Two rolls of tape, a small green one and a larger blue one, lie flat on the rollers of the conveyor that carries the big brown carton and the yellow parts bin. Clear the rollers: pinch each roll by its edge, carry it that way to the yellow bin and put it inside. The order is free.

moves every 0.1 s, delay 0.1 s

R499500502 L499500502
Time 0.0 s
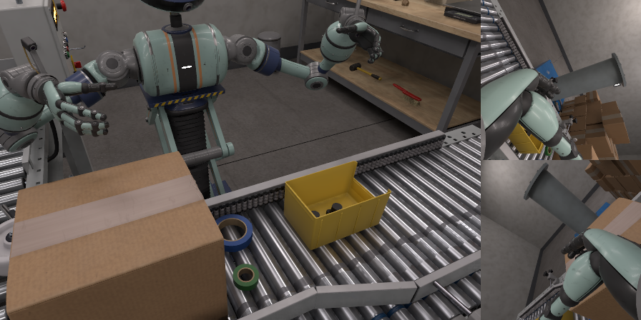C537 R431579405599510511510512401096t515488623i521606624m504606625r487607622e333630462 L579577492440496420426467558096t515512623i521394624m504394625r487393622e573642587

Lm500502500
Li498500500m500519499r500511501
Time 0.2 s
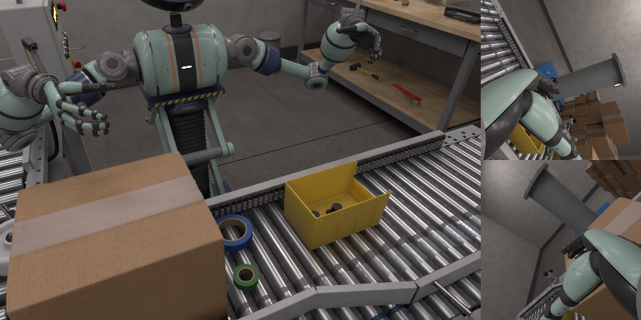C537 R431579405599510511510512401096t515488623i521606624m504606625r487607622e333630462 L579577492440496420426467558096t515512623i521394624m504394625r487393622e573642588

Li496500500m500544485r500542494
Li495500500m502556462r502564467
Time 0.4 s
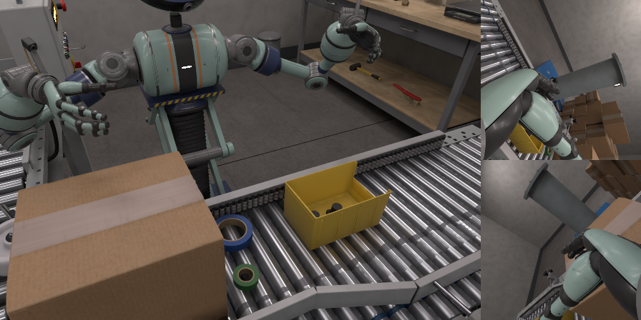C537 R431579405599510511510512401096t515488623i521606624m504606625r487607622e333630462 L579577492439496420426467558096t515512623i520394624m504405625r487399622e573642588

Li496500500m502543456r503553448
Lm502520467r503526454
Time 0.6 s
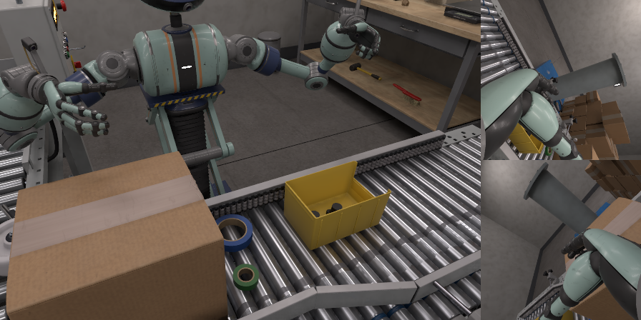C537 R431579405599510511510512401096t515488623i521606624m504606625r487607622e333630462 L579577492439496420426467558077t515512623i517395624m505446601r488448605e573642588

Lr501504475
Lm500501493r500500492
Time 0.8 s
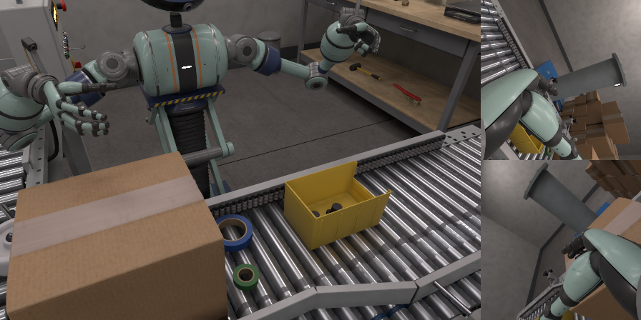C537 R431579405599510511510512401096t515488623i521606624m504606625r487607622e333630462 L579577492440496420426467558072t515512623i516395624m506456580r490460572e573642588

Li500503501m500500495r500499496
L495504494t500497501i500508502
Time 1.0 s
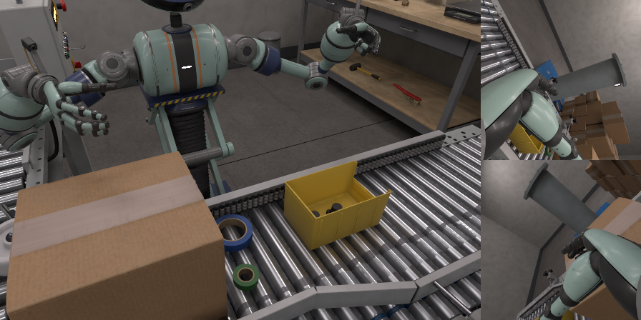C537 R431579405599510511510512401096t515488623i521606624m504606625r487607622e333630462 L579577492440496420426467558072t515512623i515395624m506457577r490460568e573642588

L489512482t500493501i500512501
L483520471t500490501i500512500
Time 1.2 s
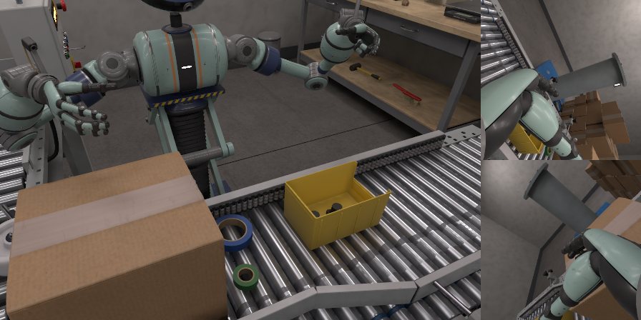C537 R431579405599510511510512401096t515488623i521606624m504606625r487607622e333630462 L578579490439496421426467558068t515511623i515400625m506457574r490459566e573642587

L479523465t500489501i500511500
L478524462501499498500t500489500i500510500
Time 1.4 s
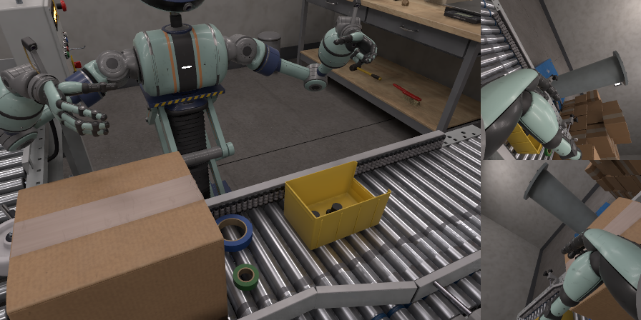C537 R431579405599510511510512401096t515488623i521606624m504606625r487607622e333630462 L574583483439496421426467558056t515504624i516409625m506457574r490459566e572643587

L478523461503499496500t500489500i500511500
L477523461505498495500t500489500i500511500
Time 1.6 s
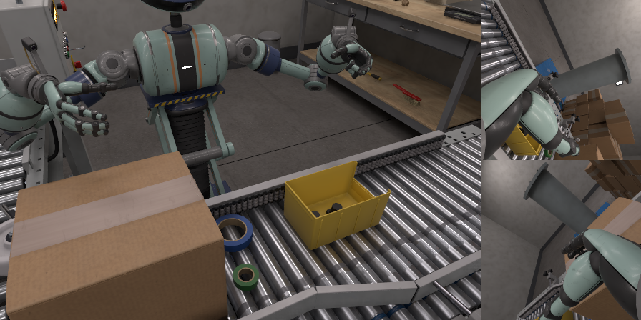C537 R431579405599510511510512401096t515488623i521606624m504606625r487607622e333630462 L569589474440498420425467557047t515498625i516415625m506457574r490459566e573643586

L477523461506498495500t500489500i500511500e511484473
L477523460506497494500t500489500i500510500e507495460
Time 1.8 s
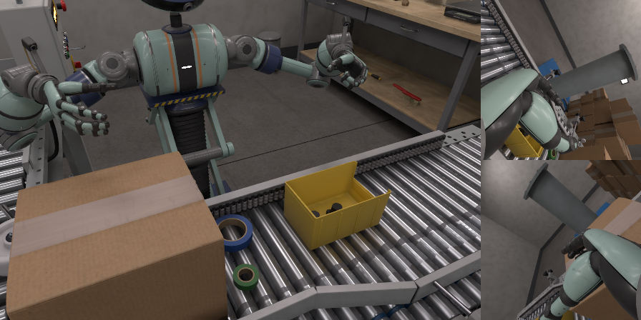C537 R431579405599510511510512401096t515488623i521606624m504606625r487607622e333630462 L565594465441504420423468555037t515491625i516422625m506457574r490459566e575639584

L478522460506497493500t500490500i500505500e502505448
L478521460507497492500t500491500i500504500
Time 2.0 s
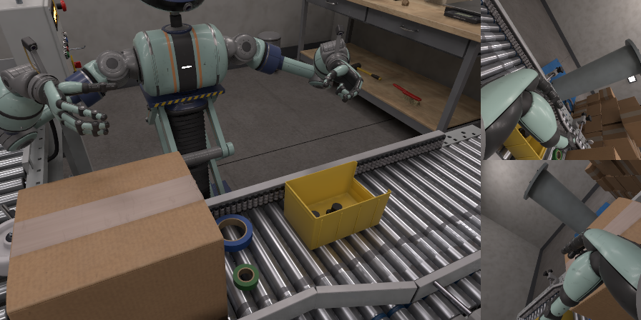C537 R431579405599510511510512401096t515488623i521606624m504606625r487607622e333630462 L560600456443510419421469552027t515484625i516428625m506457574r490459566e577637577

L477521459508497492500t500498499i500506499
L476520459508497492500t501485496i502520495m500500498r500500497
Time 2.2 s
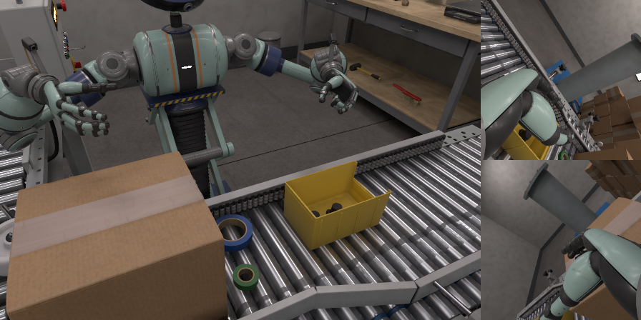C537 R431579405599510511510512401096t515488623i521606624m504606625r487607622e333630462 L556605447445518418418470549022t515479625i516429625m506457574r490459566e577639567

L476521459508497492500t500499500i499500500m500500501r500501500
L476521459508497491500t500497500i500501500m500500501
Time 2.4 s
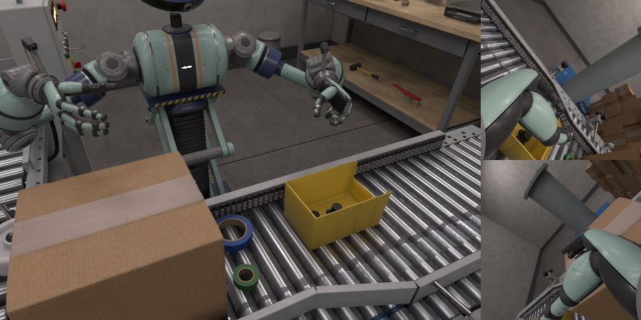C537 R431579405599510511510512401096t515488623i521606624m504606625r487607622e333630462 L551610437448526419415472546011t516474623i517440623m506457573r490459565e575640555

L477521460508497491500t499504502i498489503
L477522460508496491500i499495501
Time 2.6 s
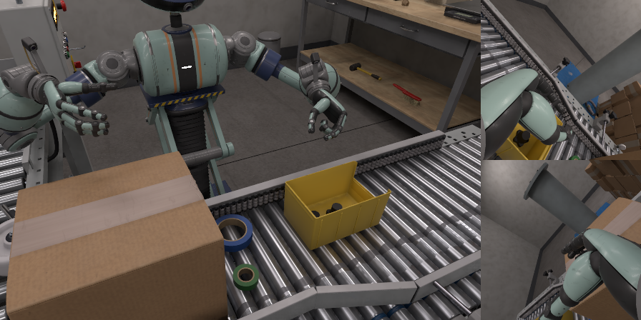C537 R431579405599510511510512401096t515488623i521606624m504606625r487607622e333630462 L546615428451534420413476542014t515475624i516435625m506457574r490460566e572642544

L477523460508496491500
L476523460509497492500e474496453
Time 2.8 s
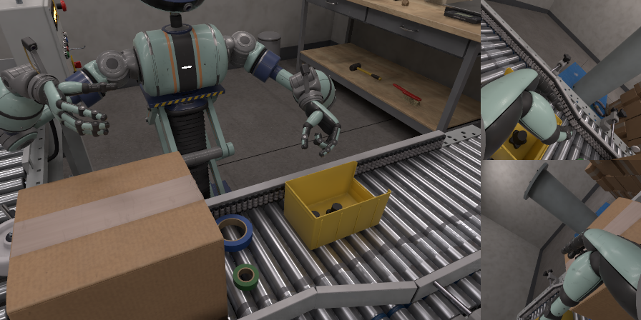C537 R431579405599510511510512401096t515488623i521606624m504606625r487607622e333630462 L542620419456542421410479539017t515476624i515431626m506457574r490460566e567642533

L476523460509497492500e473493456
L477524461508496491500
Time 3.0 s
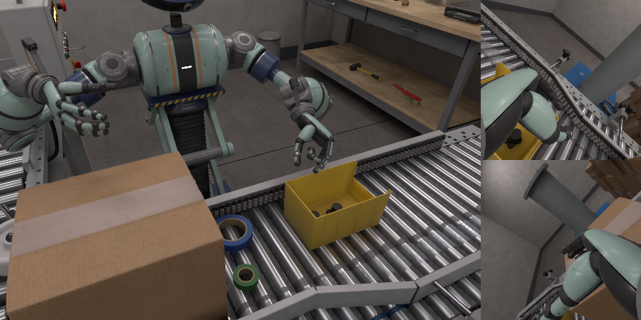C537 R431579405599510511510512401096t515488623i521606624m504606625r487607622e333630462 L537626410460550423408482536018t515476625i515431625m506457574r490460566e562641524

L477524462507496491500
L477526462508497492500
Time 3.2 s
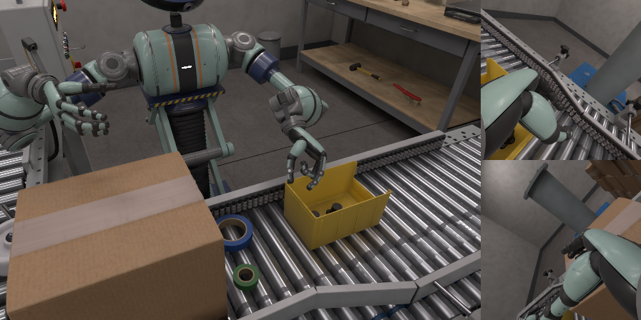C537 R431579405599510511510512401096t515488623i521606624m504606625r487607622e333630462 L532632402466557425406486532018t515476625i515431625m506457574r490460566e557640515

L477527462508497493500
L478528464507497493500
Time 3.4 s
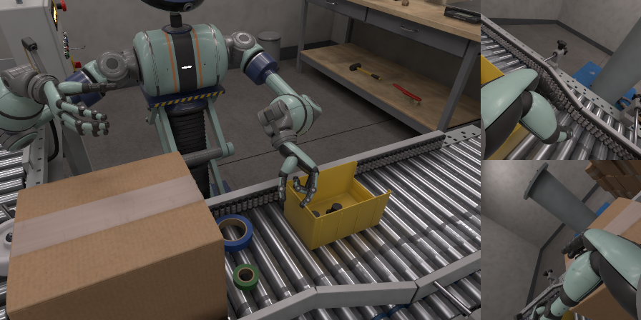C537 R431579405599510511510512401096t515488623i521606624m504606625r487607622e333630462 L528638393471564429405490529018t515476625i515431625m506457574r490460566e549638507

L478529465506497493500e458488469
R499499502 L479532468506497493500
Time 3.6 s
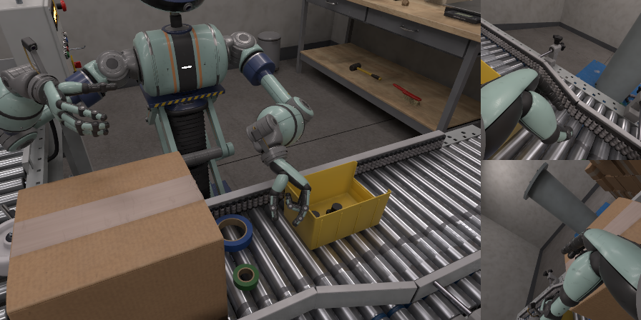C537 R431579405599510511510512401096t515488623i521606624m504606625r487607622e333630462 L523644385476569432404493527018t515476625i515431625m506457574r490460566e541637500

L479535471505498494500
L482535479504498496500e456490479
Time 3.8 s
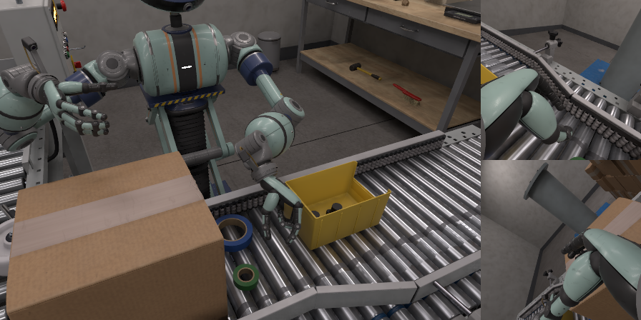C537 R431579405599510511510512401096t515488623i521606624m504606625r487607622e333629462 L519651377481573434403497525018t515476625i515431625m506457574r490460566e533634494

L486533488503498497500e466488484
L493522496502499498500e478490490
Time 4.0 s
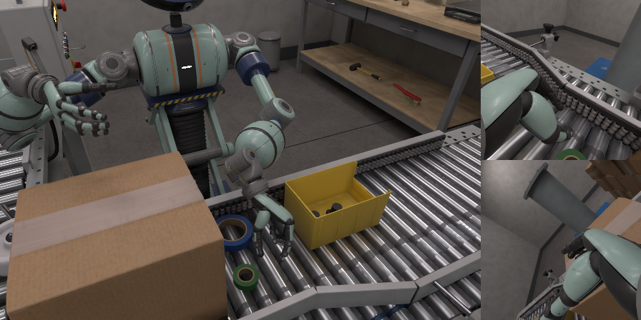C537 R431579405599510511510512401096t515488623i521606624m504606625r487607622e333629462 L515659373484576437403499524018t515476625i515431625m506457574r490460566e524633490

hold
L500500502
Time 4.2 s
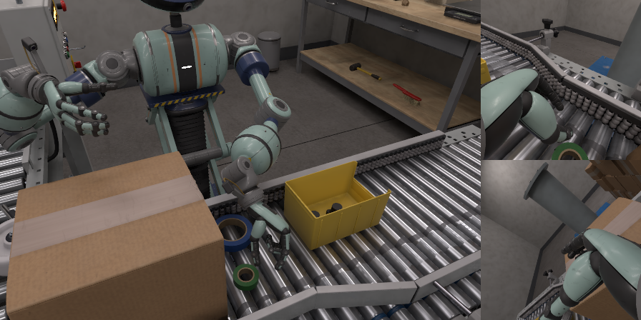C537 R431579405599510511510512401096t515488623i521606624m504606625r487607622e333629462 L514664372485577438403500523018t515476625i515431625m506457574r490460566e521631489

hold
L499499503
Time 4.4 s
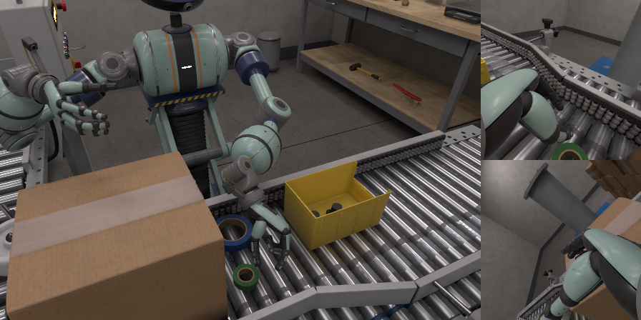C537 R431579405599510511510512401096t515488623i521606624m504606625r487607622e333629462 L514664372485577437403500523018t515476625i515431625m506457574r490460566e521631488

L494503503
L486511502e481497494
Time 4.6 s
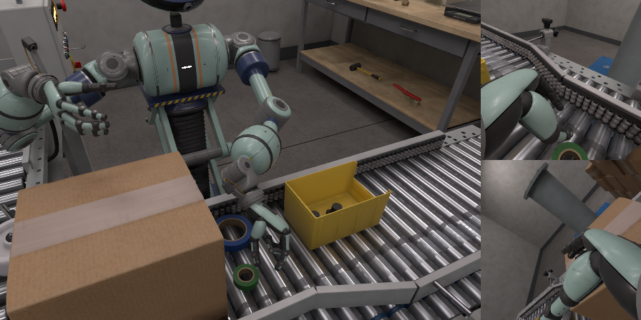C537 R431579405599510511510512401096t515488623i521606624m504606625r487607622e333629462 L514664372485577437403500523018t515476625i515431625m506457574r490460566e521631488

L483516502e480496494
L488517502e481496494
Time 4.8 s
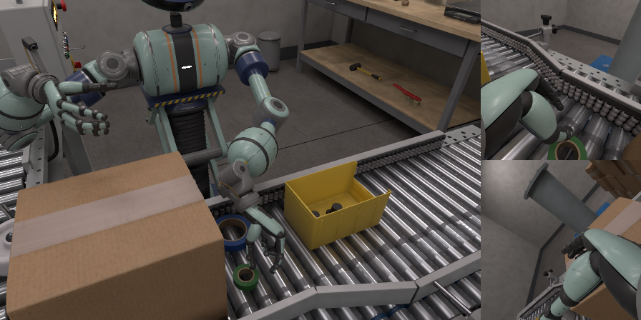C537 R431579405599510511510512401096t515488623i521606624m504606625r487607622e333629462 L510667371485577438403500523018t515476625i515431625m506457574r490460566e519631488

L493518503e483498495
L497515503e484498496
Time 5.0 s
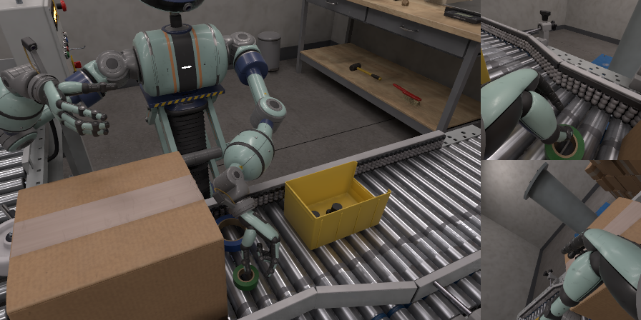C537 R431579405599510511510512401096t515488623i521606624m504606625r487607622e333630462 L508672371485577438403500523018t515476625i515431625m506457574r490460566e518630487

L500512504e486499496
L500509504
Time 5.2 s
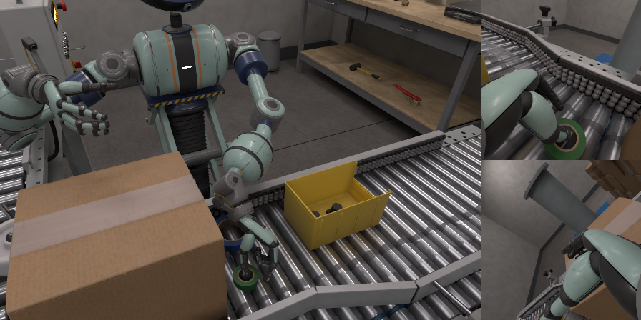C537 R431579405599510511510512401096t515488623i521606624m504606625r487607622e333630462 L508675371485577437403500523018t515476625i515431625m506457574r490460566e517630487

L500506504
hold
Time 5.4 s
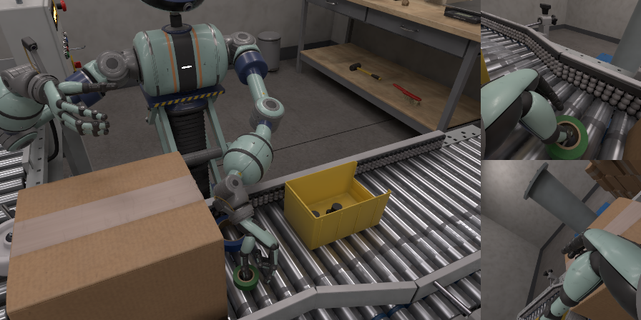C537 R431579405599510511510512401096t515488623i521606624m504606625r487607622e333629462 L508677371485577437403500523018t515476625i515431625m506457574r490460566e516630487

hold
hold
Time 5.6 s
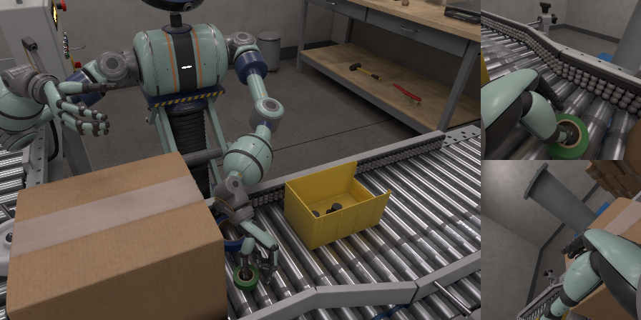C537 R431579405599510511510512401096t515488623i521606624m504606625r487607622e333629462 L508678371485577437403500523018t515476625i515431625m506457574r490460566e516631487

hold
hold
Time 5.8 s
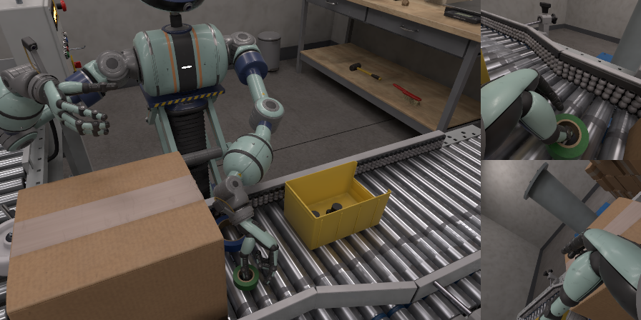C537 R431579405599510511510512401096t515488623i521606624m504606625r487607622e333629462 L508678371485577438403500523018t515476625i515431625m506457574r490460566e516631487

L499498504
hold
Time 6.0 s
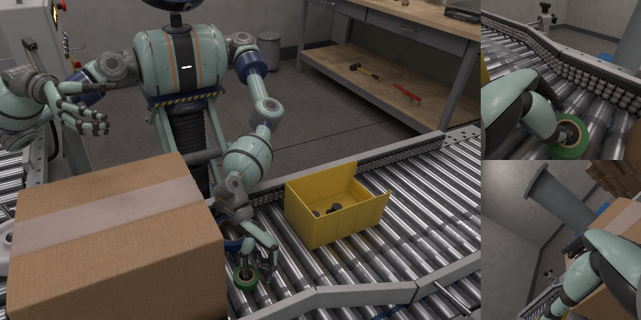C537 R431579405599510511510512401096t515488623i521606624m504606625r487607622e333629462 L508678371485577438403500523018t515476625i515431625m506457574r490460566e516631487

hold
Lt500498500i500501500
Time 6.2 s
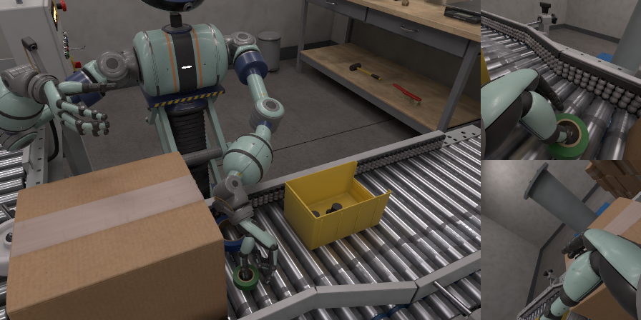C537 R431579405599510511510512401096t515488623i521606624m504606625r487607622e333629462 L507677372485577438403500523018t515476625i515431625m506457574r490460566e516631487

L500498503t500495500i500504500
L501498502t500494500i500505500
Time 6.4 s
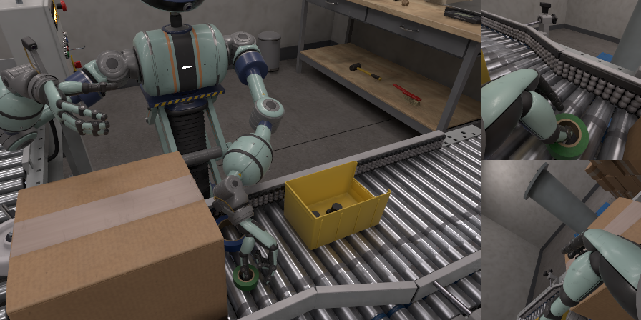C537 R431579405599510511510512401096t515488623i521606624m504606625r487607622e333629462 L508677372485577438403500523017t515475625i515431625m506457574r490460566e516631487

Lt500494500i500505500
Lt500495500i500506500
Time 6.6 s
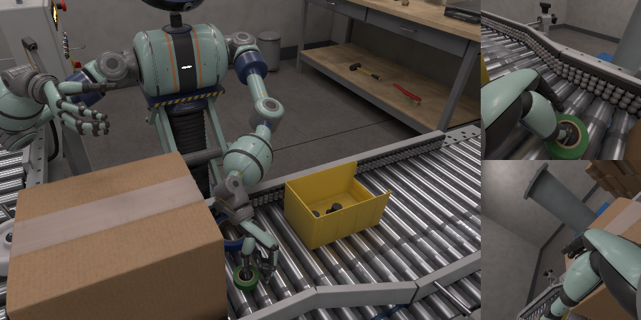C537 R431579405599510511510512401096t515488623i521606624m504606625r487607622e333629462 L508677371485577438403500523011t515471625i515434626m506457574r490460566e516631487

Lt500496500i500506500
Lt500495500i500506500
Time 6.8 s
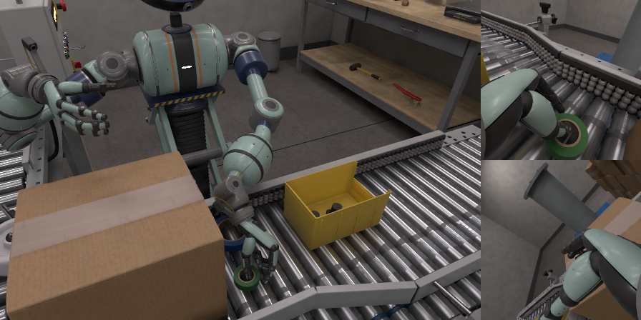C537 R431579405599510511510512401096t515488623i521606624m504606625r487607622e333629462 L508677371485577438403500523007t515469625i515437626m506457574r490460566e516630487

Lt500495500i501506500
Lt500495500i501506500
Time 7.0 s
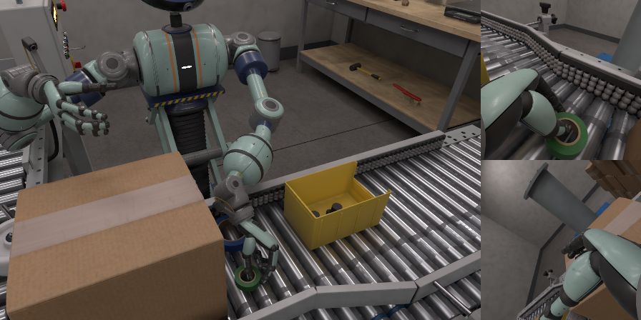C537 R431579405599510511510512401096t515488623i521606624m504606625r487607622e333629462 L508677371485577438403500523003t515467625i516440626m506457574r490460566e516630487

Lt500497499i500504499
Lt500493497i501508497m500500498r500499498
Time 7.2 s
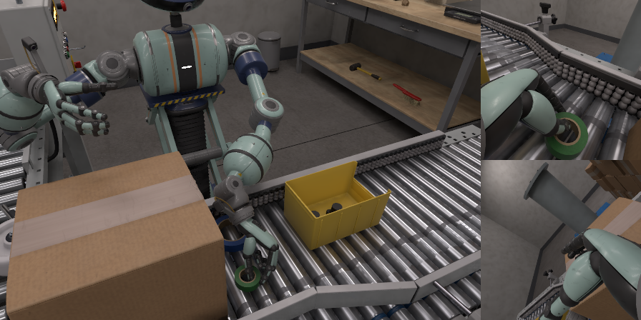C537 R431579405599510511510512401096t515488623i521606624m504606625r487607622e333629462 L508677371485577438403500523002t515466625i516441627m506457574r490460566e516630487

Lt501489496i502511495m500500497r500500497
Lt501487496i502511496
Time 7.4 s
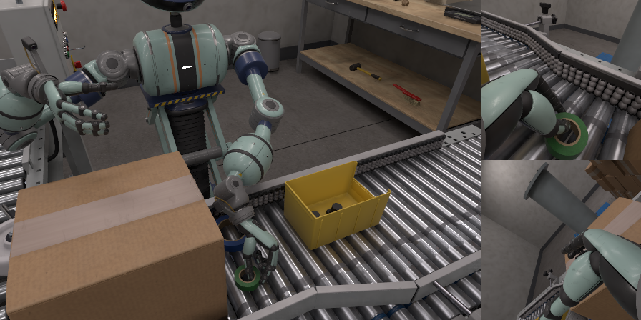C537 R431579405599510511510512401096t515488623i521606624m504606625r487607622e333629462 L508677371485577438403500523001t515466625i516442626m506457574r490460565e516630487

Li502511496m500500497r500500497
Lm500500497r500500497
Li502512496m500500497
Lm500500497r500500497
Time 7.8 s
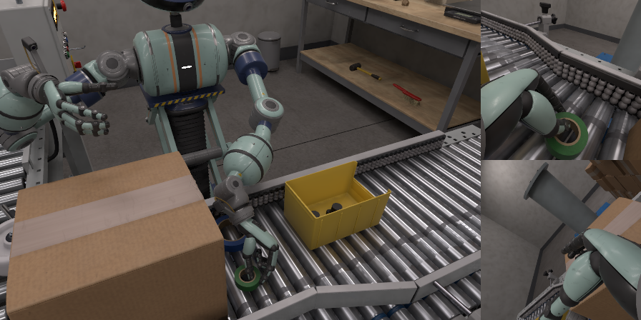C537 R431579405599510511510512401096t515488623i521606624m504606625r487607622e333629462 L508677371485577438403500523001t515465624i516443625m506456570r490460561e516630487

hold
Lm500500497r500499497
L499496504
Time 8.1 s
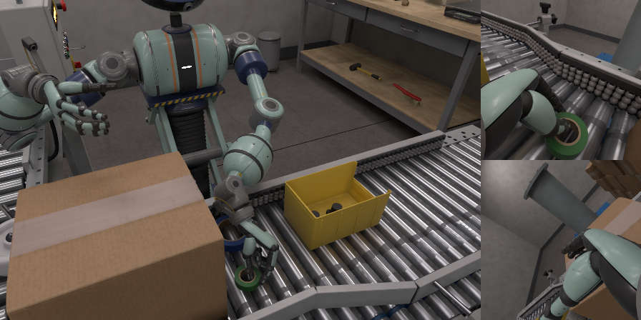C537 R431579405599510511510512401096t515488623i521606624m504606625r487607622e333629462 L508677371485577438403500523001t515465624i516443626m506456568r490460559e516630487

L500486504500501500500m500500497r500499498
L501473504500503500500e504487497
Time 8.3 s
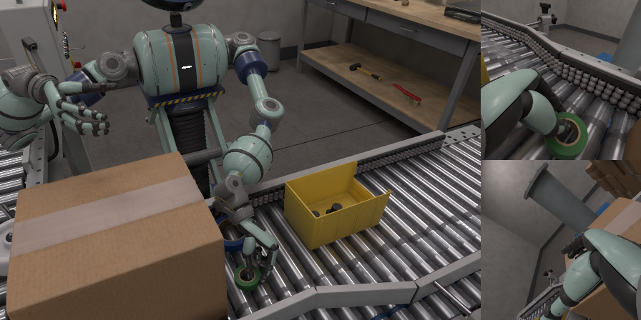C537 R431579405599510511510512401096t515488623i521606624m504606625r487607622e333629462 L508677371485577438403500523001t515465624i516443626m506456566r490459558e516630487

L506460506500507500500t502488496m500499497r500499499e519481501
L512454510500511500500
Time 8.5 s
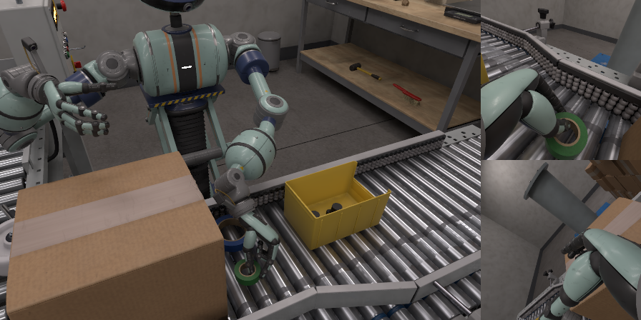C537 R431579405599510511510512401096t515488623i521606624m504606625r487607622e333630462 L508670372483577438404500526001t515465624i516443626m506456565r490459557e519628487

L521453516500514501500
L527458522500517501500r499499499
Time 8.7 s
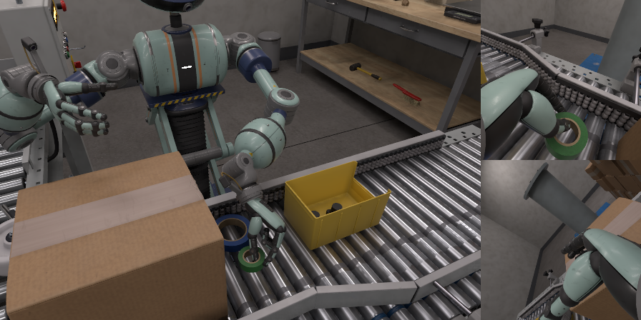C537 R431579405599510511510512401096t515488623i521606624m504606625r487607622e333630462 L511660374478577440406500535001t515465624i516443626m506455563r490458557e528624489

L532464526500518500500e547489525
L535469528500519500500e545488529
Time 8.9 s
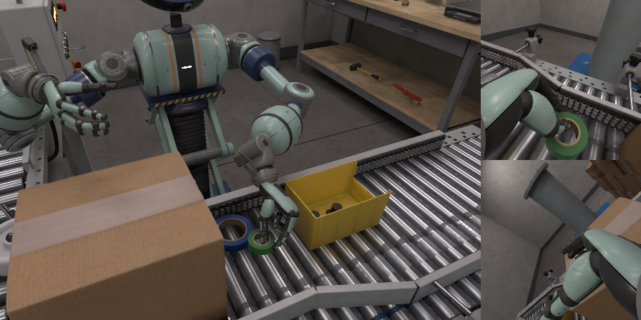C537 R431579405599510512510512401096t515488623i521606624m504606625r487607622e333630462 L517651379470576443411500546001t515465624i516443626m506455563r490458556e539621494

L536474528500519500500
L536478528501519500500
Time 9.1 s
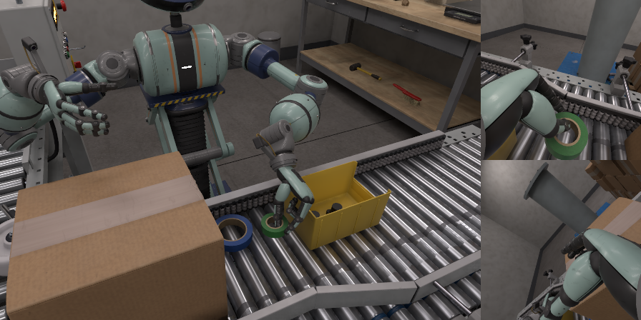C537 R431579405599510512510512401096t515488623i521606624m504606625r487607622e333629462 L525645385463576447419500558001t515465624i516443626m506455563r489457556e550618501

L535482527503518498500
L533483526504518496500
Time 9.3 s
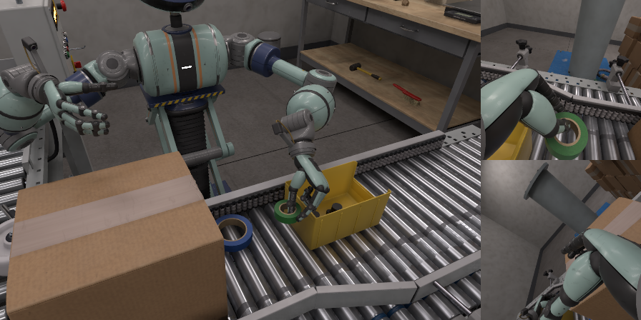C537 R431579405599510511510512401096t515488623i521606624m504606625r487607622e333630462 L532641391456577454427500569001t515465624i516443626m506455563r489457556e559616509

L531486526505517494500
L531488525506516493500
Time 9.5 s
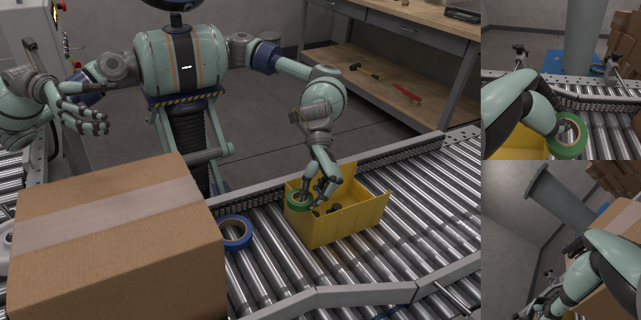C537 R431579405599510511510512401096t515488623i521606624m504606625r487607622e333630462 L539638396454580462437500578001t515465624i516443626m506455563r489457556e564614514

L530490525506516492500
L529491525506516491500e503492504
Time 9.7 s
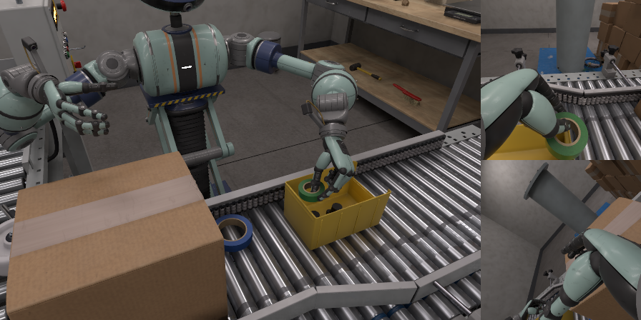C537 R431579405599510511510512401096t515488623i521606624m504606625r487607622e333630462 L545636402455584471447500585001t515465624i516443626m506455563r489457556e567612518

L529493525505515490500e503490503
L529494525505515489500e501492503
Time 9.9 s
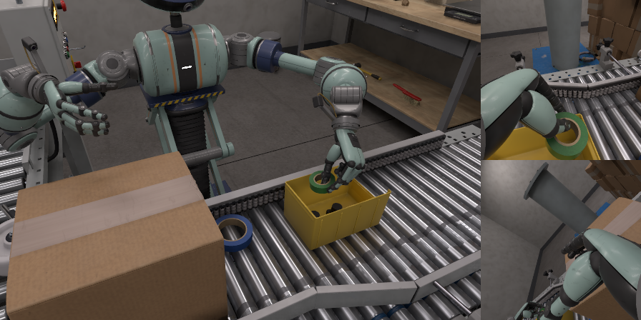C537 R431579405599510511510512401096t515488623i521606624m504606625r487607622e333630462 L552635407457588480457500590001t515465624i516443626m506455563r489457556e569610521

L531496527505514488500e501497502
L531497528504514488500e502498503
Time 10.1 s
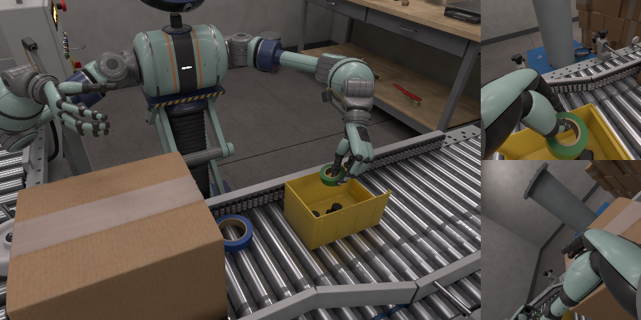C537 R431579405599510511510512401096t515488623i521606624m504606625r487607622e333630462 L559634413463592487467500594001t515465624i516443626m506455563r489457556e571607524

L534502530503514488500
L534505530502514489500
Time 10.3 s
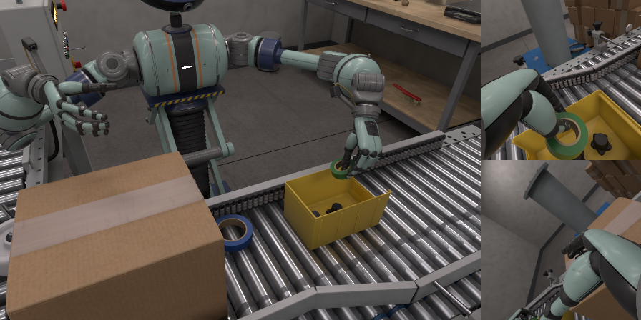C537 R431579405599510511510512401096t515488623i521606624m504606625r487607622e333629462 L566634419471595493477500597001t515465624i516443626m506455563r489457556e573607527

L528513525502512491500
L519517518501508493500
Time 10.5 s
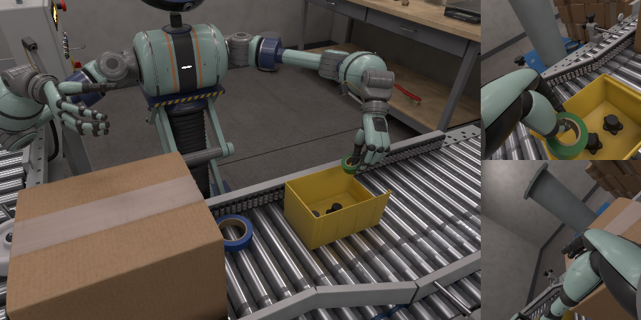C537 R431579405599510511510512401096t515488623i521606624m504606625r487607622e333629462 L574636425478597497487500599001t515465624i516443626m506455563r489457556e575607532

L509512510501504496500
L502504504
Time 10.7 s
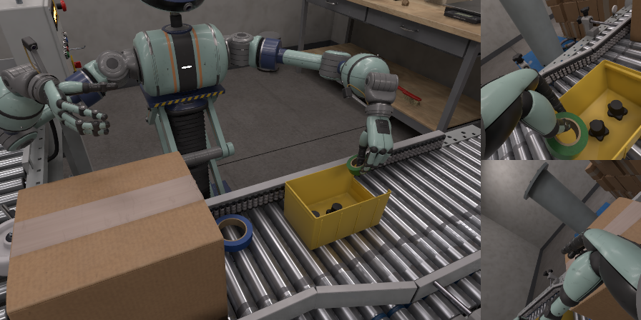C537 R431579405599510511510512401096t515488623i521606624m504606625r487607622e333629462 L577640428482598498492500600001t515465624i516443626m506455563r489457556e576609534

hold
hold
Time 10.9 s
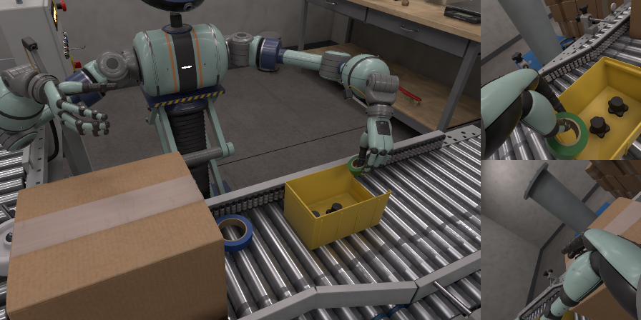C537 R431579405599510511510512401096t515488623i521606624m504606625r487607622e333629462 L578640428482598499493500600001t515465624i516443626m506455563r489457556e576609535

L496513503
L494527504500501499500
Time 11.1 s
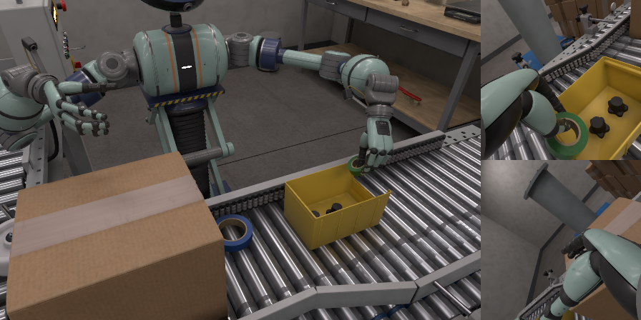C537 R431579405599510511510512401096t515488623i521606624m504606625r487607622e333629462 L577640428482598499492500600001t515465624i516443626m506455563r489457556e576609535

L495537504
L498539502499500500500e496517494
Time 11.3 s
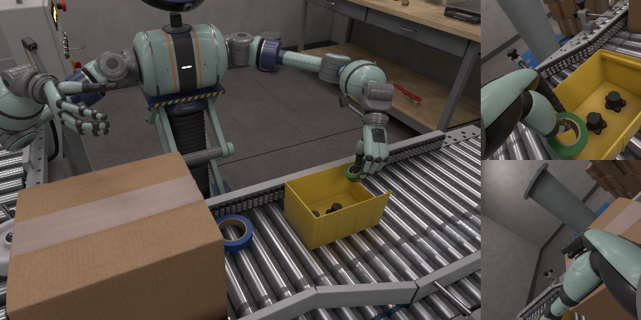C537 R431579405599510511510512401096t515488623i521606624m504606625r487607622e333629462 L576648429483599499493499600001t515465624i516443626m506455563r489457556e576612536

L499541502
L499539502
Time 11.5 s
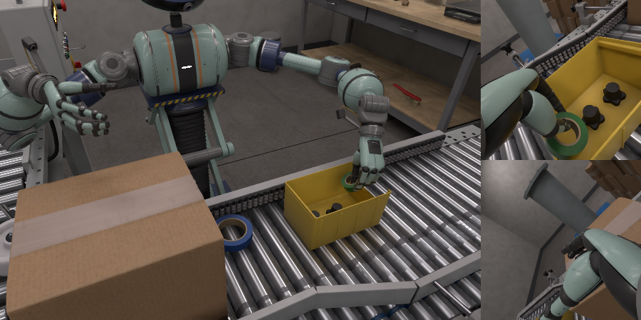C537 R431579405599510511510512401096t515488623i521606624m504606625r487607622e333629462 L576657429483598499493500600001t515465624i516443626m506455563r489457556e577615537

L499534502t503488496
L499525501
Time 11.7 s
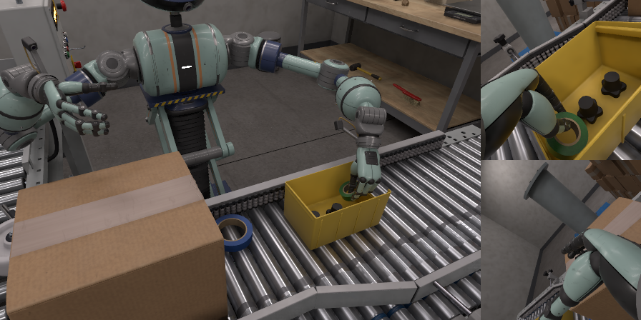C537 R431579405599510511510512401096t515488623i521606624m504606625r487607622e333629462 L576666429483598499493500600001t515465624i516443626m506455563r489457556e576619538

L499518501
L498513502
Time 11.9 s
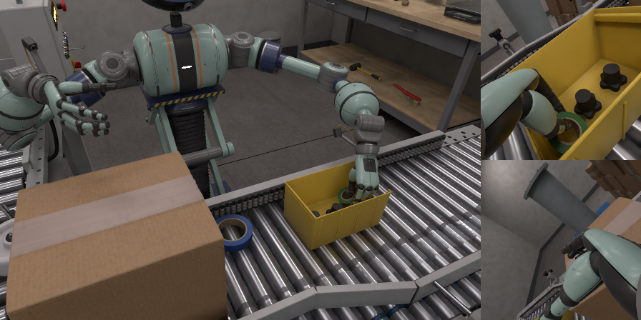C537 R431579405599510511510512401096t515488623i521606624m504606625r487607622e333629462 L576671429483598499493500600001t517465624i516443626m506455563r489457556e576621538

L499508502
L499506501
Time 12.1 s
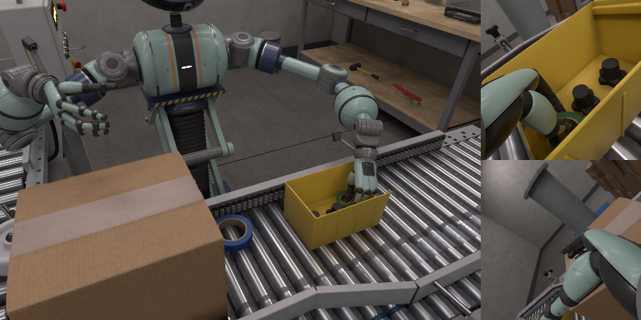C537 R431579405599510511510512401096t515488623i521606624m504606625r487607622e333629462 L576673429483598499493500600001t517465624i516443626m506455563r489457556e576623538

L499504501
hold
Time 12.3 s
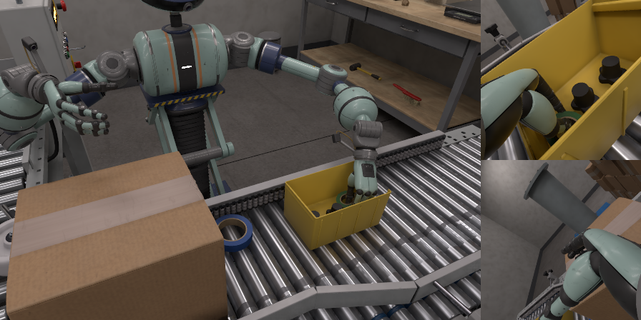C537 R431579405599510511510512401096t515488623i521606624m504606625r487607622e333629462 L576675429483598499493500600001t517465624i516442626m506455563r489457556e575624537

L499500502t500489497
hold
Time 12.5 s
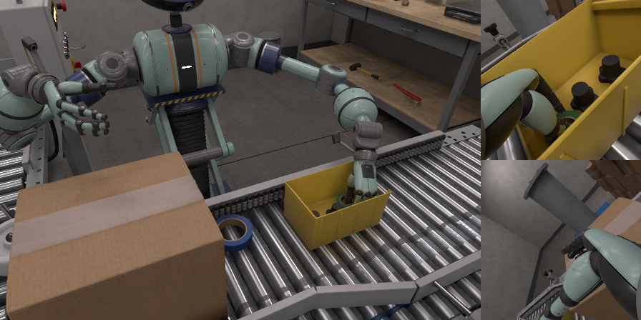C537 R431579405599510511510512401096t515488623i521606624m504606625r487607622e333629462 L576675429483598499493500600001t517465624i516442626m506455563r489457556e575624537

Lt500492498i501509497
Lt500497499i500503499
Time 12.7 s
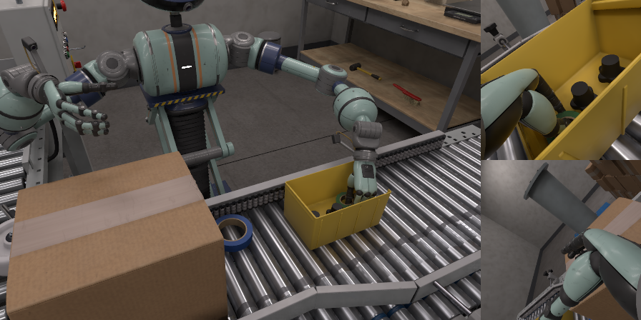C537 R431579405599510511510512401096t515488623i521606624m504606625r487607622e333629462 L576675429483598499493500600001t517465624i516442626m506455563r489457556e575624538

L499500501t500500499i500499500
L499501501t500501500
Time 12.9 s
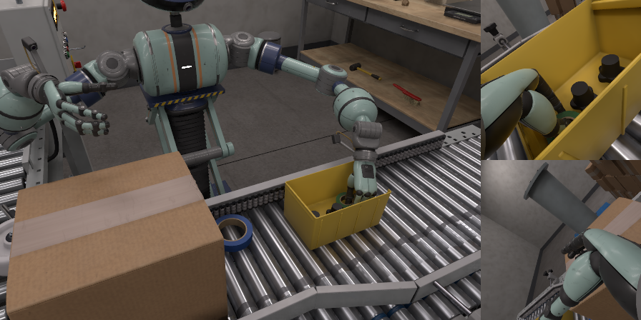C537 R431579405599510511510512401096t515488623i521606624m504606625r487607622e333629462 L576675429483598499493500600002t517466625i516442626m506455563r489457556e575624538

Li500499500
L499498502t501501500i500499500
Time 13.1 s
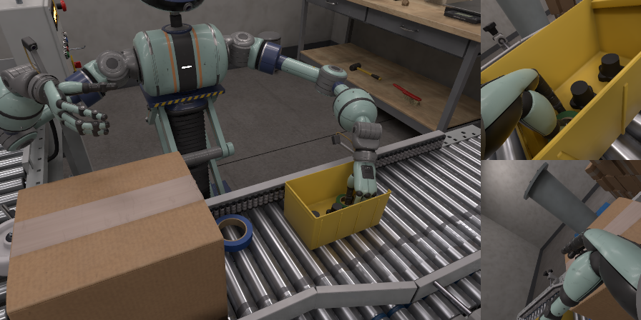C537 R431579405599510511510512401096t515488623i521606624m504606625r487607622e333629462 L576676429483598499493500600004t517467624i516441626m506455563r489457556e575624537

L499495502t501503500i500497500
L499484501t500506500i499492500m500501503r500501503
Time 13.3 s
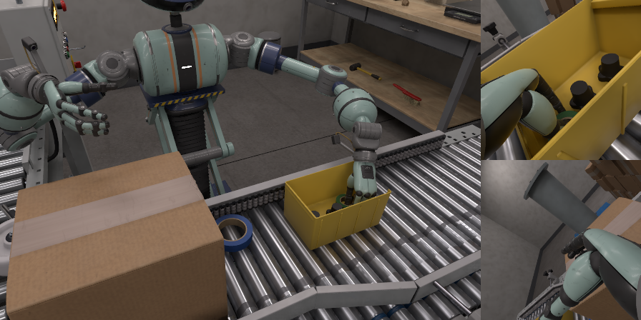C537 R431579405599510511510512401096t515488623i521606624m504606625r487607622e333629462 L576675429483598499493500600004t517467624i516440626m506455563r489457556e575624537

L499472501t498507500m500500504r501502506
L499461501500499501500t498505500m500503506r501503507e498485489
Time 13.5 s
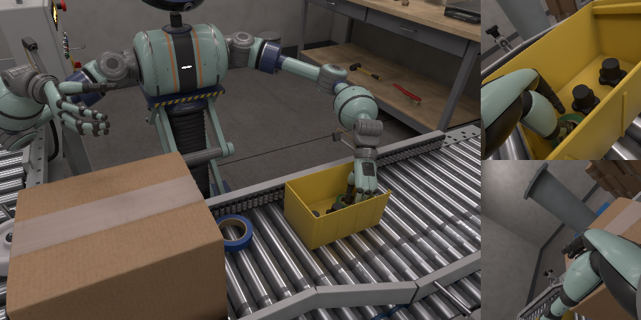C537 R431579405599510511510512401096t515488623i521606624m504606625r487607622e333629462 L576671429483598498493500600010t517470624i516436626m506456564r489458557e576623538

L498453501499497501500m500501506r501501506e499481489
L491450497498494503500t499501500m500500504r500500504e498481488
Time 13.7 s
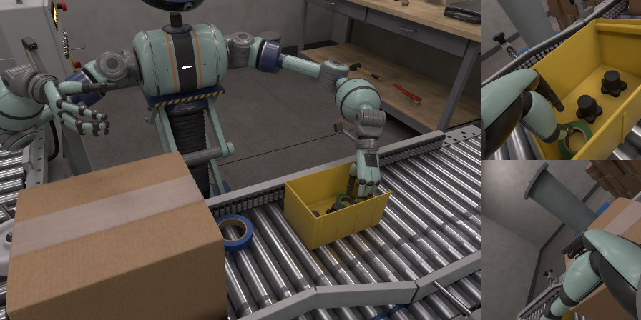C537 R431579405599510511510512401096t515488623i521606624m504606625r487607622e333629462 L576663429482598498492500600014t516474624i515432626m506457568r490460562e576620538

L481454492498491504500m500499504r500500503e495485484
L468464487498489505500m500499503
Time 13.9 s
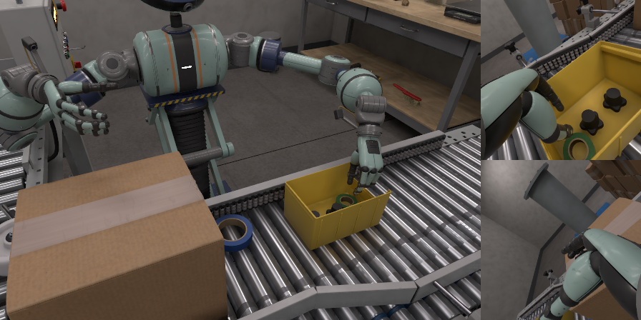C537 R431579405599510511510512401096t515488623i521606624m504606625r487607622e333629462 L574652428480598496486502599015t516474624i515432626m506457570r490460564e577615538

L459472484497488506500
L453482485496487506500m500500502
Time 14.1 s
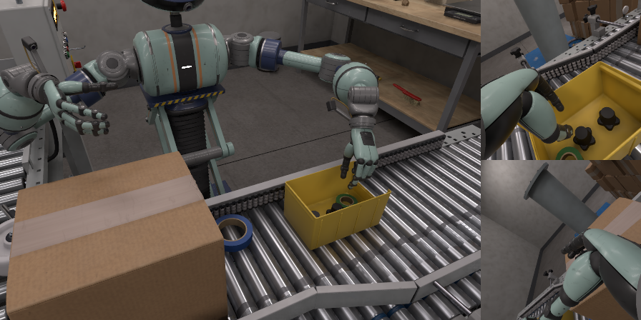C537 R431579405599510511510512401096t515488623i521606624m504606625r487607622e333629462 L566645424477597492478503597015t515474624i515432626m506457572r490460566e576612536

L451488488496486506500
L448493490496485507500
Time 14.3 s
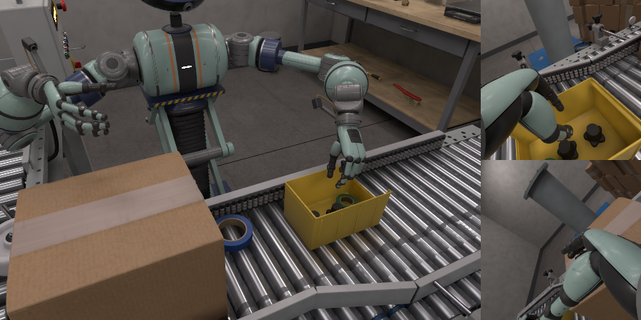C537 R431579405599510511510512401096t515488623i521606624m504606625r487607622e333629462 L556642421474596487468504595015t515474624i515432626m506457573r490460566e575611533

L447497492496485508500e488503477
L447502494496485508500e487506477
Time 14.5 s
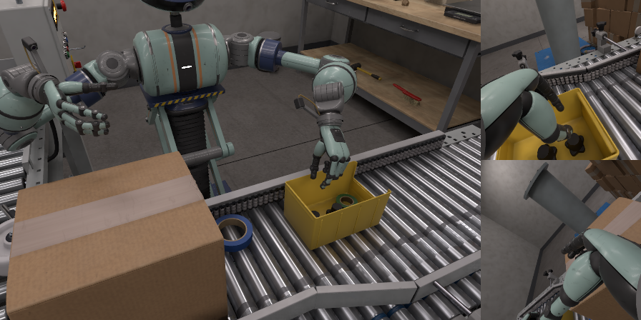C537 R431579405599510511510512401096t515488623i521606624m504606625r487607622e333629462 L545641418470594481457505590015t515474624i515432626m506457574r490460566e574611530

L448503496496485507500e485508475
L447508499496486507500
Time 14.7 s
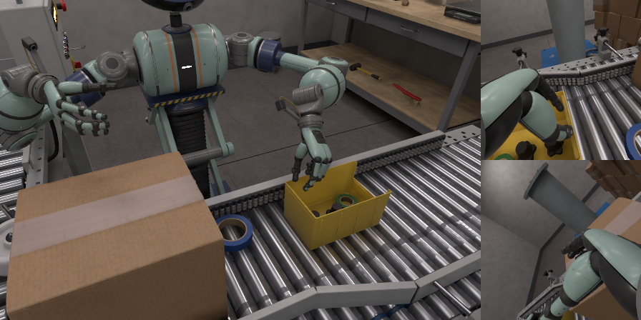C537 R431579405599510511510512401096t515488623i521606624m504606625r487607622e333629462 L533641416468591475447505585015t515474624i515432626m506457574r490460566e572612526

L448511500496486507500
L449516501496486507500
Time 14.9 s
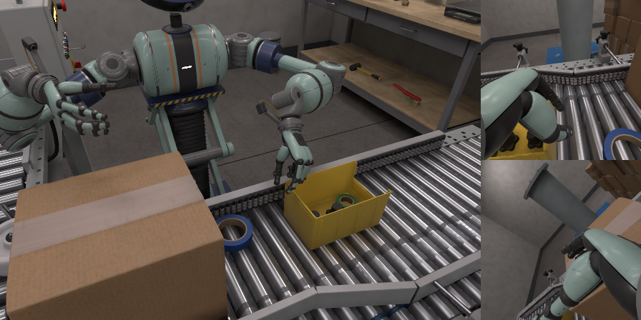C537 R431579405599510511510512401096t515488623i521606624m504606625r487607622e333630462 L522643416466589469438504579015t515474624i515432626m506457574r490460566e569614522

L452521501496487507500e474519471
L458529499497488506500
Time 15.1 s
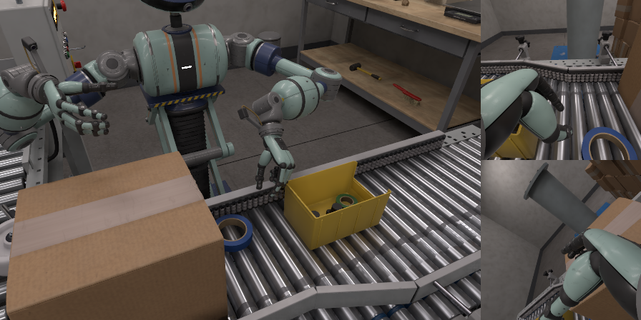C537 R431579405599510511510512401096t515488623i521606624m504606625r487607622e333629462 L511647415466586462430503571015t515474624i515432626m506457574r490460566e565618516

L467535496498489505500
L480536493498491504500
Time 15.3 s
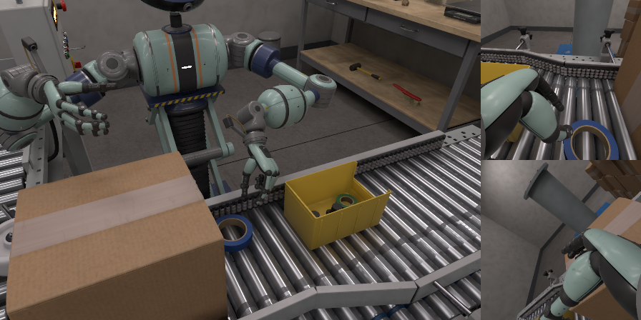C537 R431579405599510511510512401096t515488623i521606624m504606625r487607622e333629462 L503654414466584458424502565015t515474624i515432626m506457574r490460566e560622511

L492531492498494503500
L498518496
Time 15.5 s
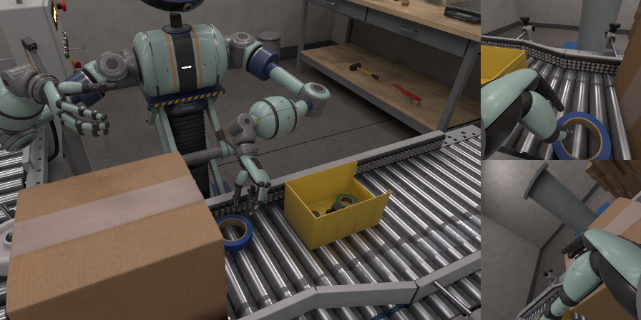C537 R431579405599510511510512401096t515488623i521606624m504606625r487607622e333629462 L500662412466582455420500560015t515474624i515432626m506457574r490460566e555628508

hold
hold
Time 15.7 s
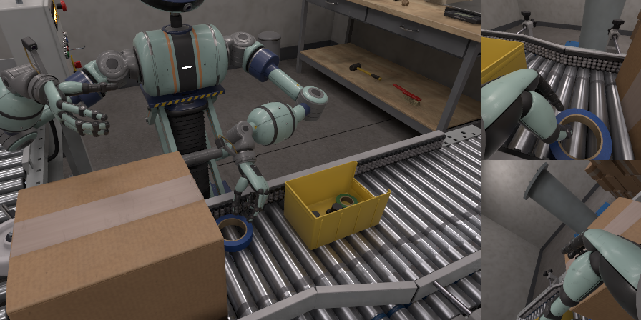C537 R431579405599510511510512401096t515488623i521606624m504606625r487607622e333629462 L500665411466582454419500559015t515474624i515432626m506457574r490460566e554631508

hold
L503503489500499500500i500500499e493499493
L507507478t500504500i500496499e488500489
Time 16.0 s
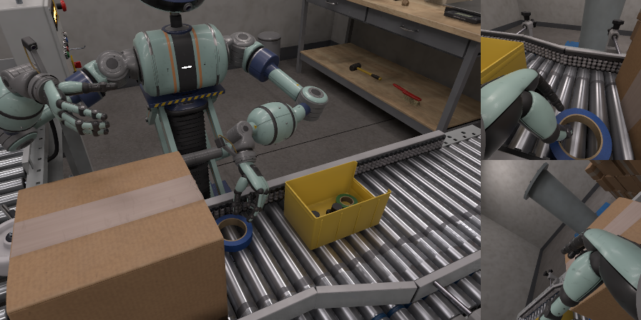C537 R431579405599510511510512401096t515488623i521606624m504606625r487607622e333629462 L500665411466582454419500559015t515474624i515432626m506457574r490460566e554631508

L507512478t500506500i500494500e487504490
L506515484e488507493
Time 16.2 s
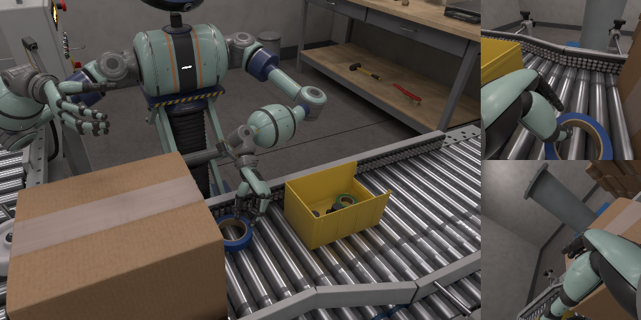C537 R431579405599510511510512401096t515488623i521606624m504606625r487607622e333630462 L501666406466582453419500559016t515475624i515432625m506457574r490460566e552631506

L503516492e490509495
L501515498e492509497
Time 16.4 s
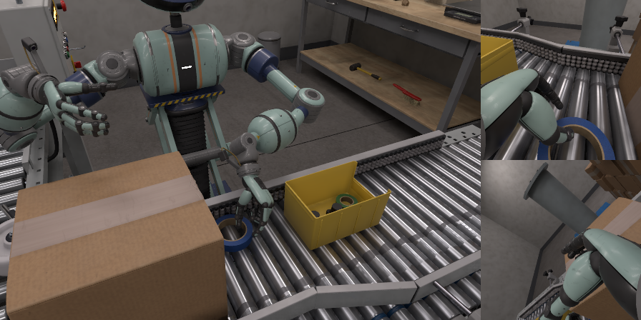C537 R431579405599510511510512401096t515488623i521606624m504606625r487607622e333629462 L503670402466582454419500558022t515479625i515427626m506457574r490460566e550632505

L500514501
L499510501
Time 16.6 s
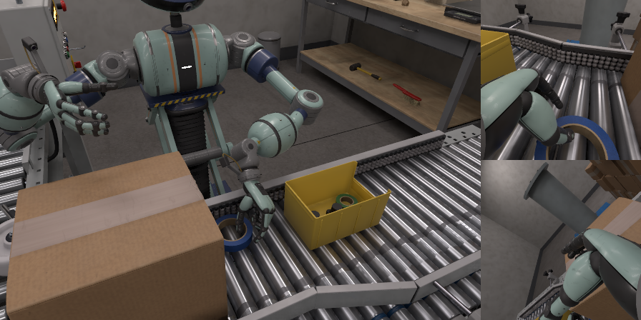C537 R431579405599510511510512401096t515488623i521606624m504606625r487607622e333629462 L503673401466582454419500559024t515480624i515426626m506457574r490460566e550633505

L499506501
hold
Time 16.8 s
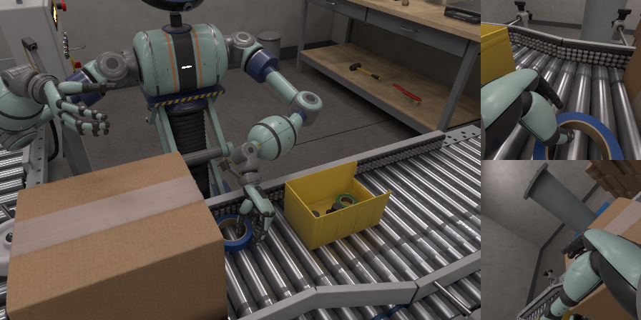C537 R431579405599510511510512401096t515488623i521606624m504606625r487607622e333629462 L503676401466582453419500558024t515480624i515426626m506457574r490460566e549635505

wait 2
Lt500495500i500505500
Lt500494500i500506500
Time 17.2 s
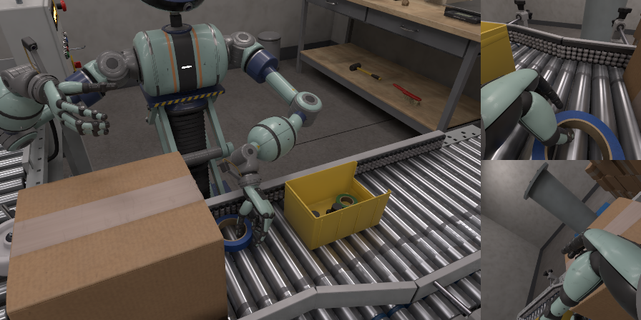C537 R431579405599510511510512401096t515488623i521606624m504606625r487607622e333629462 L503677401466582453419500558024t515480624i515426626m506457574r490460566e549635505

Lt500494500i500507500
Lt500495500i500507500
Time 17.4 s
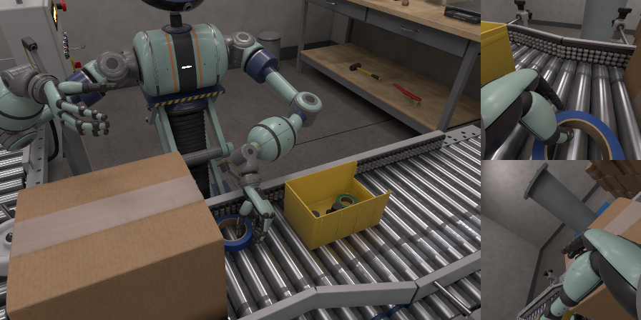C537 R431579405599510511510512401096t515488623i521606624m504606625r487607622e333629462 L503677401466582453419500558019t515477624i515430626m506457574r490460566e549635505

Lt500496500i500507500
Lt500496500i500507500
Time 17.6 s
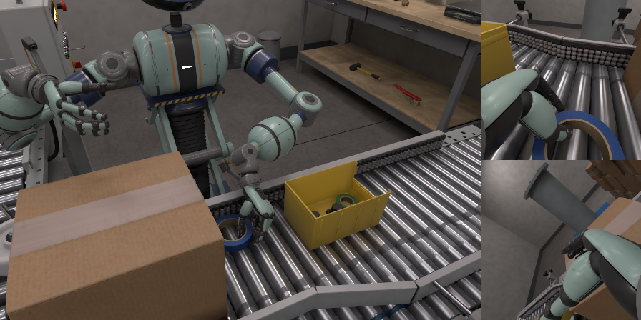C537 R431579405599510511510512401096t515488623i521606624m504606625r487607622e333629462 L503677401466582453419500558014t515474624i515433626m506457574r490460566e549635505

Lt500496500i501507500
Lt500495500i501507500
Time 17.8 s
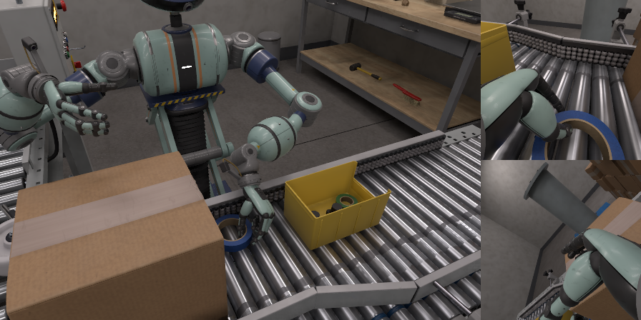C537 R431579405599510511510512401096t515488623i521606624m504606625r487607622e333629462 L503676401466582453419500558010t515472625i515438626m506457574r490460566e549635505

Lt500498500i501507500
Lt500496499i501505498
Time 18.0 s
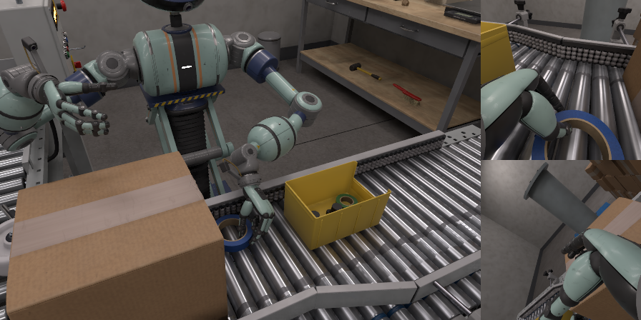C537 R431579405599510511510512401096t515488623i521606624m504606625r487607622e333629462 L503676401466582453419500558007t515470625i516441626m506457574r490460566e549635505

Lt500492497i501509496m500500498r500499498
Lt501486496i502512495m500500497r500500497
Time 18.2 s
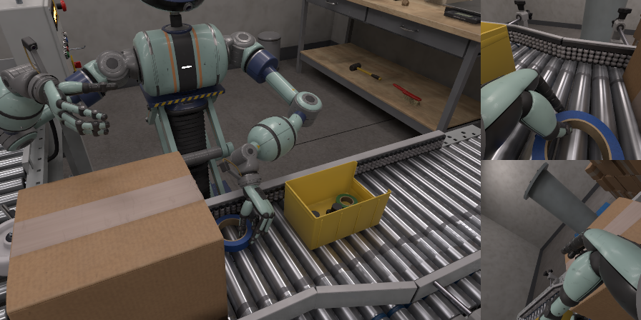C537 R431579405599510511510512401096t515488623i521606624m504606625r487607622e333629462 L503676401466582453419500558007t515471625i516442627m506457574r490460566e549635505

Lm500500497
Lm500500497r500500497
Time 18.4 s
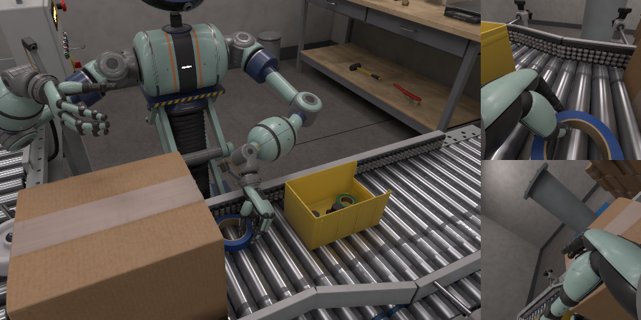C537 R431579405599510511510512401096t515488623i521606624m504606625r487607622e333629462 L503677401466582453419500558005t516470624i516442626m506457572r490459564e549635505

Lm500500497r500500497
Lm500500497
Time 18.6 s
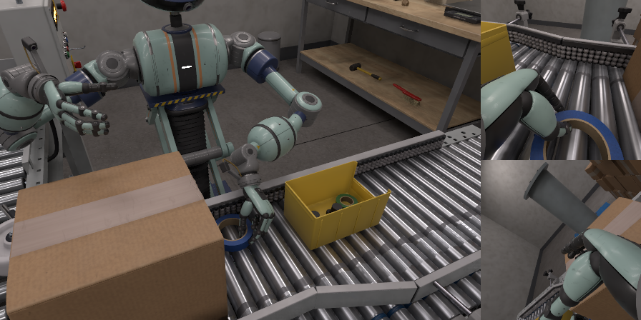C537 R431579405599510511510512401096t515488623i521606624m504606625r487607622e333629462 L503677401466582453419500558005t516469624i516442626m506457571r490460562e549635505

Lm500500497r500500497
L500493500
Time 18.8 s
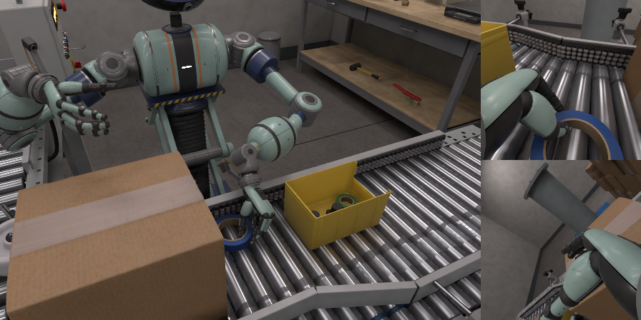C537 R431579405599510511510512401096t515488623i521606624m504606625r487607622e333629462 L503677401466582453419500558005t516469624i516442626m507457569r490460561e549635505

L502481497500499500500m500500497r500499497
L506467494500498500500
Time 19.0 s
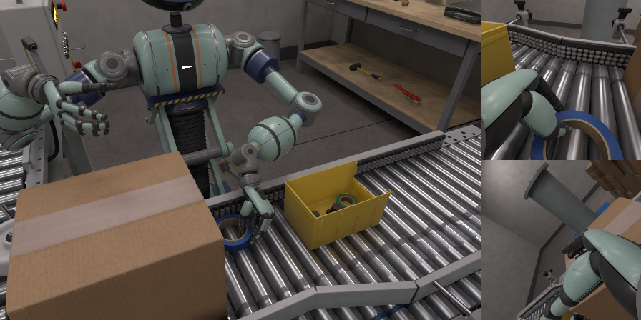C537 R431579405599510511510512401096t515488623i521606624m504606625r487607622e333629462 L503676401466582453419500558005t516469624i516442626m507456567r490460559e549635505

L512458494500497500500e500479492
L520454497500496500500t505488497m500499498r500499499e505476496
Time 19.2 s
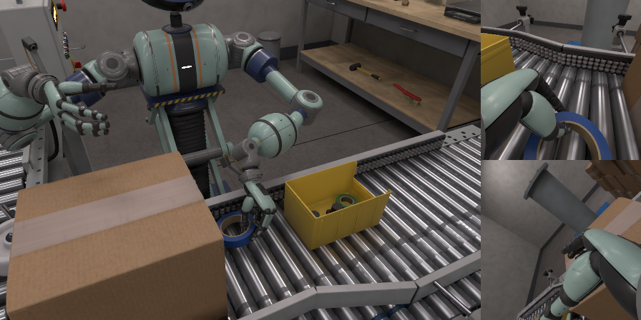C537 R431579405599510511510512401096t515488623i521606624m504606625r487607622e333629462 L504669399467582453418500557005t513469624i517443626m507456566r490459557e549632504

L527455502500496500500e509476500
L534459506500495500500
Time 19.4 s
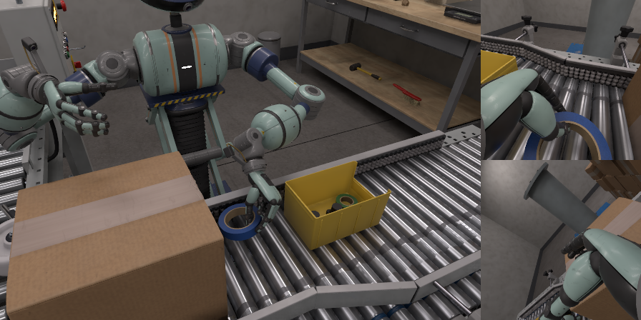C537 R431579405599510511510512401096t515488623i521606624m504606625r487607622e333629462 L508660398468582452416500555005t513469624i517443626m507456565r490459557e551626504

L538464509500495500500m500499498r499499499
L541468512501494499500
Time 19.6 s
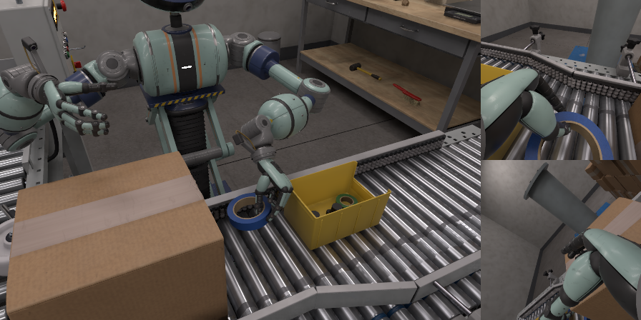C537 R431579405599510511510512401096t515488623i521606624m504606625r487607622e333629462 L516651399470582450414500552005t514469624i517443626m507455564r490458556e555621506

L542472515501494499500
L544475516502494497500e513486512
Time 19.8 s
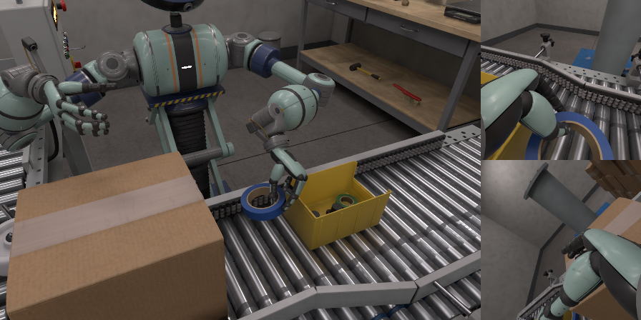C537 R431579405599510511510512401096t515488623i521606624m504606625r487607622e333629462 L525644401473582450412500548006t514469624i517443626m507455563r490457556e559618509

L545478517505494495500e510483509
L545481517507493493500t505488496i501511496e507485507
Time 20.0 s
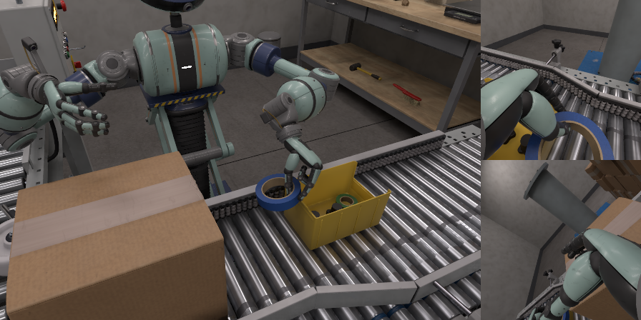C537 R431579405599510511510512401096t515488623i521606624m504606625r487607622e333629462 L535639405477583450410501544006t514469624i517443626m507455562r489457556e563615513

L546484518508493492500e506487507
L546486519508493492500e505488506
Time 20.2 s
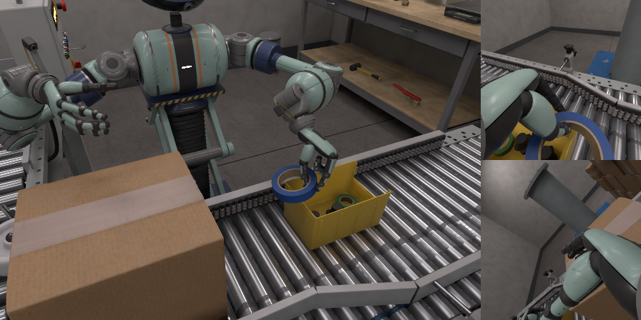C537 R431579405599510511510512401096t515488623i521606624m504606625r487607622e333629462 L545635408483587453408504540006t514469624i517443626m507455562r489457556e565611516

L547488520509493492500e504489505
L547494521509494493500e503494505
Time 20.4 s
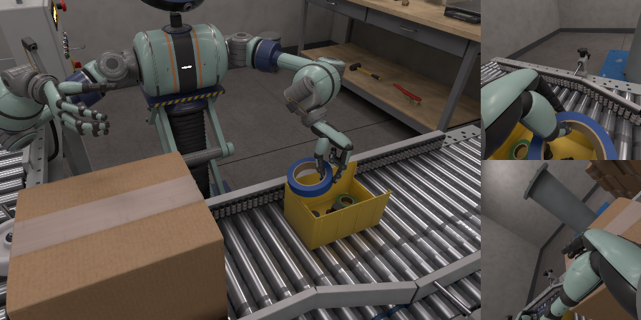C537 R431579405599510511510512401096t515488623i521606624m504606625r487607622e333629462 L555632412491590457407507535006t515470624i516443626m507455562r489457556e567608519

L546498521508494493500e504497506
L540505518507495494500e502500503
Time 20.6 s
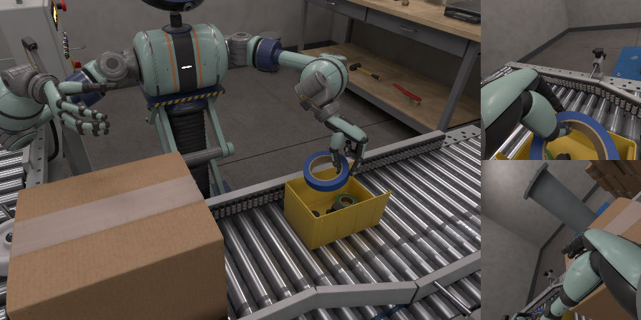C537 R431579405599510511510512401096t515488623i521606624m504606625r487607622e333629462 L566631417497593463406510532006t516470624i516443626m507455562r489457556e569606521

L530511514505496496500e500503500
L518513510503498497500
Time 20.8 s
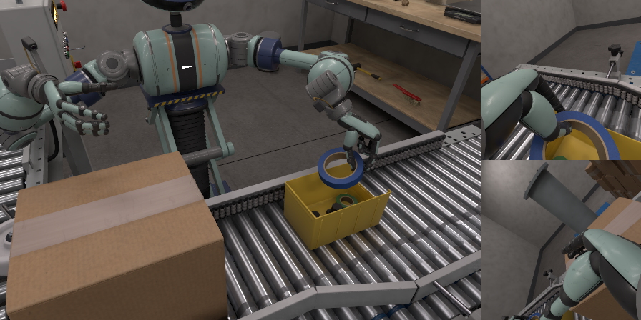C537 R431579405599510511510512401096t515488623i521606624m504606625r487607622e333629462 L575632421503595468405513529006t516470624i516443626m507455562r489457556e571605524

L507507505
hold
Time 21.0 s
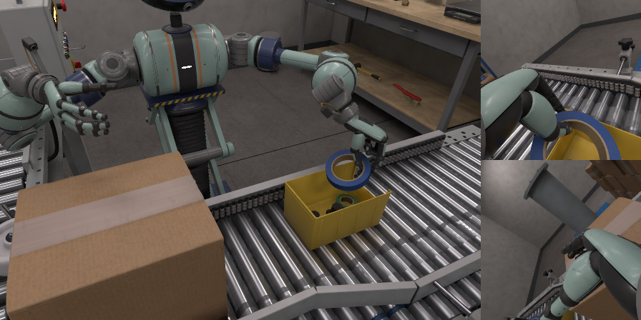C537 R431579405599510511510512401096t515488623i521606624m504606625r487607622e333629462 L580636423506596471405514527006t516470624i516443626m507455562r489457556e572606526

L499499501500499500500
hold
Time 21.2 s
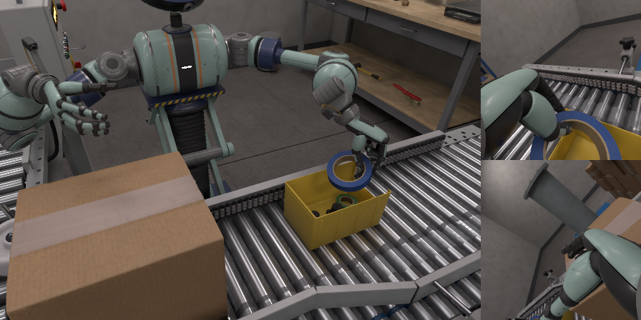C537 R431579405599510511510512401096t515488623i521606624m504606625r487607622e333629462 L580636423506595471405514527006t516470624i516443626m507455562r489457556e572606526

hold
L498514501
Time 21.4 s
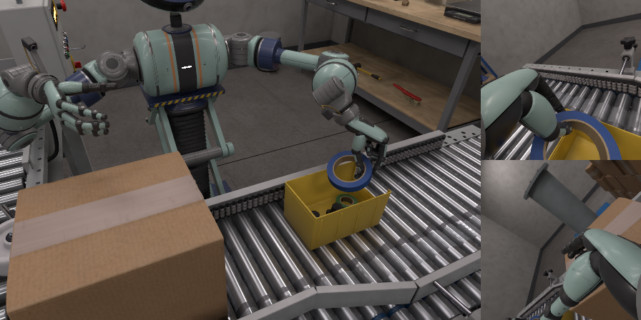C537 R431579405599510511510512401096t515488623i521606624m504606625r487607622e333629462 L580636423507596471405515527006t516470624i516443626m507455562r489457556e572606526

L498531501500501501500
L499541501
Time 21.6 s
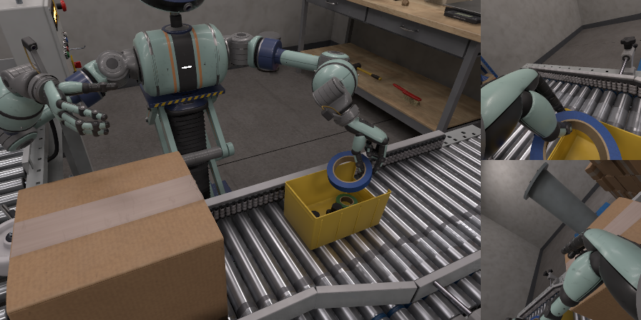C537 R431579405599510511510512401096t515488623i521606624m504606625r487607622e333629462 L580638423506595471405514526006t516470624i516443626m507455562r489457556e572607526

L500542501e495519493
L499538502
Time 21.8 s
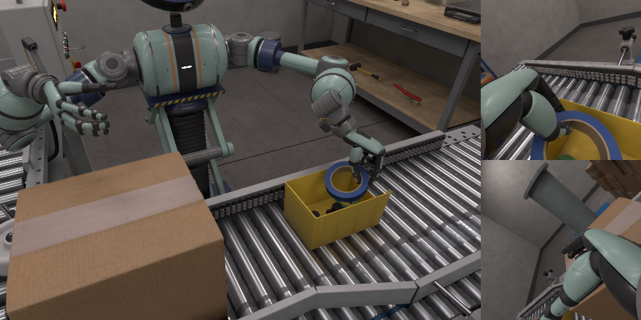C537 R431579405599510511510512401096t515488623i521606624m504606625r487607622e333629462 L580647423505596471405514527006t516470624i516443626m507455562r489457556e572612526

L499531502
L499523502
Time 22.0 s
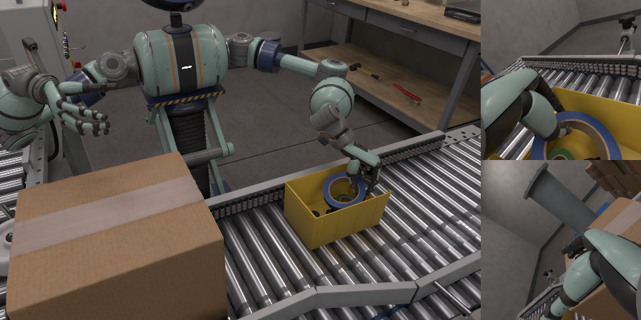C537 R431579405599510511510512401096t515488623i521606624m504606625r487607622e333629462 L580656423506596471405514527006t516470624i516443626m507455562r489457556e572615527

L499516502
L499510501
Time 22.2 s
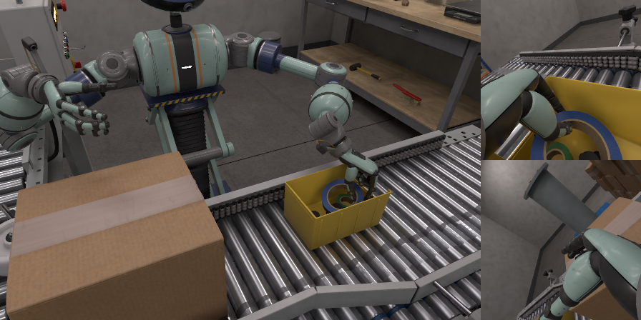C537 R431579405599510511510512401096t515488623i521606624m504606625r487607622e333629462 L580662423506596471405514527006t516470624i516443626m507455562r489457556e572618527

L499509502
L499508502
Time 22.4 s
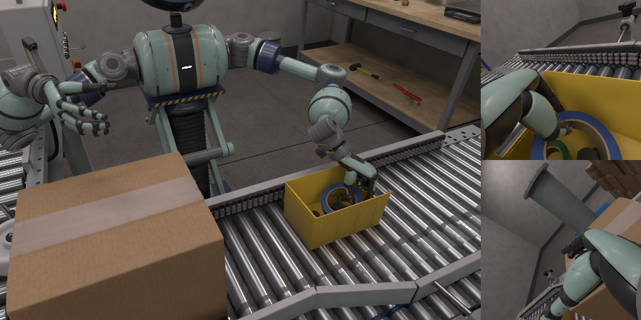C537 R431579405599510511510512401096t515488623i521606624m504606625r487607622e333629462 L580664423506596471405514527006t517470624i516443626m507455562r489457556e571619527

L500507501
L499504501t501487497
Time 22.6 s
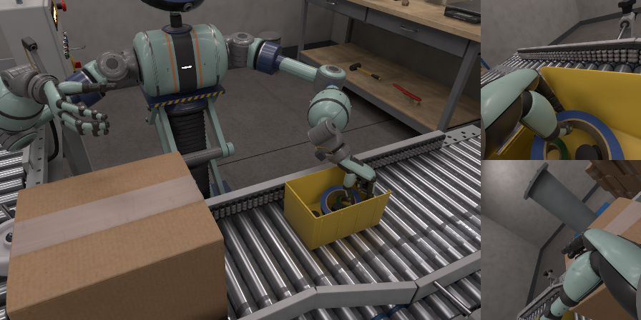C537 R431579405599510511510512401096t515488623i521606624m504606625r487607622e333629462 L580666423506596471405514527006t517470624i516443626m507455562r489457556e571620527

hold
hold
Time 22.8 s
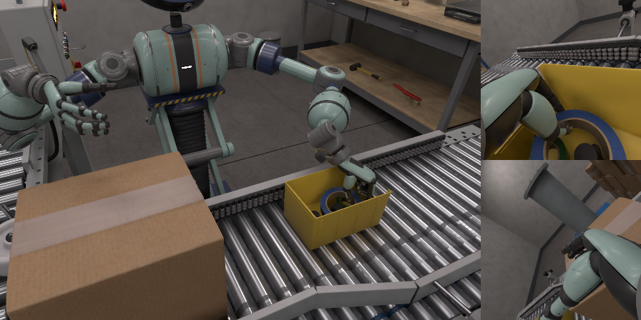C537 R431579405599510511510512401096t515488623i521606624m504606625r487607622e333629462 L580668423505596471405514527006t517470624i516443626m507455562r489457556e571621527

hold
L500500501t500491497i501508497
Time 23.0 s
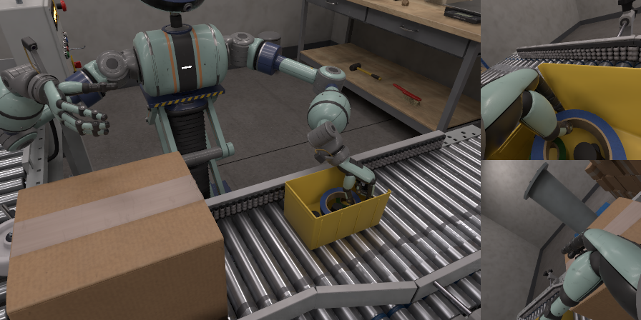C537 R431579405599510511510512401096t515488623i521606624m504606625r487607622e333629462 L580668423505596471405514527006t517469624i516443626m507455562r489457556e571621527

Lt500497499i500503499
L499500502t500501500i500499500
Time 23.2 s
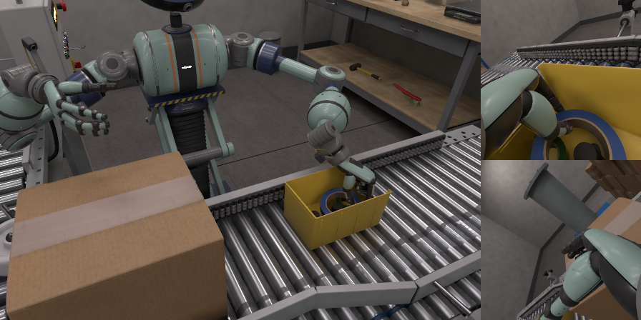C537 R431579405599510511510512401096t515488623i521606624m504606625r487607622e333629462 L580668423505596471405514527006t517469624i516443626m507455562r489457556e571621527

L499500502
L500499502t500501500i500499500
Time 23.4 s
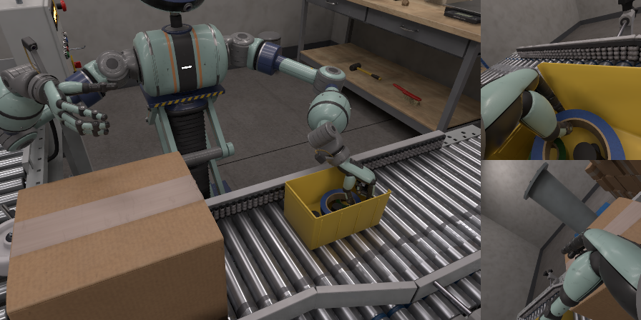C537 R431579405599510511510512401096t515488623i521606624m504606625r487607622e333629462 L580668423505596471405514527007t517470624i516442626m507455562r489457556e571621527

L500495501i500499500
L499486501t500503500i499497500
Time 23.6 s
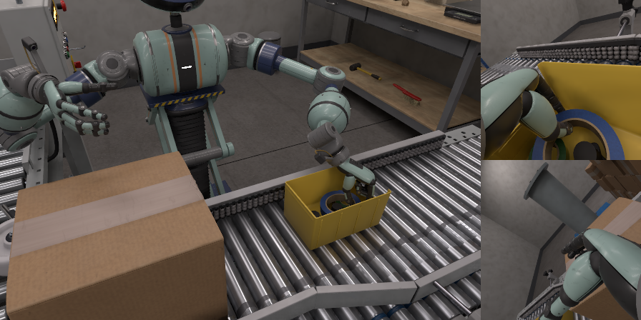C537 R431579405599510511510512401096t515488623i521606624m504606625r487607622e333629462 L580668423505596471405514527008t517471625i516441626m507455562r489457556e571621527

L499477502499500500500t500506500i499492500m500501503r500501503e498490494
L500467506494501502500t499508500i499489500m500500504r500501505
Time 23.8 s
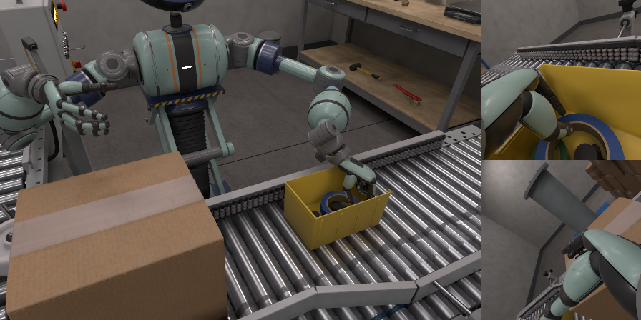C537 R431579405599510511510512401096t515488623i521606624m504606625r487607622e333629462 L580666423505596471405514527009t517472624i516440626m507455562r489457556e571620527

L502461510489501503500t499505500m500501508r501501505
L504461513487502504500t499502500m500501504r501501506
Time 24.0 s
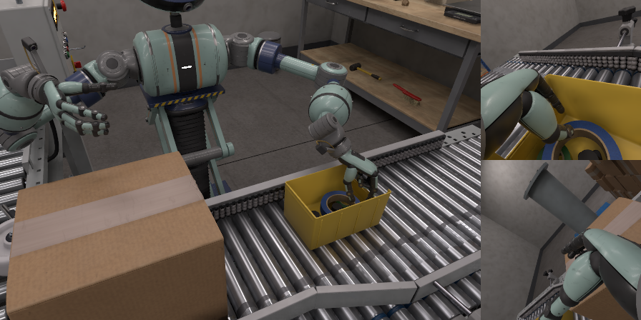C537 R431579405599510511510512401096t515488623i521606624m504606625r487607622e333629462 L580659423504595468405514527017t516476625i515434626m507455565r489458558e573617529

L505464515485503505500t499499500m500500503r500501505
L505466518484502505500m500501504r500501504
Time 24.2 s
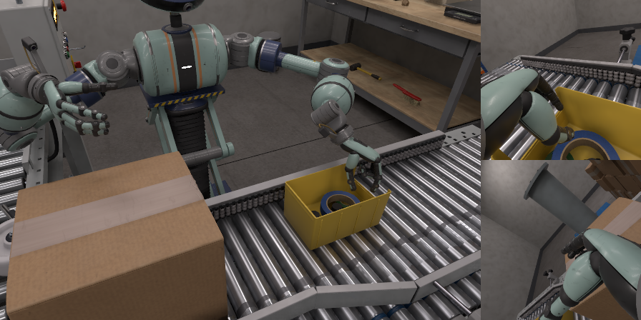C537 R431579405599510512510512401096t515488623i521606624m504606625r487607622e333629462 L581651425502591458405514527021t516479624i515429626m507456569r490459561e576616535

L505468519485502505500m499500505e509496527
L506468521485502505500t500499500m500501504r500500501
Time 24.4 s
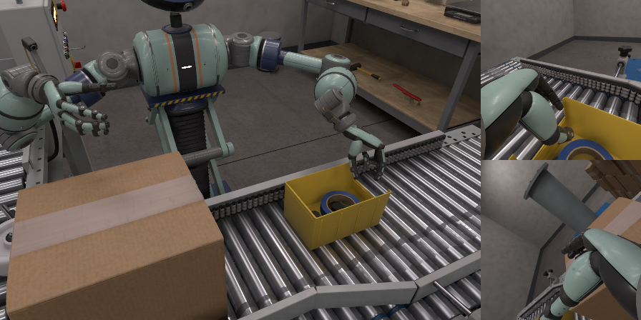C537 R431579405599510512510512401096t515488623i521606624m504606625r487607622e333629462 L582643429498585448405514527020t515478624i515429626m507456570r490459565e579615543

L507469522486502504500m500500502r500500501
L506474522489502503500m500500501
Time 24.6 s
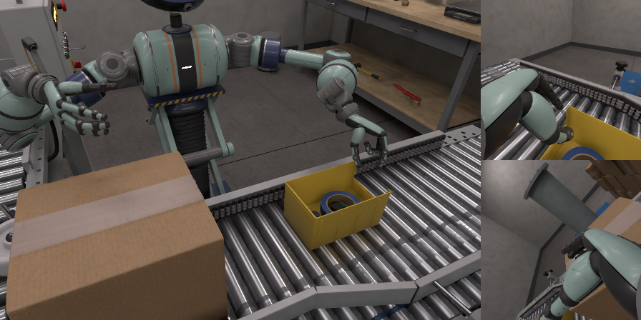C537 R431579405599510511510512401096t515488623i521606624m504606625r487607622e333630462 L583636432494579439405514527020t515477624i515429626m506457573r490460565e581614551

L505481519492502503500
L503490511
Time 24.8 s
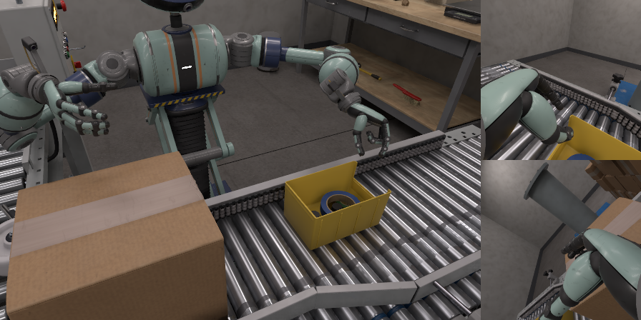C537 R431579405599510511510512401096t515488623i521606624m504606625r487607622e333630462 L584630437492573432405514527019t515477624i515429626m507457574r490460566e582613558

hold
hold
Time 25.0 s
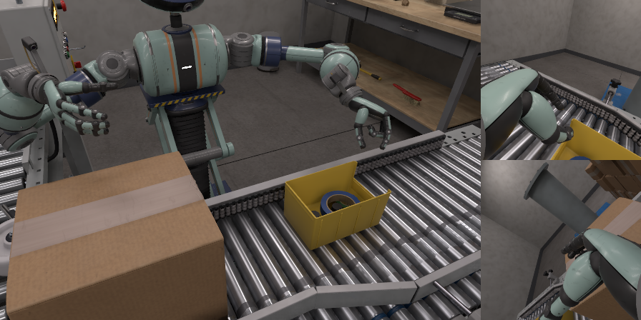C537 R431579405599510511510512401096t515488623i521606624m504606625r487607622e333630462 L585628439490570430405513527019t515477624i515429626m506457574r490460566e582612562

hold
hold
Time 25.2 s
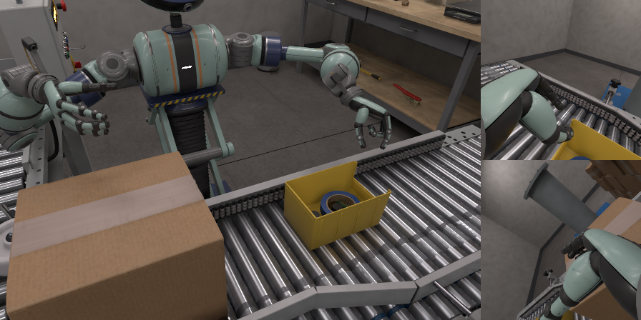C537 R431579405599510511510512401096t515488623i521606624m504606625r487607622e333630462 L585628439490570430405513527019t515477624i515429626m506457574r490460566e582612562

hold
hold
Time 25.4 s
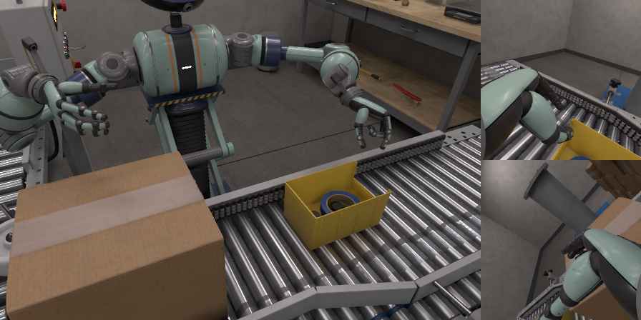C537 R431579405599510511510512401096t515488623i521606624m504606625r487607622e333630462 L585628439490571430405513527019t515477624i515429626m506457574r490460566e582612562

hold
hold
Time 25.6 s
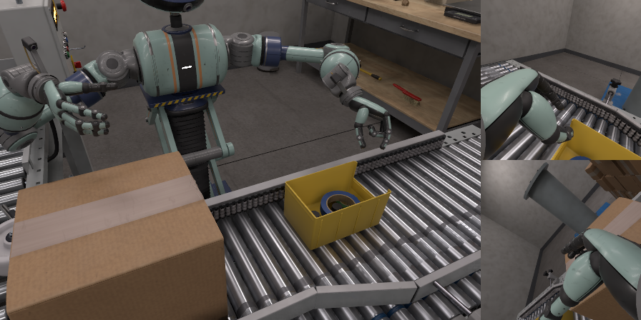C537 R431579405599510511510512401096t515488623i521606624m504606625r487607622e333630462 L585628439490571430405513527019t515477624i515429626m506457574r490460566e582612562

hold
hold
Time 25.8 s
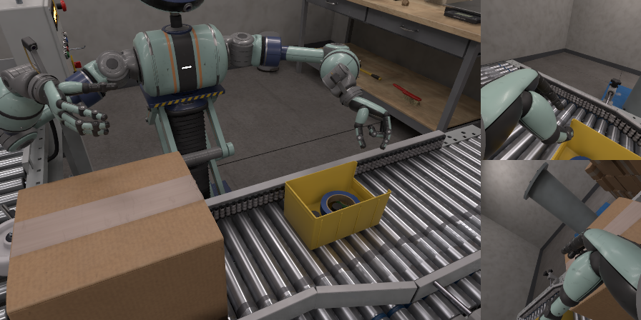C537 R431579405599510511510512401096t515488623i521606624m504606625r487607622e333630462 L585628439490571430405513527019t515477624i515429626m506457574r490460566e582612562

hold
hold
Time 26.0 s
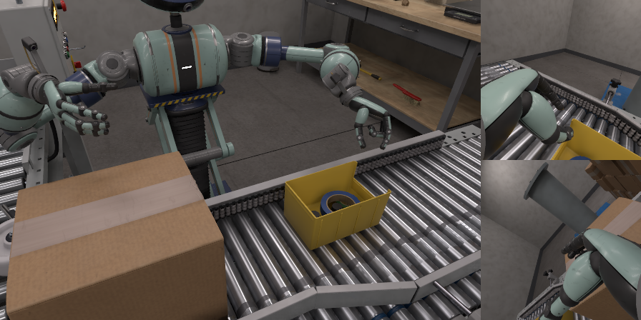C537 R431579405599510511510512401096t515488623i521606624m504606625r487607622e333630462 L585628439490571430405513527019t515477624i515429626m506457574r490460566e582612562

done
